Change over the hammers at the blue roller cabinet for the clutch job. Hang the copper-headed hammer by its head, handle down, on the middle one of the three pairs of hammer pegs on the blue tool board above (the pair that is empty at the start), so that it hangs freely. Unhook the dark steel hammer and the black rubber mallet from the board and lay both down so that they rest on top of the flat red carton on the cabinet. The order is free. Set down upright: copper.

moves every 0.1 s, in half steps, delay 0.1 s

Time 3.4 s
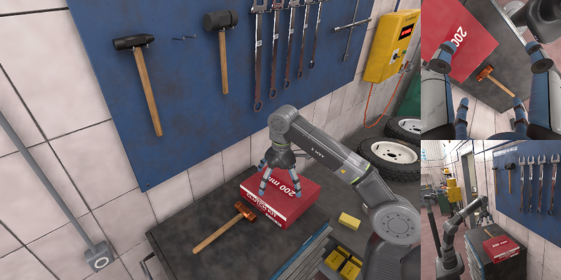C534 R546643393500600500419500441150t500414647i586500647m500586647r414500647e601625335

hold
R497504489506500500500t500506500i494500500m500494500r506500500
R488510472514500503500t500512500i489500500m500489500r511500500
R481518454523500502500t500511500i489500500m500489500r511500500
R478522445526500502500t500509499i490500499m500490499r510500499
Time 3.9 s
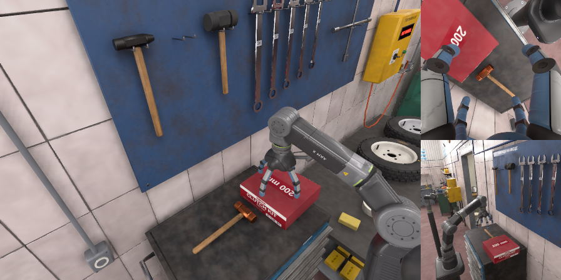C534 R545644391499600504419502441139t500423647i577500647m500577647r423500647e602624333

R482518452524498501500t500506500i489500500m500489500r511500500
R489510468t500505500i489500500m500489500r511500500
R495504485t500505500i488500500m500488500r512500500
Rt500507500i489500500m500489500r511500500
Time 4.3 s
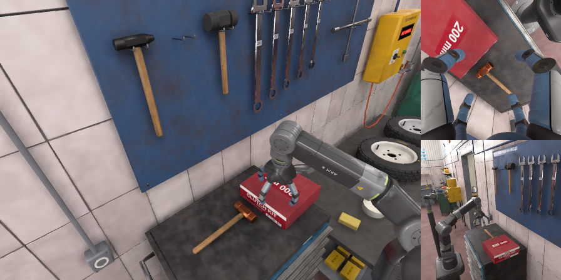C534 R543647384499599516420509441115t500432647i563500647m500563647r437500647e610623324

Rt500508500i489500500m500489500r511500500
Rt500508500i488500500m500488500r512500500
Rt500508500i488500500m500488500r512500500
Rt500509500i488500500m500488500r512500500
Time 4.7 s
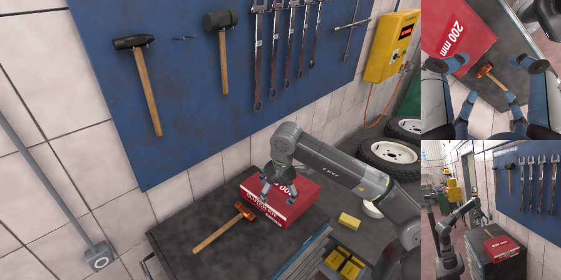C534 R543647384499599516420509441095t500440647i552500647m500552647r448500647e610623324

R499498499t500509500i488500500m500488500r512500500
R497494497503500500500t500510500i495500500m500495500r505500500
R494488492504500498500t500512500i495500500m500495500r505500500
R491484489508498497500t500512500i497500500m500497500r503500500e491492480
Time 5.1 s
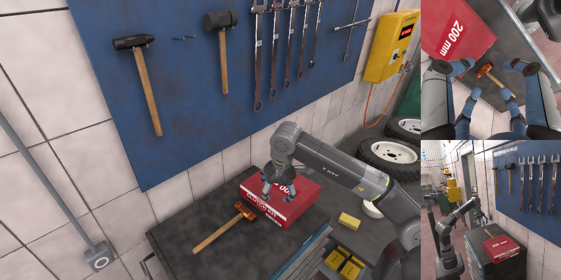C534 R542646384499599517420509441071t500453647i540500647m500540647r460500647e610623324

R490480485510498496500t500503499i492500498m500492498r508500498e487490473
R485476483513496495500t500509497i482500495m500482495r518500495e482488469
R481474479514496494500t500502500i498500500m500498500r502500500e481488468
R477472475518494493500t500509498i493500498m500493498r507500498e477486467
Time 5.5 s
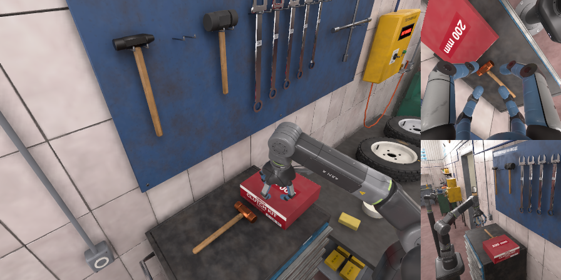C534 R540642381501597523421515440049t500463645i528500644m500528644r472500644e607621320

R470472471518494490500t500499501i509500502m500509502r491500502e472486462
R465472470520492488500t500499501e467486460
R458476468518492487500i508500502m500508502r492500502e458484460
R453480469519492485500e454486459
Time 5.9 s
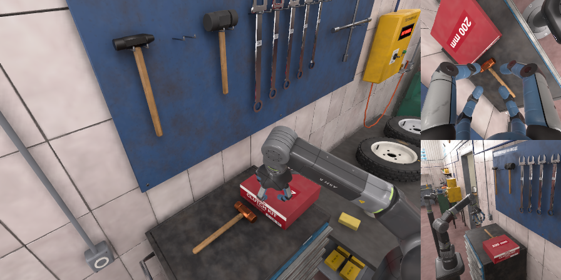C534 R536638378505595532424524439056t500463646i535500646m500535646r465500646e604620315

R446486467519490483500e448486462
R438494469519488480500e443488465
R433504472518486478500e437490470
R427516475514486477500e433492475
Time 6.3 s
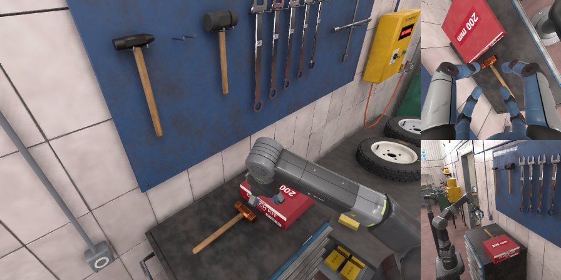C534 R528636373511590542430537439059t500462647i537500647m500537647r463500647e596617309

R425526478512486476500e429494482
R422538483508484474500e425498489
R419548489505484474500
R419560495501482473500
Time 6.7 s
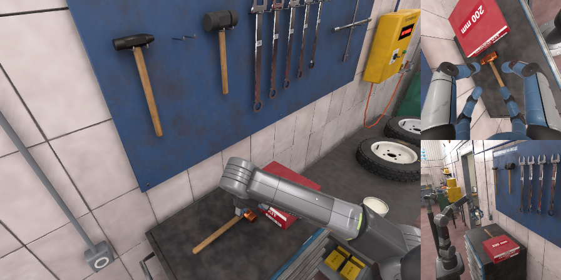C534 R516640370519585549441550436059t500462647i537500647m500537647r463500647e585616306

R421570499498482473500
R424578505494482475500e427510524
R429586510490482476500e430514536
R434592514487482479500e436516547
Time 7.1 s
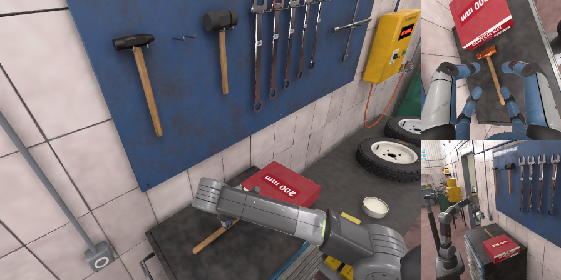C534 R504650369527582550455557431059t500462647i537500647m500537647r463500647e573617307

R437602520481480479500e441520559
R447598518480480483500e452522562
R454596519476482488500e459522566
R459592519474484492500e469524570
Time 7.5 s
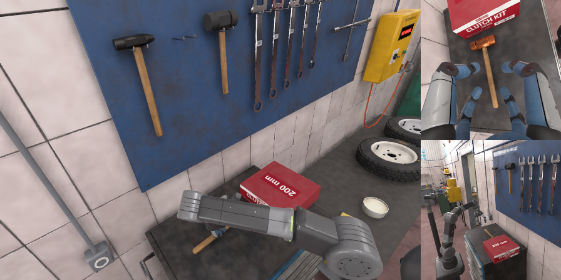C534 R495665372531583545469554422059t500462647i537500647m500537647r463500647e563620315

R467586521472484495500e476526574
R471580519472484498500e486528575
R476570519470486502500e496528576
R481562517472486506500e505528576
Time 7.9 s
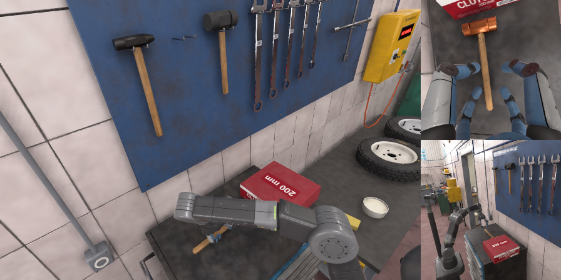C534 R490679375531588535478543412059t500462647i537500647m500537647r463500647e559624326

R485550519472488509500e512528575
R489540520472490512500e520528572
R492530520473492513500e523528569
R495522520473492516500e528526563
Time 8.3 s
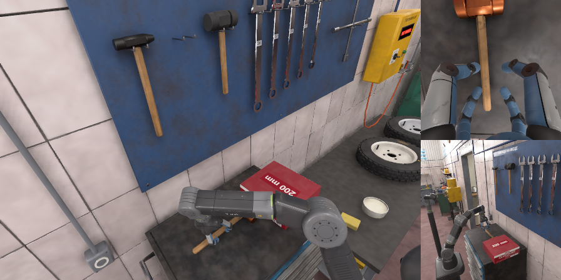C534 R487687377525594523482528406059t500462647i537500647m500537647r463500647e560628338

R498514520478494517500e532526559
R500506520479494519500e535524553
R500500520481496517500e536524549
R503494520483496517500e534522543
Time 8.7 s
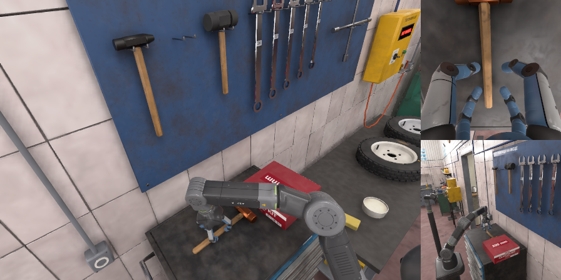C534 R486690380515598512484514402059t500462647i537500647m500537647r463500647e564633348

R505492518485498516500e533520537
R506490517488498516500e533518532
R506490517489498514500e529516528
R506488514492500512500e525512521
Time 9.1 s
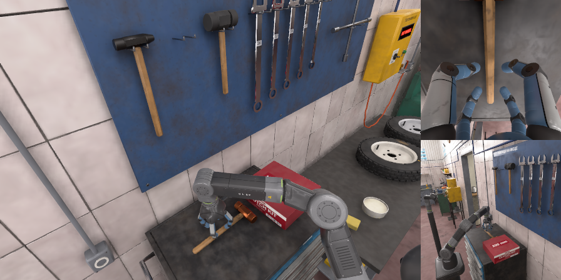C534 R486689383506600504484505401059t500462647i537500647m500537647r463500647e569636354

R505490513493500510500e520510517
R503492508496500507500e514508511
hold
hold
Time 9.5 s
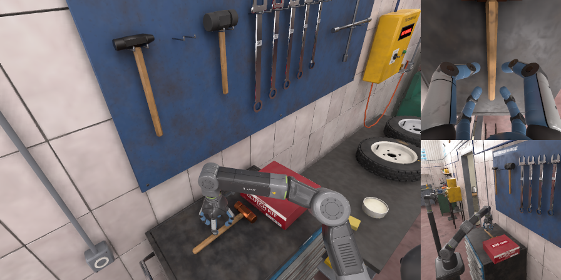C534 R487687385501600500485500401059t500462647i537500647m500537647r463500647e573638357

R501498501
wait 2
R500500500
hold
R500506500
R500514500
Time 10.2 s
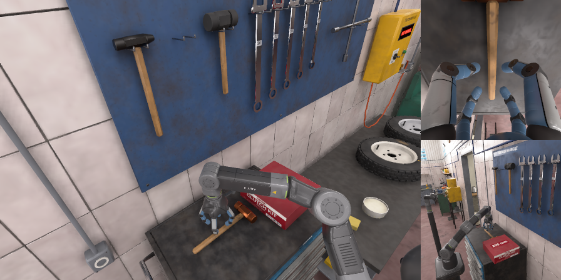C534 R487687385500600500485500401059t500462647i537500647m500537647r463500647e573638357

R500526500
R500538500
R501548501
R501556501
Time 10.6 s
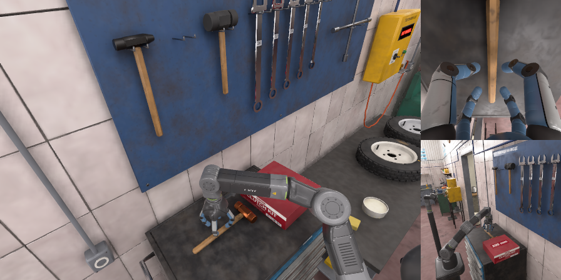C534 R487692385500600500485500401059t500462647i537500647m500537647r463500647e574638358

R501556501
R500552503
R499542501
R497532503
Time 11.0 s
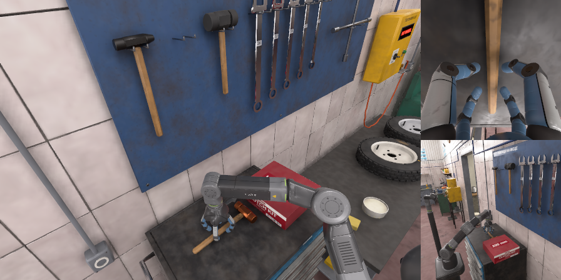C534 R487699385500600500485500401059t500462647i537500647m500537647r463500647e575639360

R497522503
R497514503
hold
hold
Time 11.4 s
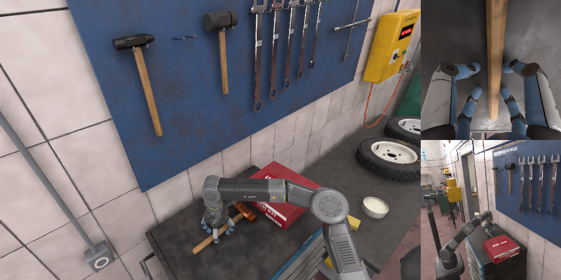C534 R487703386500600500485500401059t500462647i538500647m500537646r463500646e575640361

Rt500503500i497500500m500497500r502500500
Rt500505500i495500500m500495500r505500500
Rt500505500
Rt500505500i495500500m500495500r505500500
Rt500505500i499500500m499500500r505500500
Rt500505500i501500500m500501500r504500500
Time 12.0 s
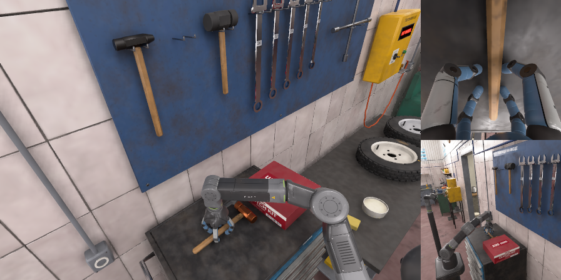C534 R487703385500600500485500401049t500469647i534500647m500534647r468500646e575641361

Rt500505500i501500500r504500500
Rt500505500r504500500
Rt500505500r504500500
Rt500505500r504500500
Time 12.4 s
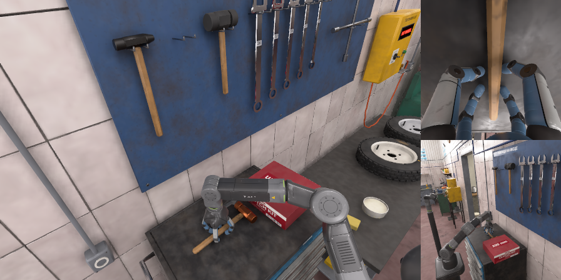C534 R487703386500600500485500401044t500474647i534500646m501535646r472500646e575641361

Rt500505500r504500500
Rt500505500r504500500
Rt500505500r504500500
Rt500505500r504500500
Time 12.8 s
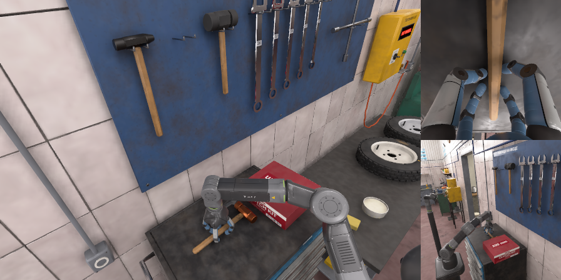C534 R487703386500600500485500401038t500480647i534500646m501535646r476500646e575641361

Rt500505500r504500500
Rt500505500r504500500
Rt500499500r505500500
Rr505500500
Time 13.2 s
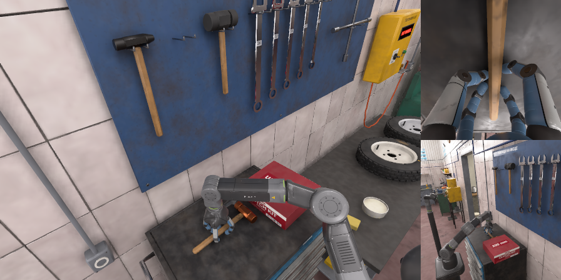C534 R487703386500600500485500401034t500485647i535501647m501535647r481500646e575641361

Rr505500500
Rr505500500
Rt500504499i494500499m499495499r505500498
Rt500512494i482500494m499482494r516500491
Rt500519488i470500487m499471487r526500482
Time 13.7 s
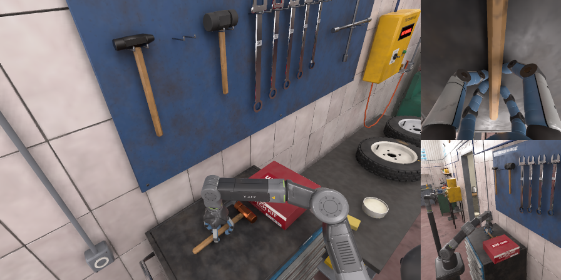C534 R487703386500600500485500401034t500485646i534500647m501534646r486499647e575641361

Rt500520487i469499485m499469485r528502479
Ri473495487m496473487r524504483
Ri476491489m492476489r522505485
Rt500517489i477490489m491477489r522506485
Ri477489488m490477489
Ri476488488m489477489r522507485
hold
Ri477486488m488477489r522508485
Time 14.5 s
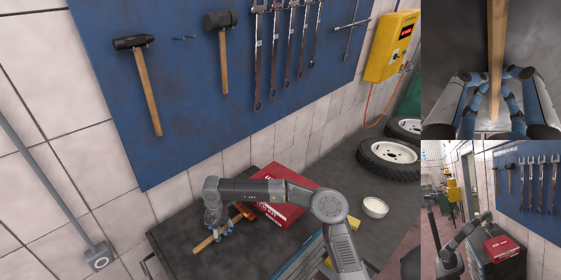C534 R487703386500600500485500401024t500488644i527505644m505527644r491497643e575641361

R500496500
R501488501501500499500t500518489i477485488m487477489
R504476501504500496500i477484488r523509484
R507460504508498491500
R514444505511496486500i477483488m486477489r523510484
R521428507515494481500t501520487i477482487m485478489r523511484
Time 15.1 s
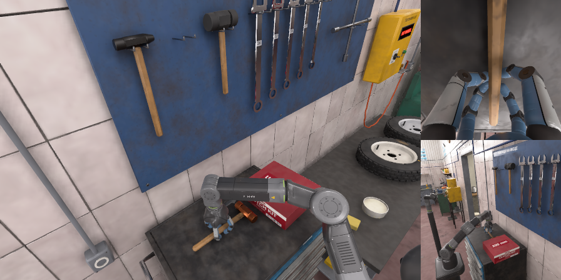C534 R488699386504600503486504401023t500487645i528504645m505527643r491496643e574639359

R527416504519490477500
R531414502523486473500t501519488i477481487m484480491r522513485e479476467
R533420501525482471500
R531432496526482470500t501519488i477480487m483481492r522514485
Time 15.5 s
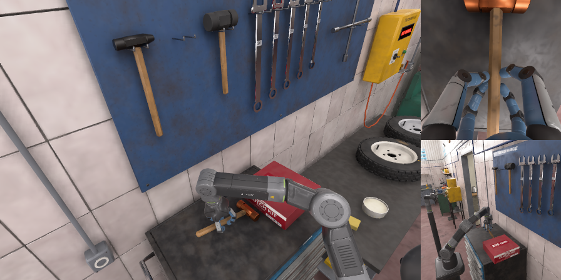C534 R492688387513598512492513401023t500487645i528504645m505526643r491496643e572636355

R525446494526482470500t501520487i476480487m484480491
R518462493526484470500t501517488i472481484m498490496r520510486
R514470491525484474500t501516489m503497500r519507487
R511466488525484477500m504499501r519506487e485474455
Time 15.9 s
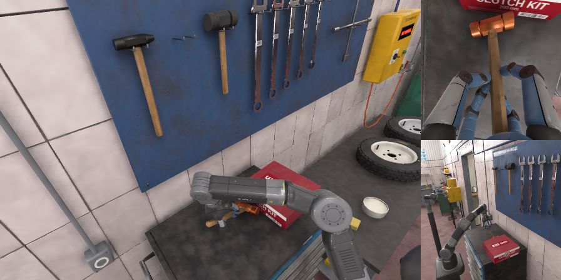C534 R496680387526593527504527404008t500491643i530502645m492515639r493501642e569633350

R509454481524480478500e493468446
R509440476522474480500t500514490i471498486m505489493r520498485e501464441
R511422474522466483500
R514408471525460485500
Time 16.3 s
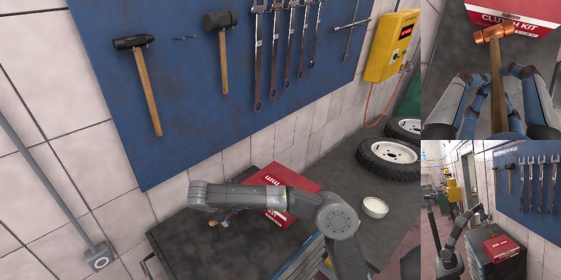C534 R498673385531586541518537409007t500492643i531504645m496515640r494502642e568628343

R512398473531458485500
R512394476538458484500e540458409
R509400481542460485500e542464407
R508408486546464486500e544472423
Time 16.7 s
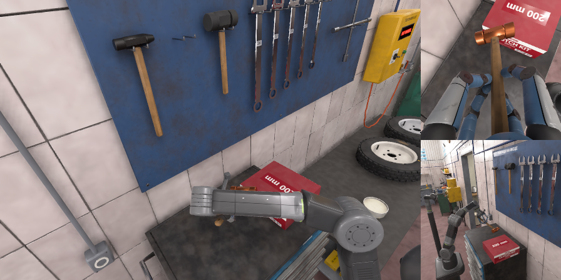C534 R500658381525577559540547422007t500493642i530506645m496515640r494502642e573622331

R505416491548466490500e548484455
R503418494549468492500
R501412499552466495500t500512492i472492487r520498486
R500402500555466497500
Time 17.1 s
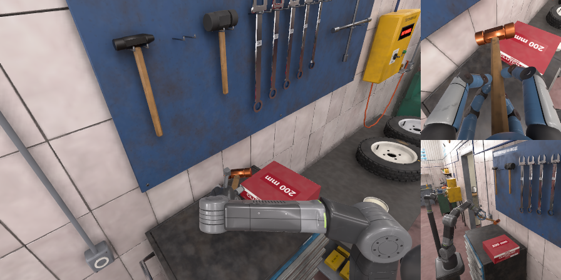C534 R501645381515560579555561443007t500493642i530507645m496516640r494502642e581619323

R499392501558464500500
R499382504561464503500
R497376506564462506500
R496372510564460508500
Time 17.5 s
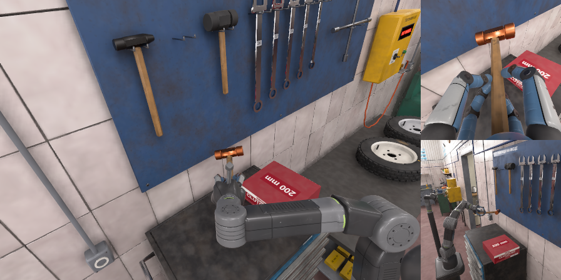C534 R500628382497535593563573474007t500493642i530507645m496516640r494503642e590621329

R495368511564460511500
R495364514564460514500e567532540
R495360517561460517500i472490486m505488493e564532537
R495358523561460520500e560534535
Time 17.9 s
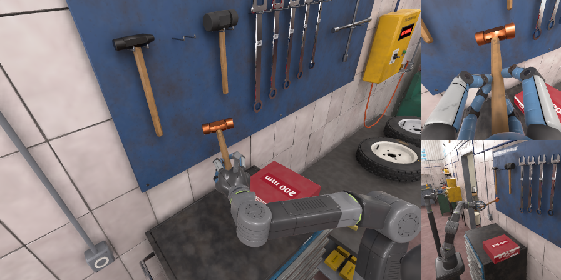C534 R498607384475505597560579512007t500493642i530507645m496516640r494503642e600625337

R495354526560460521500e555538538
R496352530560460524500e545538540
R496350533557462527500e534538543
R498350537554462530500e521534539
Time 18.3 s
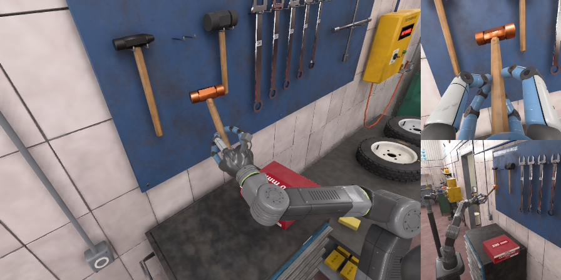C534 R496584388456473586544577546007t500493642i530507645m496516640r494503642e609631343

R498354540550462529500e507528539
R500362541547464529500e493528545
R500374541542468526500
R501394537534474522500
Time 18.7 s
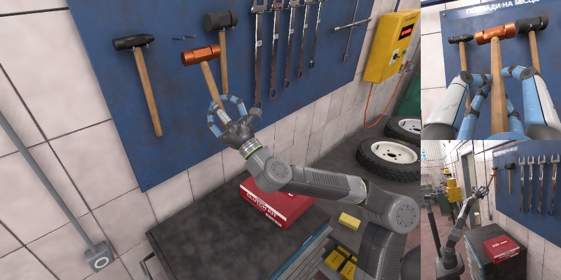C534 R496561393447446566521567571007t500493642i530507645m496516640r494503641e611635348

R501418531527480518500
R501442523519486512500
R499462516513490510500
R499478507i472489487r520499486
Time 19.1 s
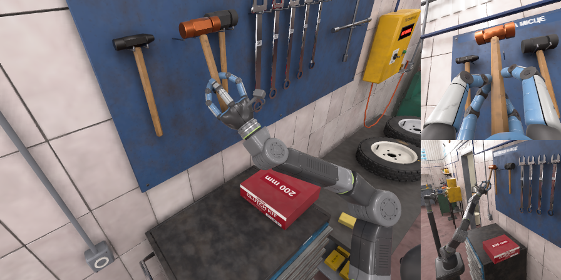C534 R496548397446434552507558581006t500493642i530507645m496516640r494502641e606639356

hold
hold
hold
hold
hold
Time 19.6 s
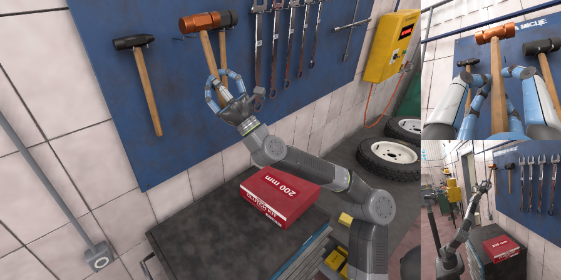C534 R496546398447432550505557582006t500493642i530507645m496516640r494503641e604641358

R497496503
R495496509501502501500
R488498516503502503500
R481498523503504503500
R472502532506504503500i472488486
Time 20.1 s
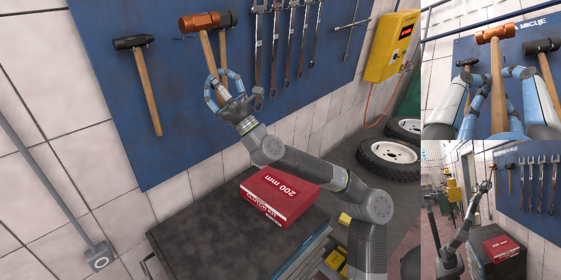C534 R495546399447431550505557582006t500493642i530507645m496516640r494503641e603641358

R467502540506504503500
R466502545506504506500e451516525
R463502548506502506500e448516525
R463502548506502506500
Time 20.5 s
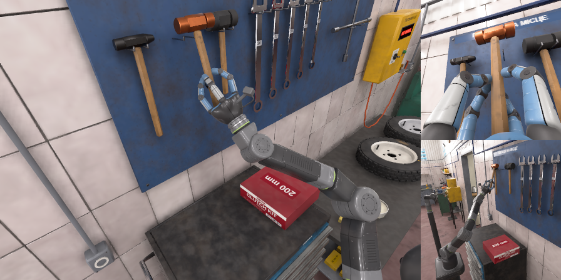C534 R490547405450430550506555583006t500493642i530506645m496516640r494503641e597643362

R461502549506502503500
R460502550506500503500
R461502549506500503500
R463504548507500504500
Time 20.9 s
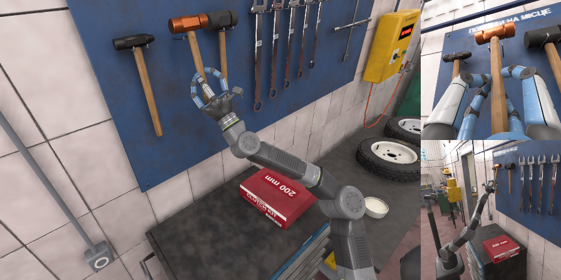C534 R484548413452427549505553585006t500493642i530506645m496516640r494502641e589645365

R468508545507500504500
R473510537507500504500
R475516532509500505500
R479518527509500505500
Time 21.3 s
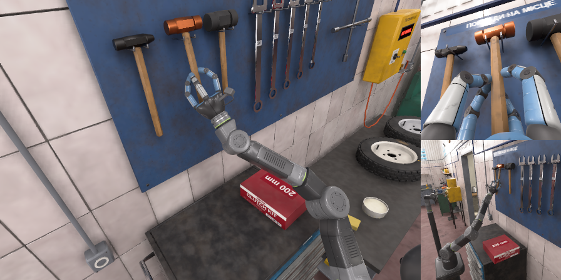C534 R479549420453425546504551586006t500493642i530506645m496516640r494502641e580650369

R481520523510500507500
R485516519512500508500
R486514517512500508500
R489508514511500505500
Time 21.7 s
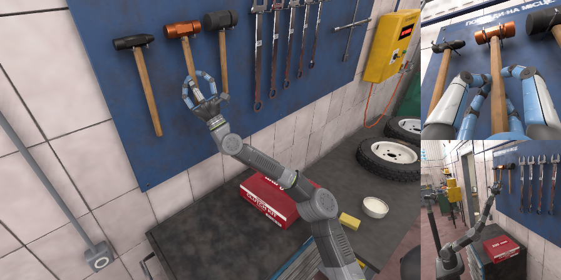C534 R477552423456421543502547588007t500493642i530506645m496515640r494502641e574656373

R490508513509500503500
R493506507506500503500
Rm504490494r520501486
hold
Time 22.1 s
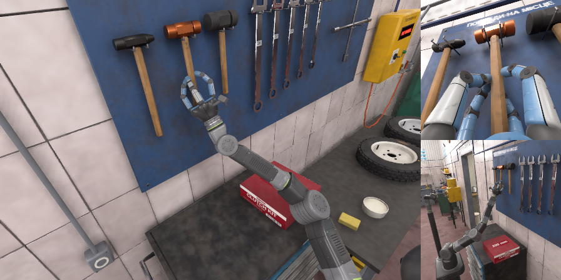C534 R475553425458418539501543590007t500492643i530505645m496515640r494502641e570660374

hold
hold
R501508499497500500500t500509494i477496490m503492496r515500490
R501508501t500503498i492497498m501497499r506500497
Rt500499500i501500500m500501500r499500500
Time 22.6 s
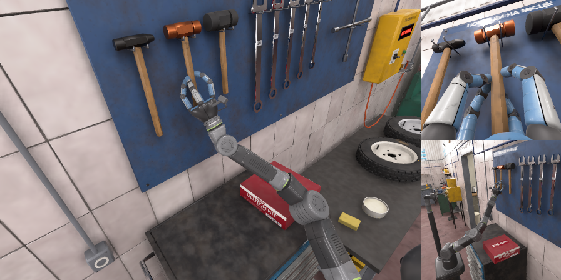C534 R475553425459418539501543590007t500492643i530505645m496515640r494502642e569661374

R503508506t500499500i501500500r499500500
Rt500499500i501500500m500502500r498501500
R506504506t500499499i501500499m500502499r498500499
R507502507t500493500i506499500m500507501r492500500
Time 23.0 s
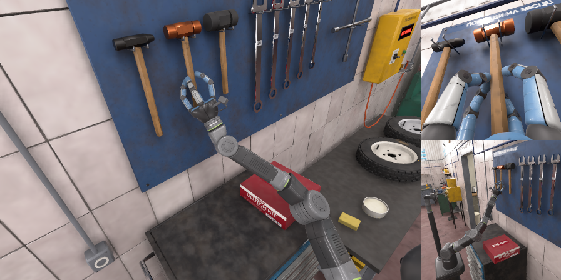C534 R476554426458418540501543590013t500489644i533505646m497518641r491502643e570661375

R509500508t500483501i512497501m502520504r477499503
R509500508t500474501i515496501m503530505r472499503
R507500507t500476502i511496501m505530504r479499503
R506500506t500488502i504497500m503516502r489499502
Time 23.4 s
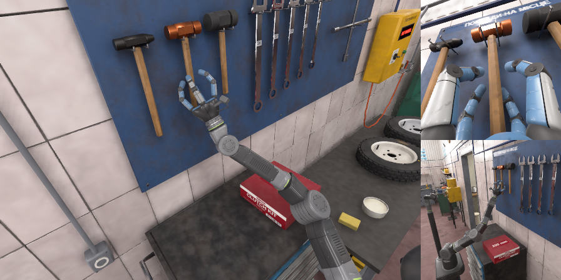C534 R477554427459418540501543590055t500469645i544502646m499539645r470501645e570661375

R504500507t500498501i499498500m501500501
R504502507t500502501i497499500r498499501
R504502507i496500500m499497501
Ri495500500m499498501
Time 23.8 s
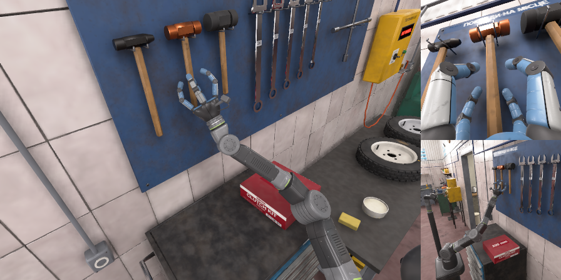C534 R478554428459418540501544590066t500462646i545500647m501544646r463500647e571661375

Ri495500500
Ri495500500
Ri496500500
hold
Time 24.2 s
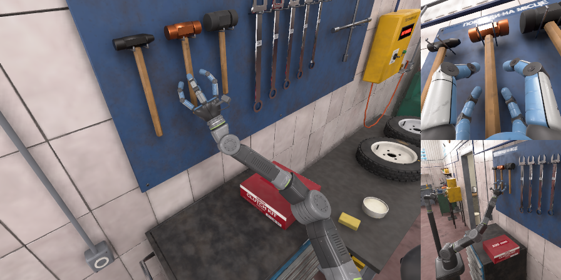C534 R478554428459418540501543590064t500463647i539500647m500543647r463500647e571661375

hold
R503500497t500502500i497500500m500494499r502500500
R507502493
R517504485m500494500
R526506478t500502499i497500499m500497499r503500499
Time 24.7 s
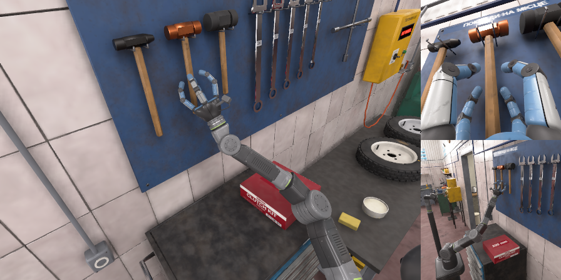C534 R479555427459418540501543590057t500465647i536500646m500537646r464500647e572661375

R536508471t500501500i499500500m500498500r501500500
R542510462500502500500t500499500
R536514451499508499500t500499500r499500500
R526518441496514496500r499500500
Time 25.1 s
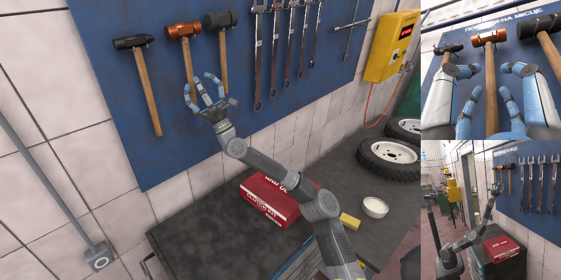C534 R485556422459418540502544590055t500465646i535500646m500536646r465500646e582661376

R504526432491522492500
R483532428487530488500
R453538422480538481500
R432540418473540477500
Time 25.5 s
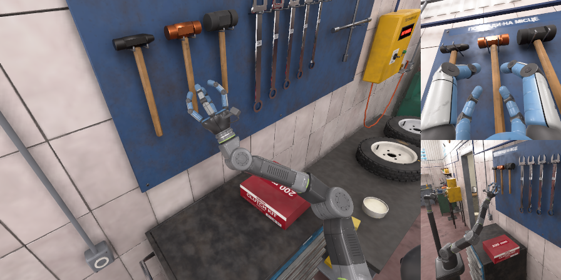C534 R485560413461422548514547587055t500465646i535500646m500536646r465500646e587657374

R416540417465538472500
R410538417458530468500
R412530424455518466500
R418520435453504466500
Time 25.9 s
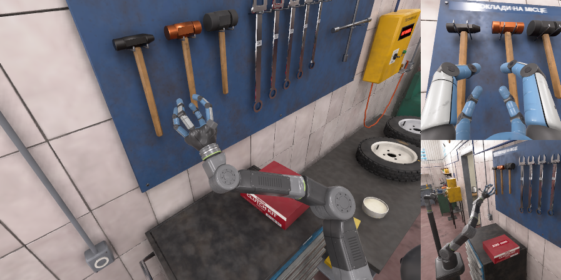C534 R472566401462438568537558573055t500464646i535500646m500536646r465500646e581644365

R427510452454494467500
R436502469458486471500
R445496489467482477500
R455492504476480482500
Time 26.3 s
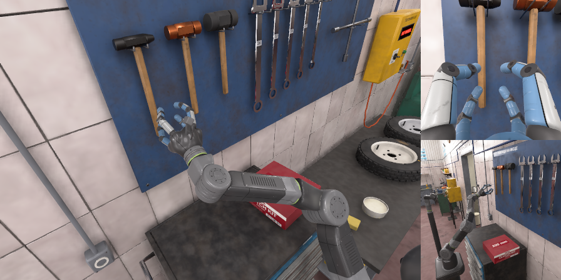C534 R460569394452463579547566559055t500464646i535500646m500536646r465500646e570637356

R464490515486484489500
R474490519491490495500
R479494519
R488494516
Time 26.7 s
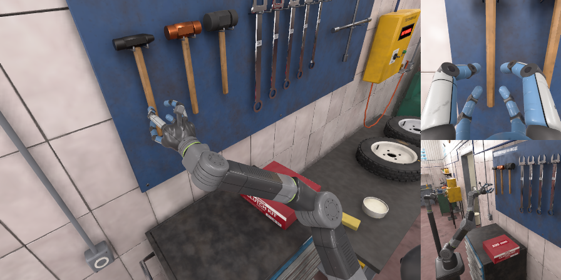C534 R454567396443474578546568557055t500464646i535500646m500536646r465500646e564637354

R490498510
R497498506
hold
hold
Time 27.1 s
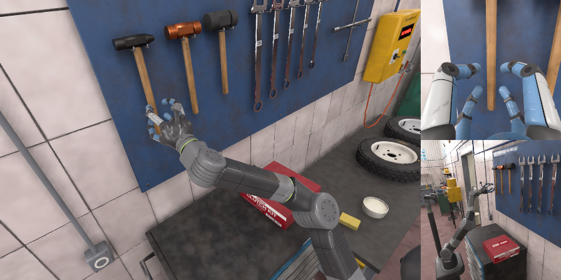C534 R453567397443474578546568556055t500464646i535500646m500536646r465500646e563637353

R499498504
R496498507
R490496516
R486494520
R481492526
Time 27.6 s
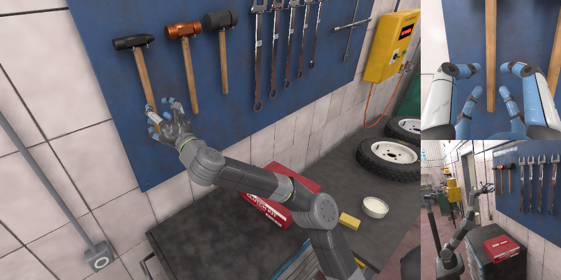C534 R452567398443474578546568557055t500464646i535500646m500536646r465500646e562637353

R479492530
R478492532
R478492532
R479492527
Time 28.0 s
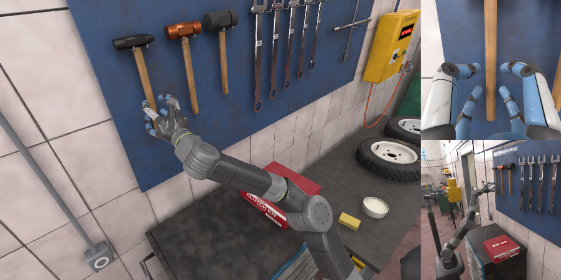C534 R449565403443474578546569556055t500464646i535500646m500536646r465500646e557638352

R484494523
R488494516
R492496512
hold
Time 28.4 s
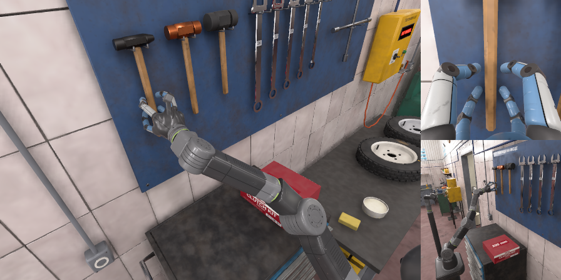C534 R446564407443474578546568556055t500464646i535500646m500536646r465500646e552639350

hold
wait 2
Rt500504500i495500500m500495500r504500500
hold
Rt500504500r504500500
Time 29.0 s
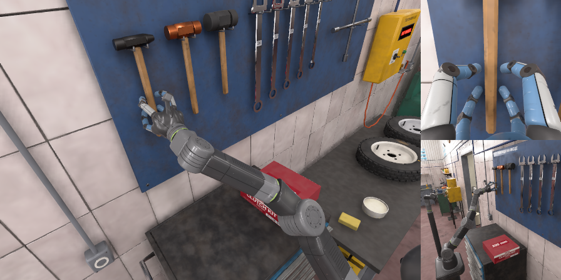C534 R446564407443474578546568557051t500466646i533500646m500534646r466500646e551639350

Rt500504500i495500500m500495500r504500500
Rt500504500i495500500m500496500r504500500
Rt500504500m500496500r504500500
Rt500504500i495500500m500495500r504500500
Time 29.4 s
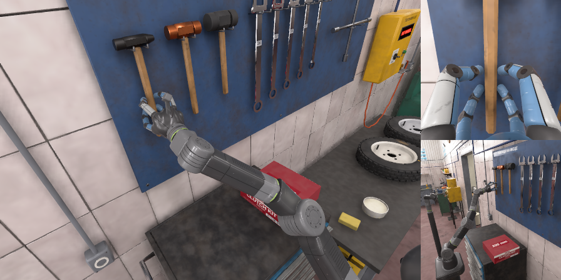C534 R446564407443474578546568557041t500471646i528500646m500528646r471500646e551639350

Rt500504500i495500500r504500500
Rt500504500i495500500m500495500r504500500
Rt500499500i501500500m500498500r504500500
Ri501500500m500501500r502500500
Rt500508497i487499495m500488495r511500496
Rt500517493i474499488m499476488r522501489
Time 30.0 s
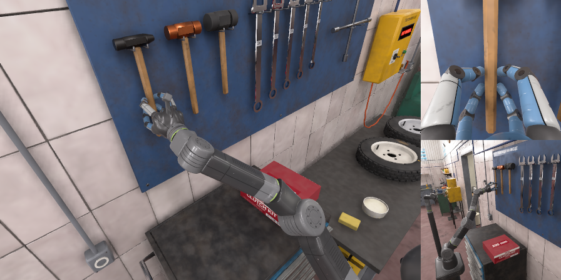C534 R446564407443474578546568557036t500473646i525501647m501525647r475499647e551639350

Rt500523489i467499481m499468482r530501482
Rt500521489m497472483
Ri474493484m494476485r523506486
Ri476490485m491477486r520508488
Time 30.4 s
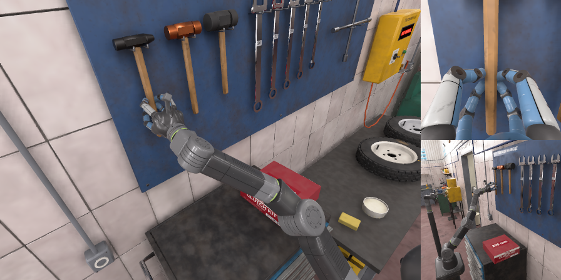C534 R446564407443474578546568557023t500478645i517506644m505517644r483495643e551639350

Ri476489485r520509489
Rt500520489i476488485m490477487r520510489
hold
R500502500499500499500i476487485m489477487r520511489
R500502500501500499500i476486485m488477486r520512488
R501502499504502496500i476485485
R503502497511504491500
R506502494517508485500i476483484m487477486r521514487
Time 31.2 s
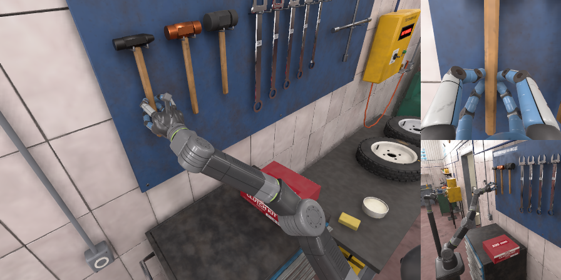C534 R446564407443473578547567557023t500478645i517505644m505518644r483495643e552639350

R507502490525510480500
R510502487531514477500i476481484r521517487
R511502486536514474500e534494513
R512502481539516474500i477479484m489479488r521521487
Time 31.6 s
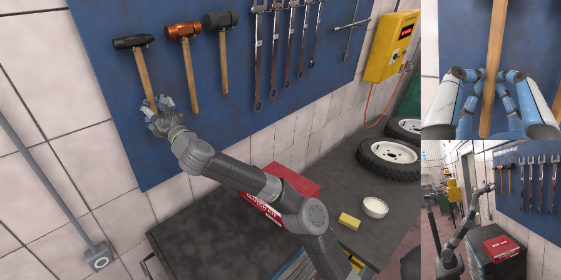C534 R447564406444470577555556562022t500479645i517506644m503517643r483492643e554638350

R516502477541516478500r521524487
R519500468541514484500
R523498461540512496500
R527496457538508506500
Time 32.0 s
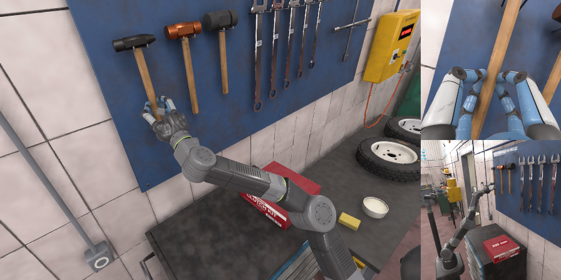C534 R450564403447460575567534566020t500480645i515508644m500516643r483489643e562637352

R531490453534502516500t500519488m493480489r521527486
R533482451529498522500
R529472456522492524500
R526464461516490524500
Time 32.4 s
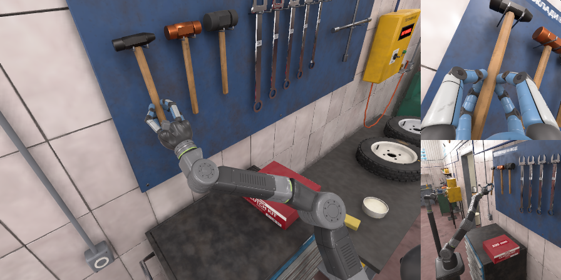C534 R454563397452446569567529569020t500481644i514509643m499516643r484488642e567636354

R522458468507490518500
R522456471502490513500e508498500
R528458465494488506500t500517490i478476484m492477486r519525488e518492495
R536464457492488503500m489475484
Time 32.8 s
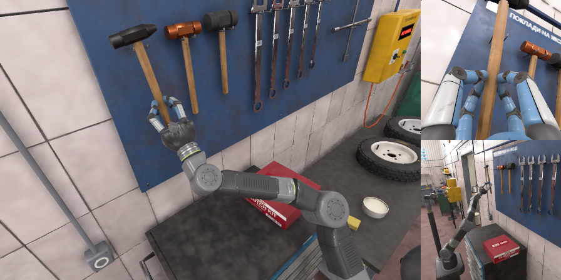C534 R458557390455437563560531574020t500482643i516509644m502518645r485493642e569636354

R547474440490486502500
R554484429490486502500i474477482m485475484r517521490
R552490431492486500500
R547494440492488500500
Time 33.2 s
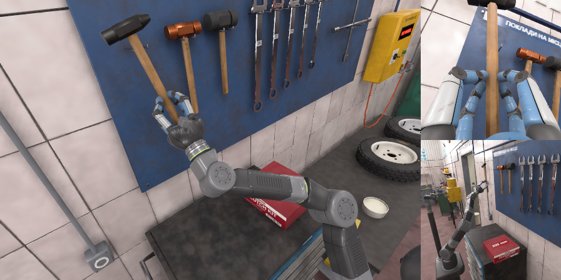C534 R466552381450440562553536577020t500483643i518508645m505519645r486494641e578633353

R534494455493490502500t501516491m484475484
R523496467494494500500
R514496483
Rt501516491m483474483
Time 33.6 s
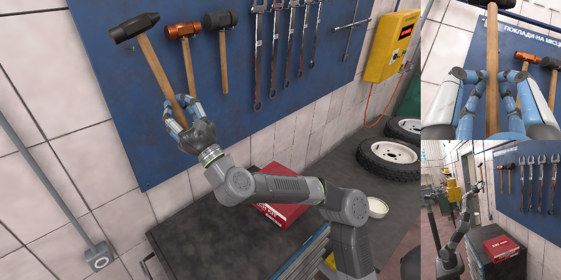C534 R471552374447442562549538578020t500483643i518508645m505519645r486494642e582633353

hold
hold
Rt501516491m482474483
Rt501516491
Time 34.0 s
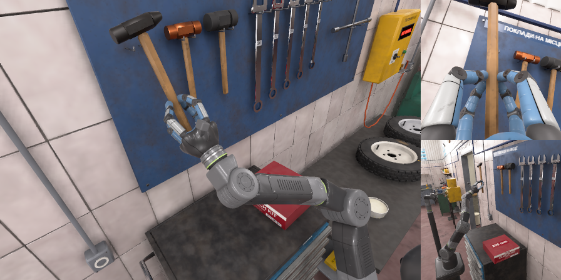C534 R471552373447443562549539578020t500483643i518508645m505519645r486494642e583633353

R503502503t501516491m481474482
R507508504499498501500t501516491r517521490
R519520509t501516491
R530534515497496500500t501516492m481474482
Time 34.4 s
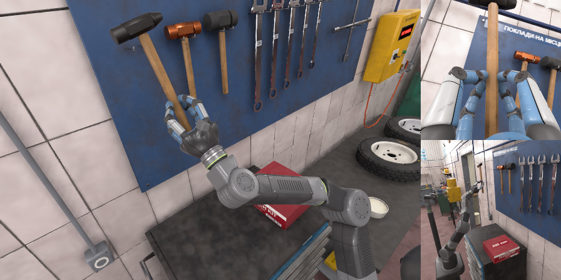C534 R472552373447443562549539578020t500482643i518508645m505519645r486494642e583633353

R544552520497496497500t502516492i474477482
R557570530496494496500t502516491
R570586537496494496500t502516491
R582598542494492494500t502516491
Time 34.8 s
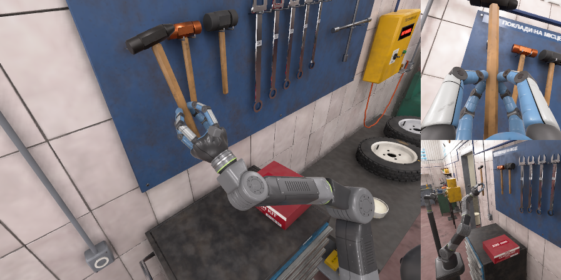C534 R477560376444444562548539579020t500482643i518508645m504519645r485494642e590638358

R590606545493492493500t502516491
R594610546490492490500t502516490m481473481
R596612545490492487500t502516490
R594612546488494486500t502516490i473477481
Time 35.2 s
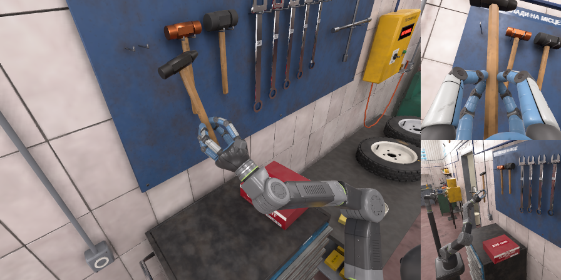C534 R491576382440449561546540579020t500482643i518508645m504519645r485494642e607650366

R594612546485494483500t502516491r517521490
R593612545483496481500t502515491
R593610545480496478500t502515491
R592608543480498475500t502516491e609572447
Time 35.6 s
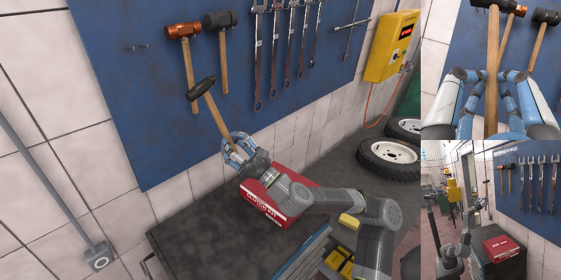C534 R505595390434459562547542578020t500482643i518508645m504519645r485494642e626665365

R589604543478498474500t502516491e600562435
R584598539477498472500t502516491r516521490e592550427
R577588535477500472500t502516491e578534425
R569578530478500474500t502516491e562524432
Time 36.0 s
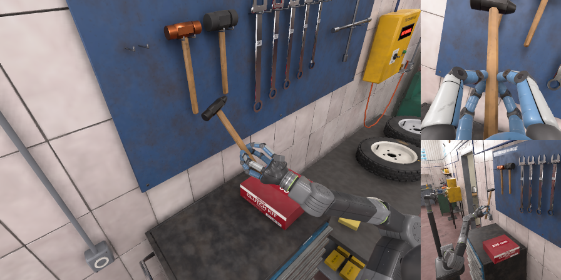C534 R521614397428479565553543573020t500482643i518508645m504519644r485494642e646676353

R557564524481502476500t502516490
R547550520484502482500t502516490
R534536513488502486500t502516490r516521491
R523524511491500492500t502516490
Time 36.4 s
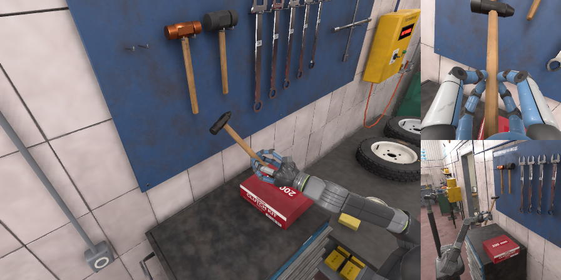C534 R530625401426495567559543568020t500482643i518508645m504518644r486494641e652678345

R514514505494500494500t502516490
Rt502516490
Rt503516490
Rt503516490
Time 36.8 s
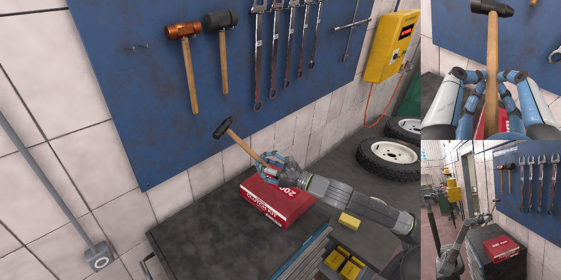C534 R532628402426501568561543566020t500482643i518508645m504518644r486494641e653679344

R501498501503500503500t503516490
Rt503516490
Rt503516490
R500498500502500504500t503516490
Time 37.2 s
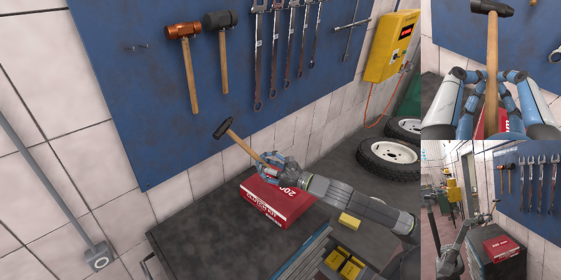C534 R532628402426500568561543567020t500482643i518508645m504518644r486494641e653679344

Rt503516490
Rt503516490
Rt503516490
Rt503516490
R499506501500502500500t503516491
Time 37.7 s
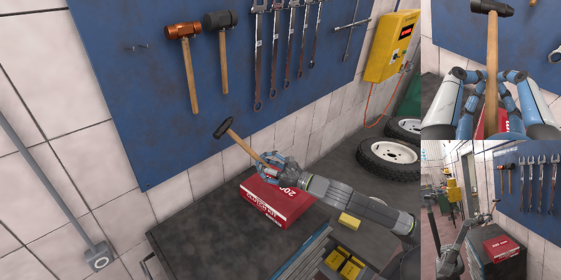C534 R532628402426500568561543567020t500482643i518508645m504518644r486494641e653679344

R500516503497504497500t503516491
R497534506491506492500t503516491
R499550507484508488500t503516491
R500570511477512481500t503516490
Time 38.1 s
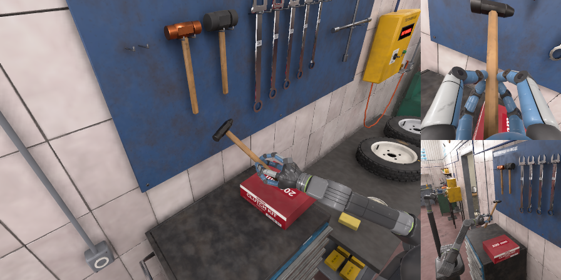C534 R532632403428504569563543564020t500482643i518507645m504518644r485493641e653679343

R505582513471516475500t503516490
R512586514467518471500t503516490
R521582512464520468500t503516490
R531570511460520467500t503516490
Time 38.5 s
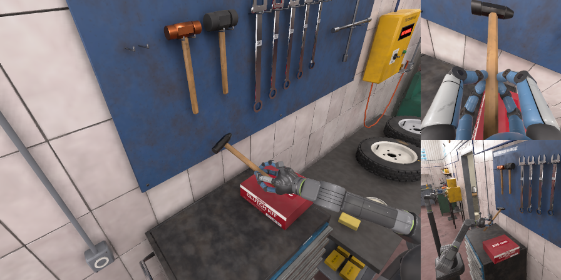C534 R533645405435525572574543552020t500482643i518507645m504518644r485493641e652673341

R541558509457520467500t503517490
R548540505455520468500t503517491
R557526502455518468500t503517491
R565510499457518470500t503517490
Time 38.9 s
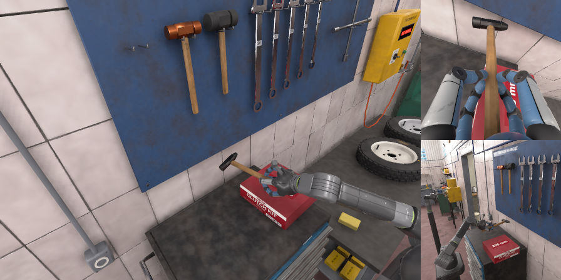C534 R540655406451553569587538533021t500481644i517507645m503518644r485493642e650664339

R572498494457518470500t503517490
R575488494457518473500t503517490
R575482491458516474500t503517490r517522490
R566486491463514478500t503517490
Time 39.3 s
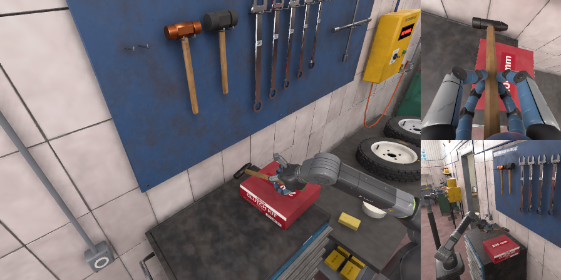C534 R551656405468576557595528516021t500481644i517507645m503518644r485493642e645656339

R555494492470510482500t503517490
R538510495480508486500t503517490
R525526499487506490500t503518490
R513538501490504493500t503518490
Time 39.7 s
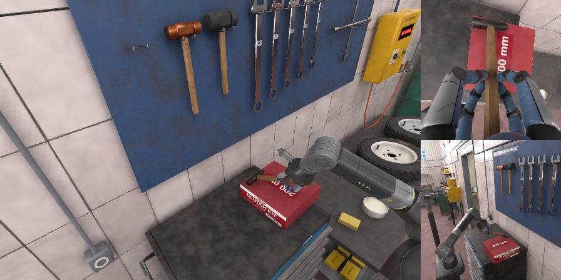C534 R560657404480588544598519506021t500481644i517507645m503518644r485493642e641650338

R506544500490504493500t503518490
R504548498487506493500t503517489
R503548497481508491500t503517489r518522489
R504550496474510489500t503517490
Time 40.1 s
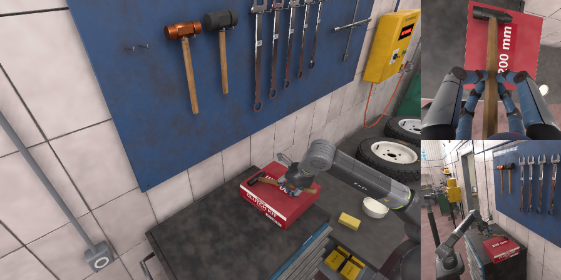C534 R561663404484591539599516503021t500482643i517508644m502519645r484493643e641651339

R506550494470512488500t503516491i475477482r519522488
R506552494467512488500t503516492m484472480
R506552494466512489500t503516492r520521487
R506552497467512491500t503516491i476477483
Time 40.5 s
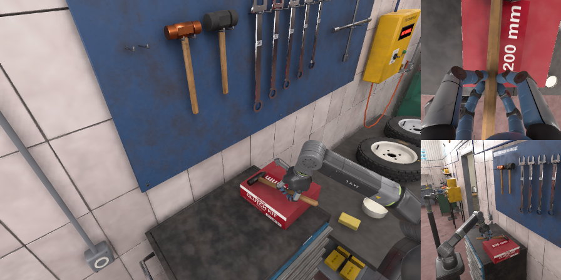C534 R562671402490596526599511496022t500482643i516508643m502519645r483494644e639650341

R504548498470510494500t503516491i477477484r521521485
R503544500474508495500t503517491
R501536501479506496500t503517491i477477485m484471479
R501528501484506496500t503517491r522520485
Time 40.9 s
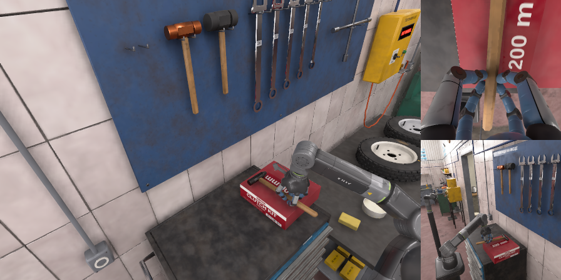C534 R563679401494599512599507490023t500481643i516508643m502520645r482495644e636650344

R501518501487504496500t503517491
Rt503517491
Rt503517491r523520484
R501502499t503517491i478477486
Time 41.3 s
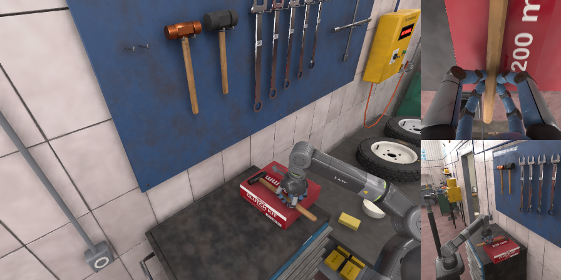C534 R563682401495600506599506489023t500481643i516508643m502520645r482495645e635651346

Rt503517491
Rt503517491
Rt503517491
R500504500494502497500t501509496i486490494m492483491r514507493
Rt500501500i499500500m500499500r501500500
Rt500499500i501500500m500501500r499500500
R500500500499502499500t500499500i502499500m499502500r498501500
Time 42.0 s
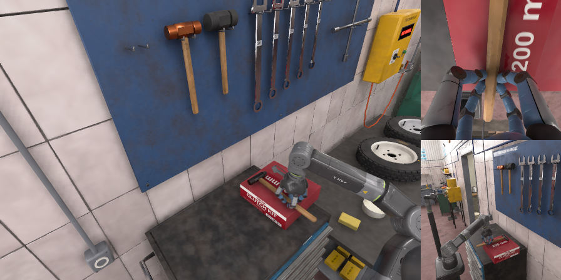C534 R563683401496600505599505489024t500480644i516509644m503520646r482495645e635651347

Rt500498499i501499499m498502499r497501499
Rt500498500i502499500m498502500r497501500
Rt500489501i513496501m497512500r486503501
Rt500484502i518496502m497515500r486504502
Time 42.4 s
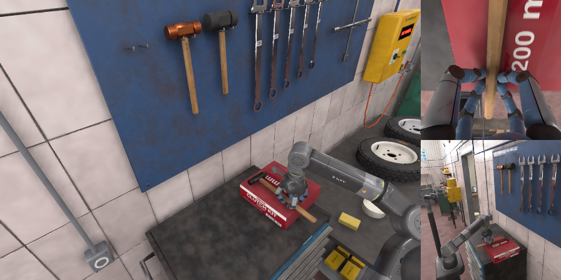C534 R563683401496600505599504488030t500477644i519509644m503523646r479495644e635651347

Rt500488502i515492502m497512500
Rt500496502i508494502m499505501r494502501
Rt500501501i502496501
Rr499501500
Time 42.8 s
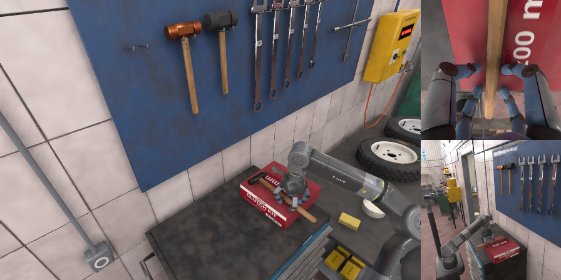C534 R563682401496600505599504488057t500463646i535502646m500536646r466499646e635650347

Rm500499500
hold
Ri500499500
hold
R500500500
R500494500m500499500
R500484500503500500500
R500468500504500501500e493476482
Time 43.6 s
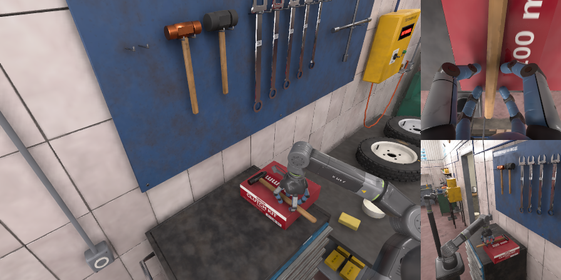C534 R563682401497600505599504488054t500465647i535500646m500535647r465500646e635650347

R499452501509500503500e489462468
R496430504514502505500e488458463
R489412509520502511500e488464469
R479390516529502516500
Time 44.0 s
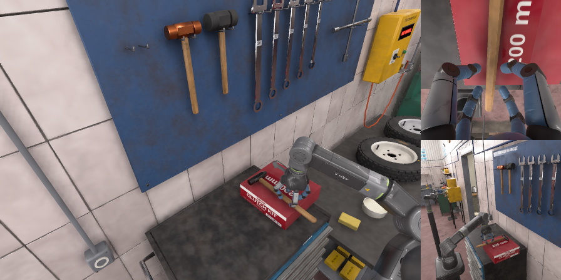C534 R563674402495599510599506488054t500465647i535500646m500535647r465500646e633646343

R469374523536502523500
R458362532543502530500
R450356538547502534500
R442350544552502538500
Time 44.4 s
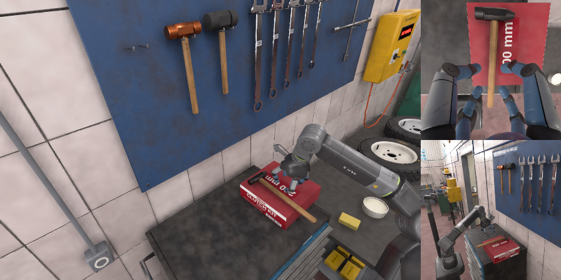C534 R558655406483594528597521489054t500465647i535500646m500535647r465500646e631642340

R437346548555500541500
R435344551558500544500
R435344551558500544500e486486495
R435344548558500544500
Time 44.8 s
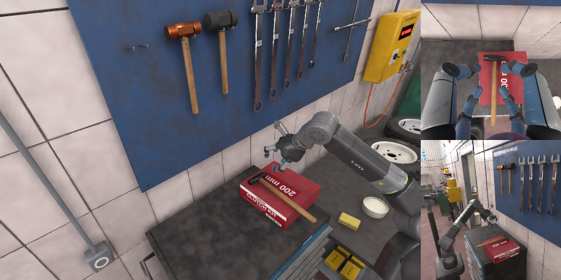C534 R547630414464576554590544498054t500465647i535500646m500535647r465500646e629640339

R436342547559500543500
R437342545559500543500
R437340545559500543500
R439340544558498544500
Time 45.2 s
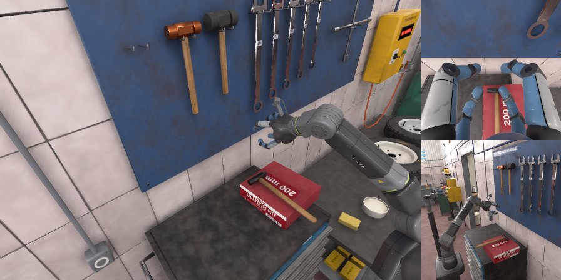C534 R537605422450547573578561514054t500465647i535500646m500535647r465500646e626637339

R439340544558498544500e466486509
R440342542558498544500
R442346541556498543500
R444360541550498537500
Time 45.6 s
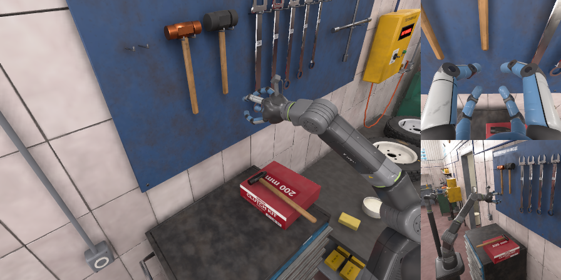C534 R527579429443511581562570535054t500465647i535500646m500535647r465500646e620635341

R446376542546498533500
R450400541536498526500
R456422541527498521500
R464446538517498514500
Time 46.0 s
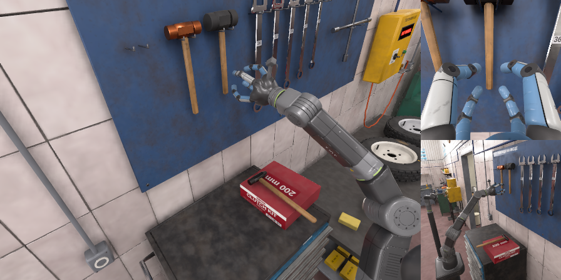C534 R519558436442482580550570552054t500465647i535500646m500535647r465500646e610632345

R471466533512500508500
R479482527
R485492519
hold
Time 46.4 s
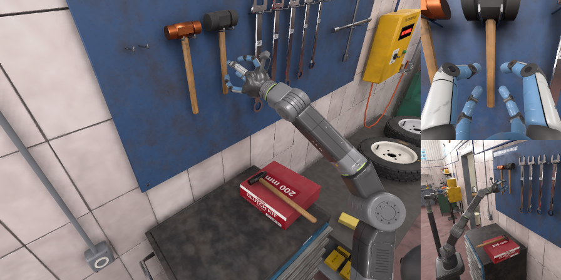C534 R514552440443475578546568556054t500465647i535500646m500535647r465500646e601632349

hold
hold
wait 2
R497500503
R495498509
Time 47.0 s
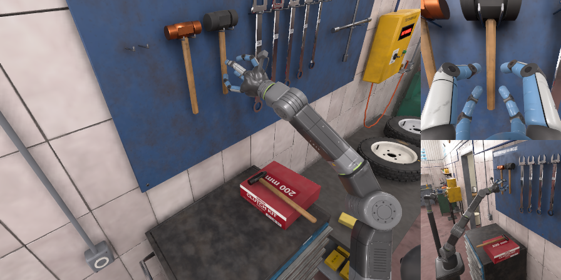C534 R514552441443474578546568556054t500465647i535500646m500535647r465500646e599632349

R489496514
R485494522
R479492525
R477490530
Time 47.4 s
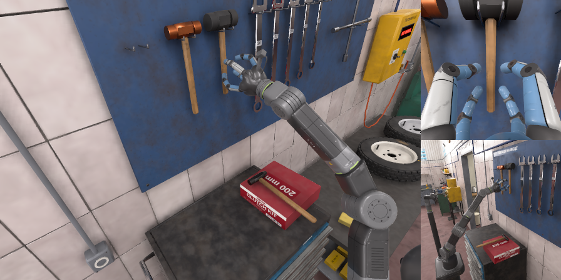C534 R512552443443474578546568556054t500465647i535500646m500535647r465500646e596633351

R477490530
R477492530
R479492527
R482494524
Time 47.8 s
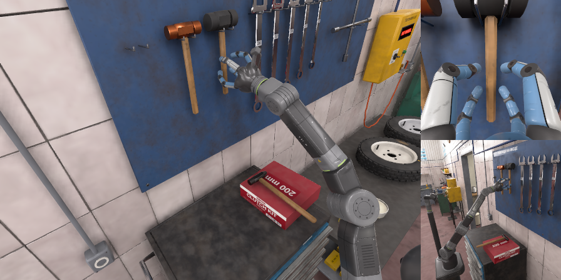C534 R509550448443474578546568556054t500465647i535500646m500535647r465500646e585634354

R486496517
R490498513
hold
hold
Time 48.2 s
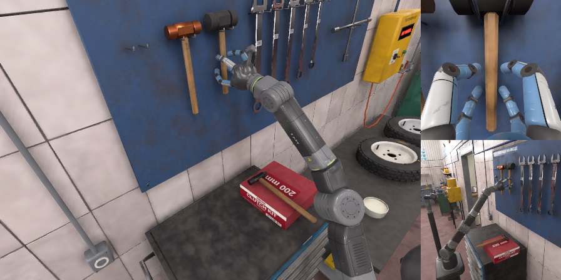C534 R506549451443474578546568557054t500465647i535500646m500535647r465500646e579635355

hold
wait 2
Rt500505500i496500500m500495500r504500500
hold
Rt500505500i496500500m500495500r504500500
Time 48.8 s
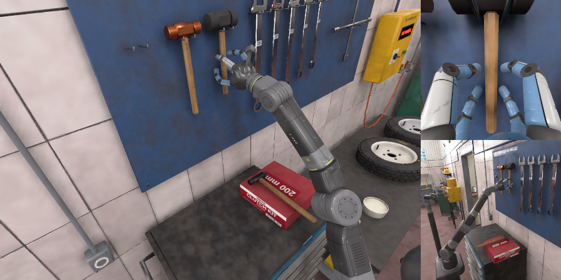C534 R506549451443474578546568556052t500466647i535500646m500534647r466500646e578635355

Rt500505500i496500500m500495500r504500500
Rt500505500i496500500m500495500r504500500
Rt500505500i496500500m500495500r504500500
Rt500505500i496500500m500495500r504500500
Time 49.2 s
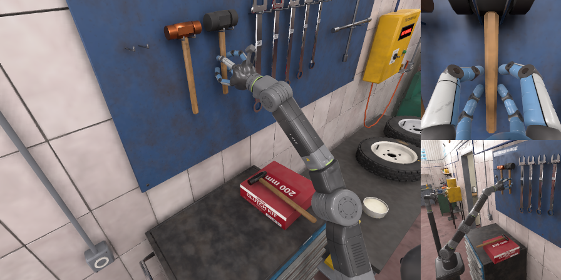C534 R506549451443474578546568556039t500473647i530500646m500528647r471500646e578635355

Rt500505500i496500500m500499500r504500500
Rt500500499i495500500r504500500
Rt500499499i500501500r504500500
Rt500499500i501500500r504500500
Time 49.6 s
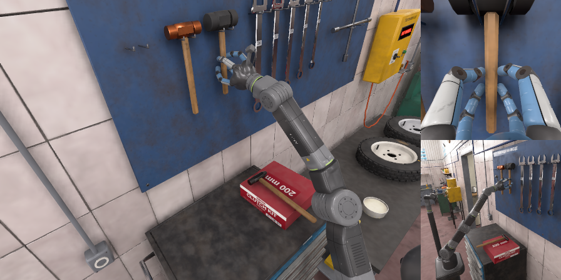C534 R506549451443474578546568557035t500476647i526500647m500527647r475500646e578635355

Rt500501500i498500499m500497499r501500500
Rt500509497i485499495m500485494r512501495
Rt500517492i474499487m500474487r523501487
Rt500522488i468499482m499468481r530501481
Ri472497484m496473485r527503484
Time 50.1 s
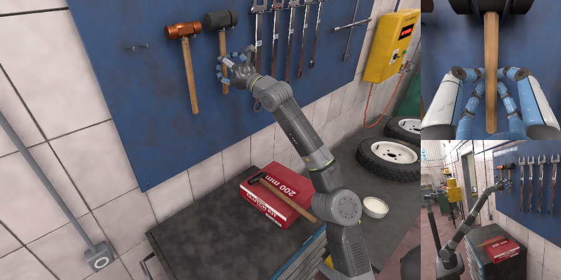C534 R506549451443474578546568557024t500479645i520504644m505519644r482496644e578635355

Ri476493486m492476487r523506487
Ri477490487m490477487r520508488
Ri477489487
Ri477488487m489477487r520509489
hold
Ri477487486m488477486r521510488
Ri477486486r521511488
R501500499501500499500
R501500499506502497500t500520489i477484486m487477487r521512488
R503502497511504491500
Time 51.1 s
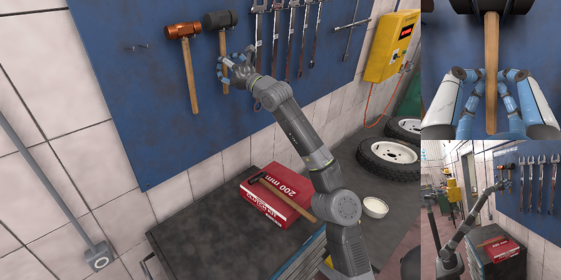C534 R506549451443474578547568557023t500479645i519505644m505518644r484495643e578635355

R504502496518508487500i477482486m486477487r521514487
R506502494526512481500
R508500491532514475500i478480485m486478486r522516486
R510500490536514474500
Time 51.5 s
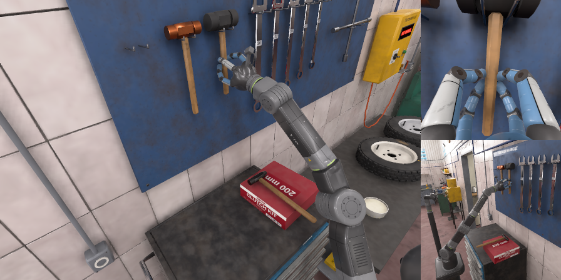C534 R507549451444471578552561560023t500479645i518505644m503518644r483493643e581635355

R510500487539514474500t501520488m487479487r522520486
R511500483541516478500
R512500481539514485500i478478486m489480488r522523486
R511502480535510495500
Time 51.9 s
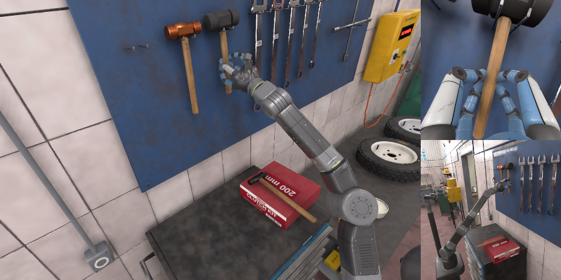C534 R509549450446464576564541565021t500480644i518507643m500517643r483491643e589634354

R509502479530506501500
R509500479524502507500
R514494474524500512500t500518490i477477484m491479488r521526486
R519486471523498519500
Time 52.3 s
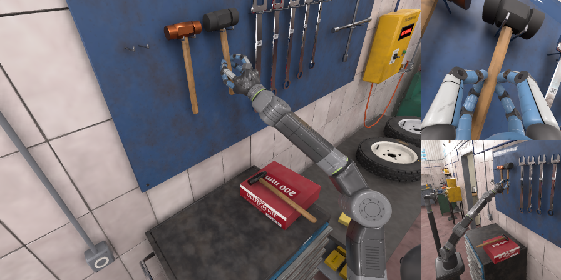C534 R510549447450453572568530567019t500482644i518508644m499517643r485489642e596633352

R523476470522494524500
R519466471518492525500
R521458473512490520500
R518456476505490513500
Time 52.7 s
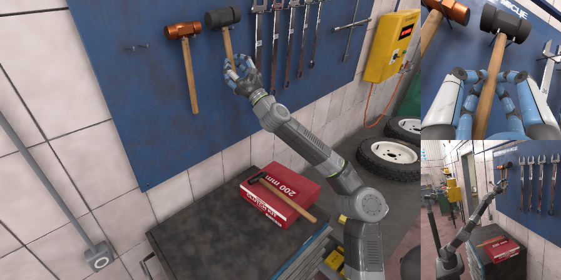C534 R513545442454439565563530572020t500482644i517508644m499518644r485489642e599644363

R525460468499490507500
R534464458493488504500m490476486
R545472441492488503500
R555482428490486502500t500516491i475477483m488475485r519522488
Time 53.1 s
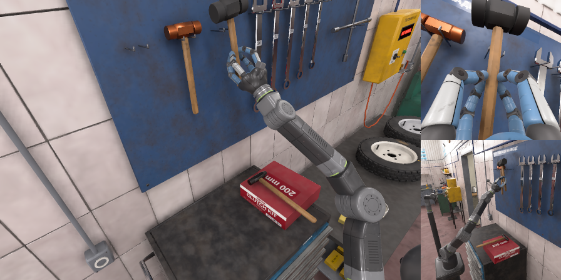C534 R517539437453438563557533575020t500483643i519508644m503519645r486493642e603640358

R560496422490488499500
R565510426487492496500
R567526439484498493500m487475484
R568546457480506489500
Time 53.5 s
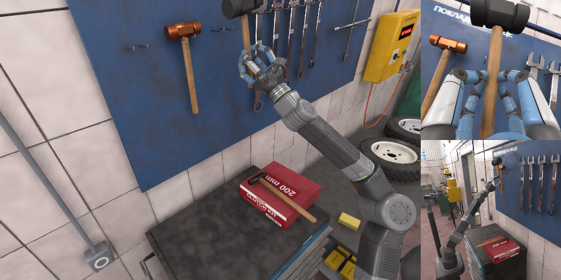C534 R526539426450441563553537577020t500483643i519508644m503519645r486493642e614637350

R569570480474512484500
R568594498471518478500e562482385
R570612511465522475500t501515491m486475484e553492398
R570622520463524473500
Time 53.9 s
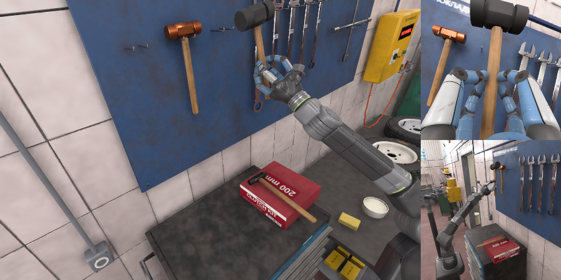C534 R536548421449453572559541569020t500483643i519508645m503519645r486493642e626634333

R570626517460522473500
R568628518458518471500
R565630513457514473500
R565630510457510473500
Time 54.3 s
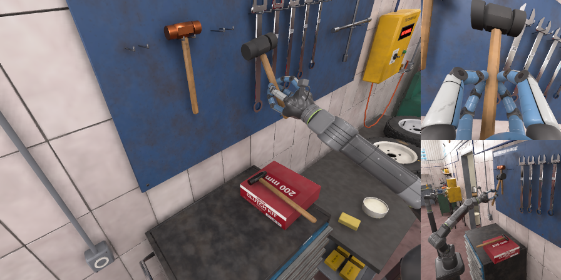C534 R548569425453477585573544552020t500483643i519508645m503519644r486493642e634636322

R564630508456508474500t501515491m485475484r518522488
R562628504456504474500e537536499
R559628501456500474500e533534501
R559628499454498473500
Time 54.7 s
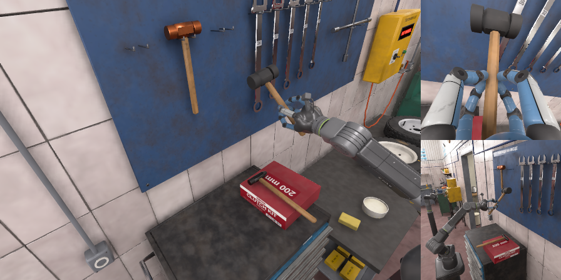C534 R558591426456505590582543537020t500483643i519507645m503519644r486493642e641642322

R559626496453496474500t501516491i474478482m484475484r518522489
R558626494453494474500
R555620489456490474500
R555622489456488474500t501516490m483474483r517521490
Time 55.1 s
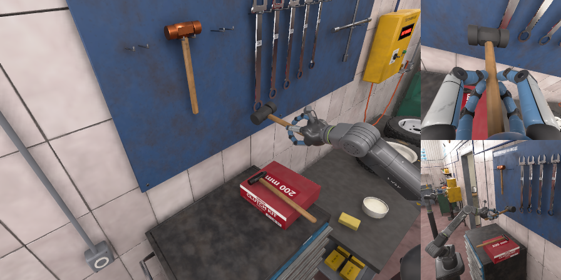C534 R567612426458535584588538528022t500482644i520506645m503520644r486494641e645647323

R553618485457486473500t501516490e514524511
R551612485458484474500t501516491i472479480m492477486r516519491e512520511
R546604481461482474500t501509495i475484482m508481490r522511487
R546594483464484477500t500506497i484509490m511476486r530501481
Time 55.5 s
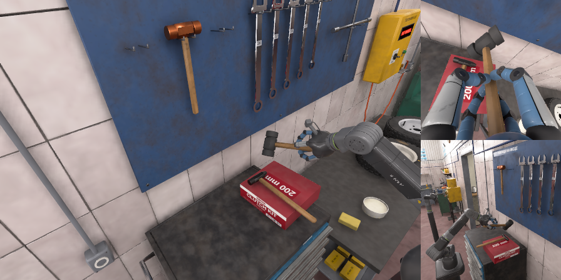C534 R577634423461563567592530526012t500490639i511491640m485519643r479507646e648651326

R539580485468486478500m511475486r529500482
R532566487474488484500i484508490r528500483
R524548490481490488500i483506489m511476486r527500484
R518532493488492492500m512476486r527499484
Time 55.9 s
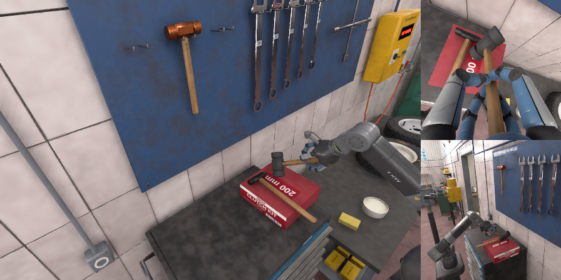C534 R582647420465578552593523528013t500490639i512493641m487519644r480507645e648652328

R510518496493496496500i482506489m513476487
R506508497m513477487r526498485
Rm512477487r526497485
Rr525496485
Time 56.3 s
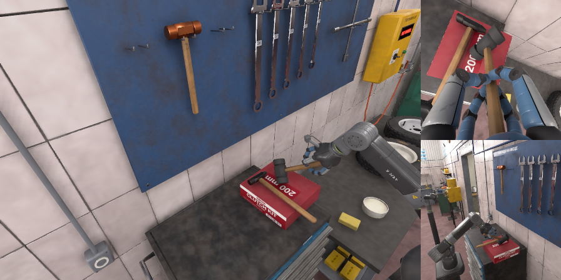C534 R585651419466582547593522530013t500490640i513492641m493519645r480507645e648653329

Rt499506496
Rt499507496m508478487r525495485
Rt499507496i481507488r525494485
R501502501t499507496m508478487r525493485
R501504501497502503500t499507496i481506488m508479487
R504506501494508506500t499507496m508479488r525492486
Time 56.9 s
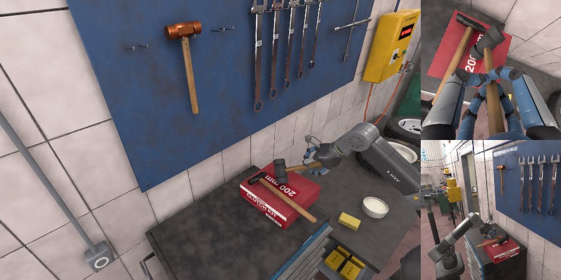C534 R585651419466581547593522530013t500490640i513492641m497518645r481505645e648654329

R507508501492512512500
R509512503489518517500t499507496i480506487m508479488r524491486
R511514503485520522500
R511518503484524526500
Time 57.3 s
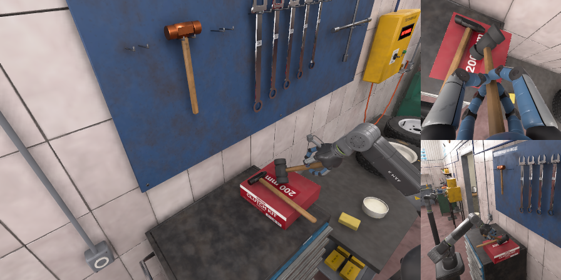C534 R586652419464581546593528524012t500490640i513492641m499518645r481504645e649654328

R510518504482524527500t499508495m506480488r524492485
R510520504484524529500
R509520503484524529500t499508495i479506486m506480489
R509522503484524529500
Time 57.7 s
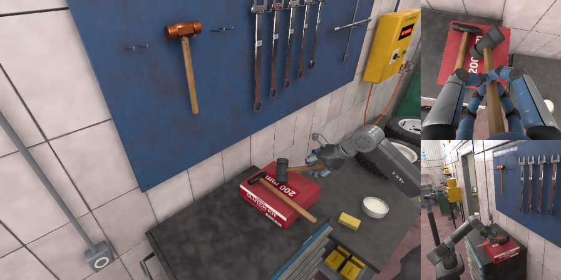C534 R588655420458580543590544507012t500490640i513492641m500518645r481502645e652658327

R506522503484524529500e517518483
R506522503485524530500t499509495i479505486m507481490r524492486e517520483
R504524501484524531500e518522481
R506524503484522531500
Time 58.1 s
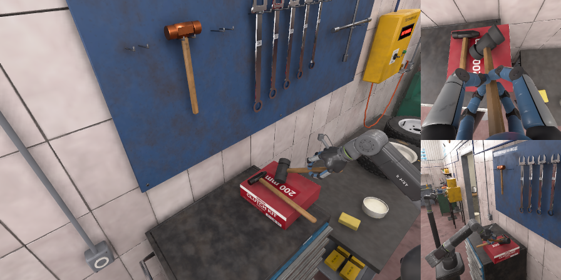C534 R589658420452577542583556493012t500490640i513492641m500518645r481501645e653660325

R503524503484522531500t499509494i478504485
R501524501487522531500
R500526500487522531500
R500526500487520531500
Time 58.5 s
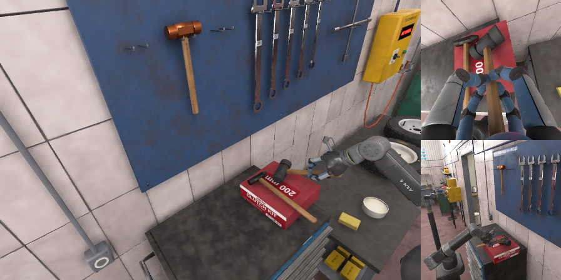C534 R589662420443571542568569476012t500491639i513492641m501519645r481500645e657665322

R499526501487520531500t499509494i478503484m506482490r523495486
R497526500486516529500
R497522500491514524500
R497516500493510519500t499509494i477502484
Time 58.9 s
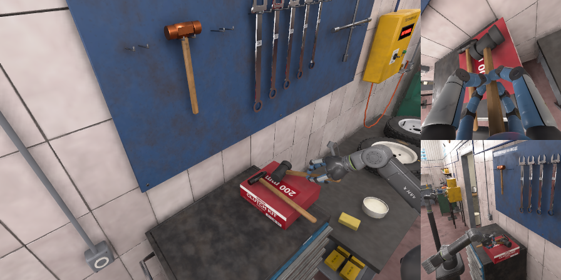C534 R589666420437565543555576465012t500491639i513492641m501519645r481500645e659669320

R499512501496508513500
hold
Rt499510493i477501483m505483491
R500500500
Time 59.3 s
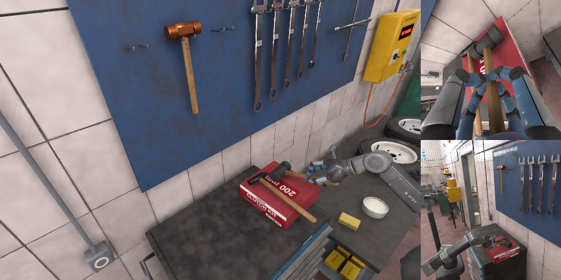C534 R588668420434561544546579460012t500490639i513492641m502519645r481500645e661672318

hold
Rt499510493m504484492r523495487
hold
R500500500t500505496i488500492m502492496r512497494
Rt500500501i499500500m500499500r501500500
R500500500500500497500t500499500i501500500m500501500r499500500
R500502500503498494500
R500502500507494490500t500501499i499500500
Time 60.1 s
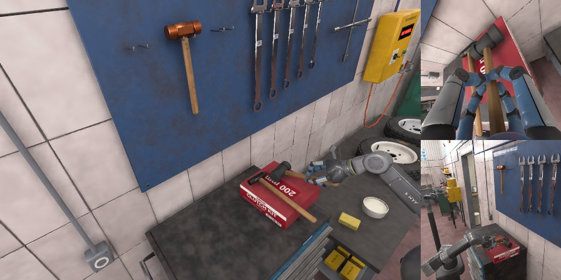C534 R588668420434561544546579460016t500489640i514492641m501521646r479500646e661672318

R501502499512490484500
R500502497516486477500t500501500m501497499r502499499
R500504497522482471500
R500506494526478464500m501496498
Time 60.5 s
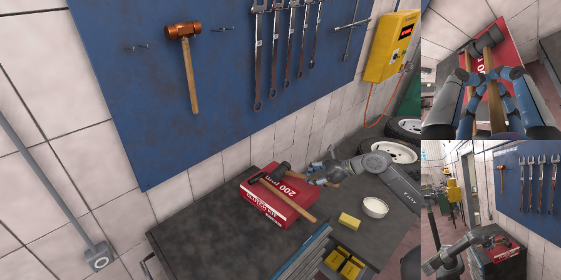C534 R589669420438564545557576469017t500490639i514492641m501522646r479499646e660672318

R500506494529476461500m501495498
R500506494530474460500
R500508494530474460500i497500498m502494497e496488496
R503510494526474461500m503493497r502502500
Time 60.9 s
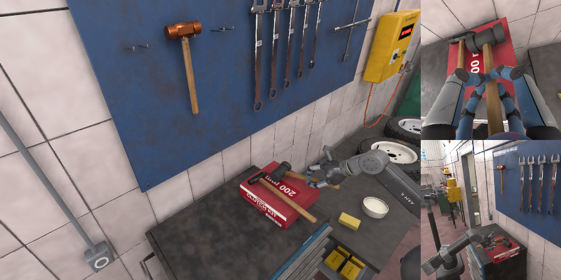C534 R589670420445569547573568487017t500489640i515492642m499523647r479498646e660671318

R504514493523478464500t500501499m504491496
R505520491516482469500t500502499i499500499m505489495
R507524490511486474500m506487494r502502499
R507528490504490482500m504487494
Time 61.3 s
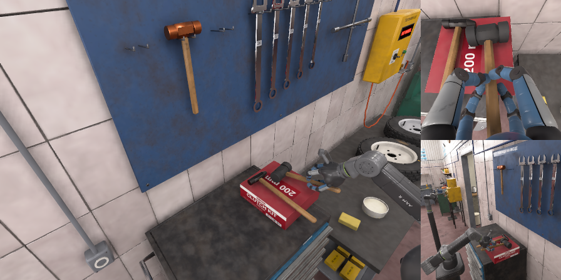C534 R590672419452572550585553504016t500490639i514492641m504522646r478498647e660670317

R508526491500494486500m500491496r504503498
R507524493498496490500t500500501r505503498
R506518494t500499500
R504512496498498496500t500499500r506504497
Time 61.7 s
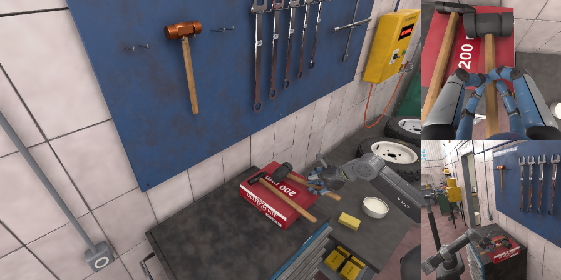C534 R591677417456576548588546507011t500490639i514492641m507518644r478498647e660670317

Rt500500499m497495498
Rt500501500r507504497
Rm496495498
Rm495496499r507505497
hold
Rt500498500i501499500m494498499r506505496
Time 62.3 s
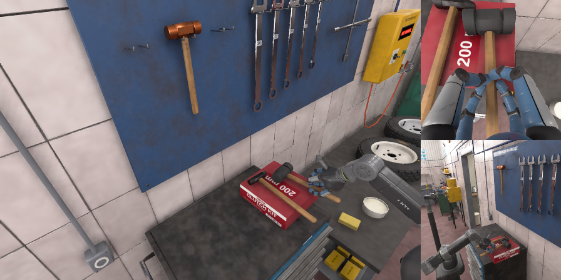C534 R591678417457576548589545508012t500490639i514492641m507518645r478499646e660670316

R501500499497500497500t500489503i509501502m493507499r498505497
R501500499493500493500t500481505i517503504m493514500r491505498
R501502499484498488500t500480506i517506505m492516500r489504499
R501504499478498482500t500485504i513506503m493513500r489502499
R501506499474496478500i508504502m498507501r493498501
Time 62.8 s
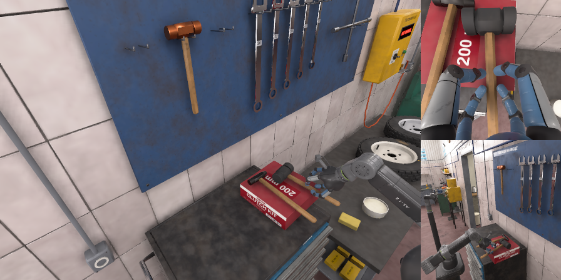C534 R591678417459579545590543506040t500474644i527495644m500530645r471504644e659668317

R501506499473498477500t500496501i504502501m502502502r496496502
R500506500478498479500
R500504500484498485500i501501501m502499501r500498502
R500502500490498490500
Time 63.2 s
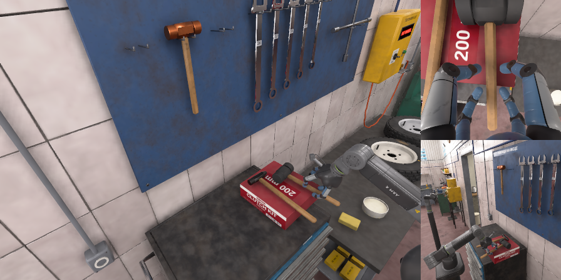C534 R592679416468589533594533502055t500466646i534499646m499537646r464501646e654661323

hold
hold
hold
hold
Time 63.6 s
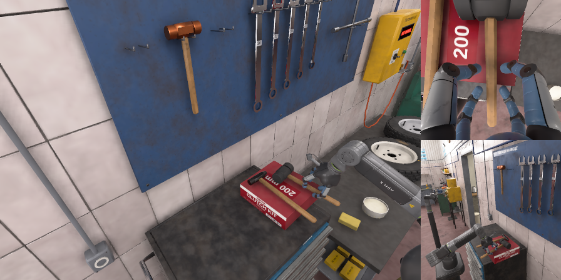C534 R592680416472591529596529502054t500465646i535500647m500536647r464500647e652658326

R500490500503500500500
R500480500
R500456497508500500500
R500436494514500500500
R500410486523502499500
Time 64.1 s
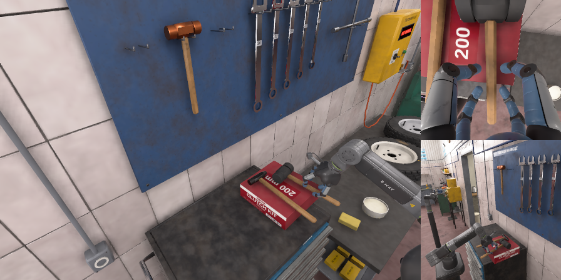C534 R592677416472591530596529502054t500465646i535500647m500536647r464500647e652658325

R500392480531502499500
R498386476537500499500
R499394475537500499500e500486453
R499418477531500499500
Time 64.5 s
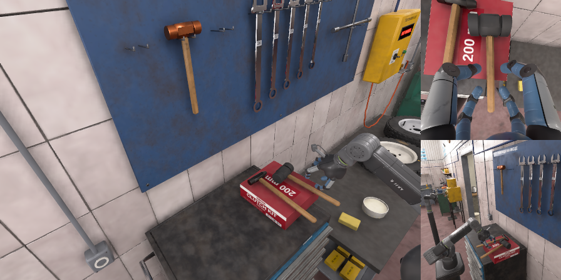C534 R592662414472586543596528506054t500465646i535500647m500536647r464500647e652655321

R498442482523500499500
R500466489514500500500
hold
hold
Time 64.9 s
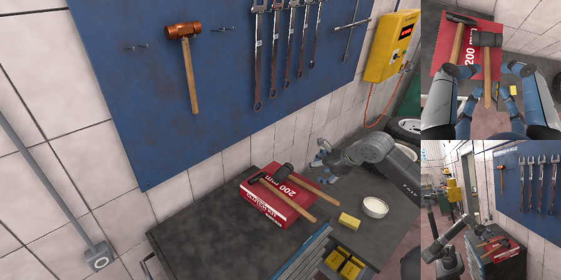C534 R592650411472579555596527510054t500465646i535500647m500536647r464500647e652654315

R500500500
hold
hold
hold
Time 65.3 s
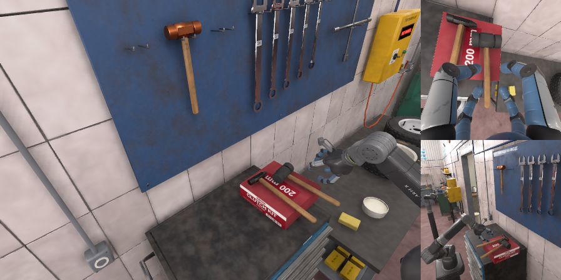C534 R592650411472578556596526510054t500465646i535500647m500536647r464500647e652654315

hold
hold
hold
hold
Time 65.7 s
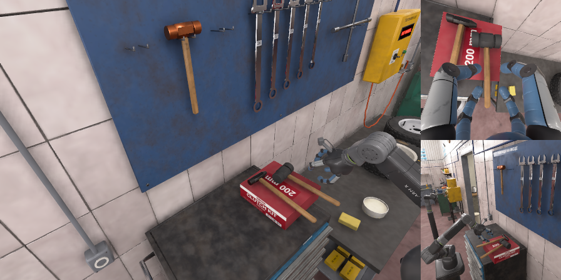C534 R592650411472578556596526510054t500465646i535500647m500536647r464500647e652654315

done
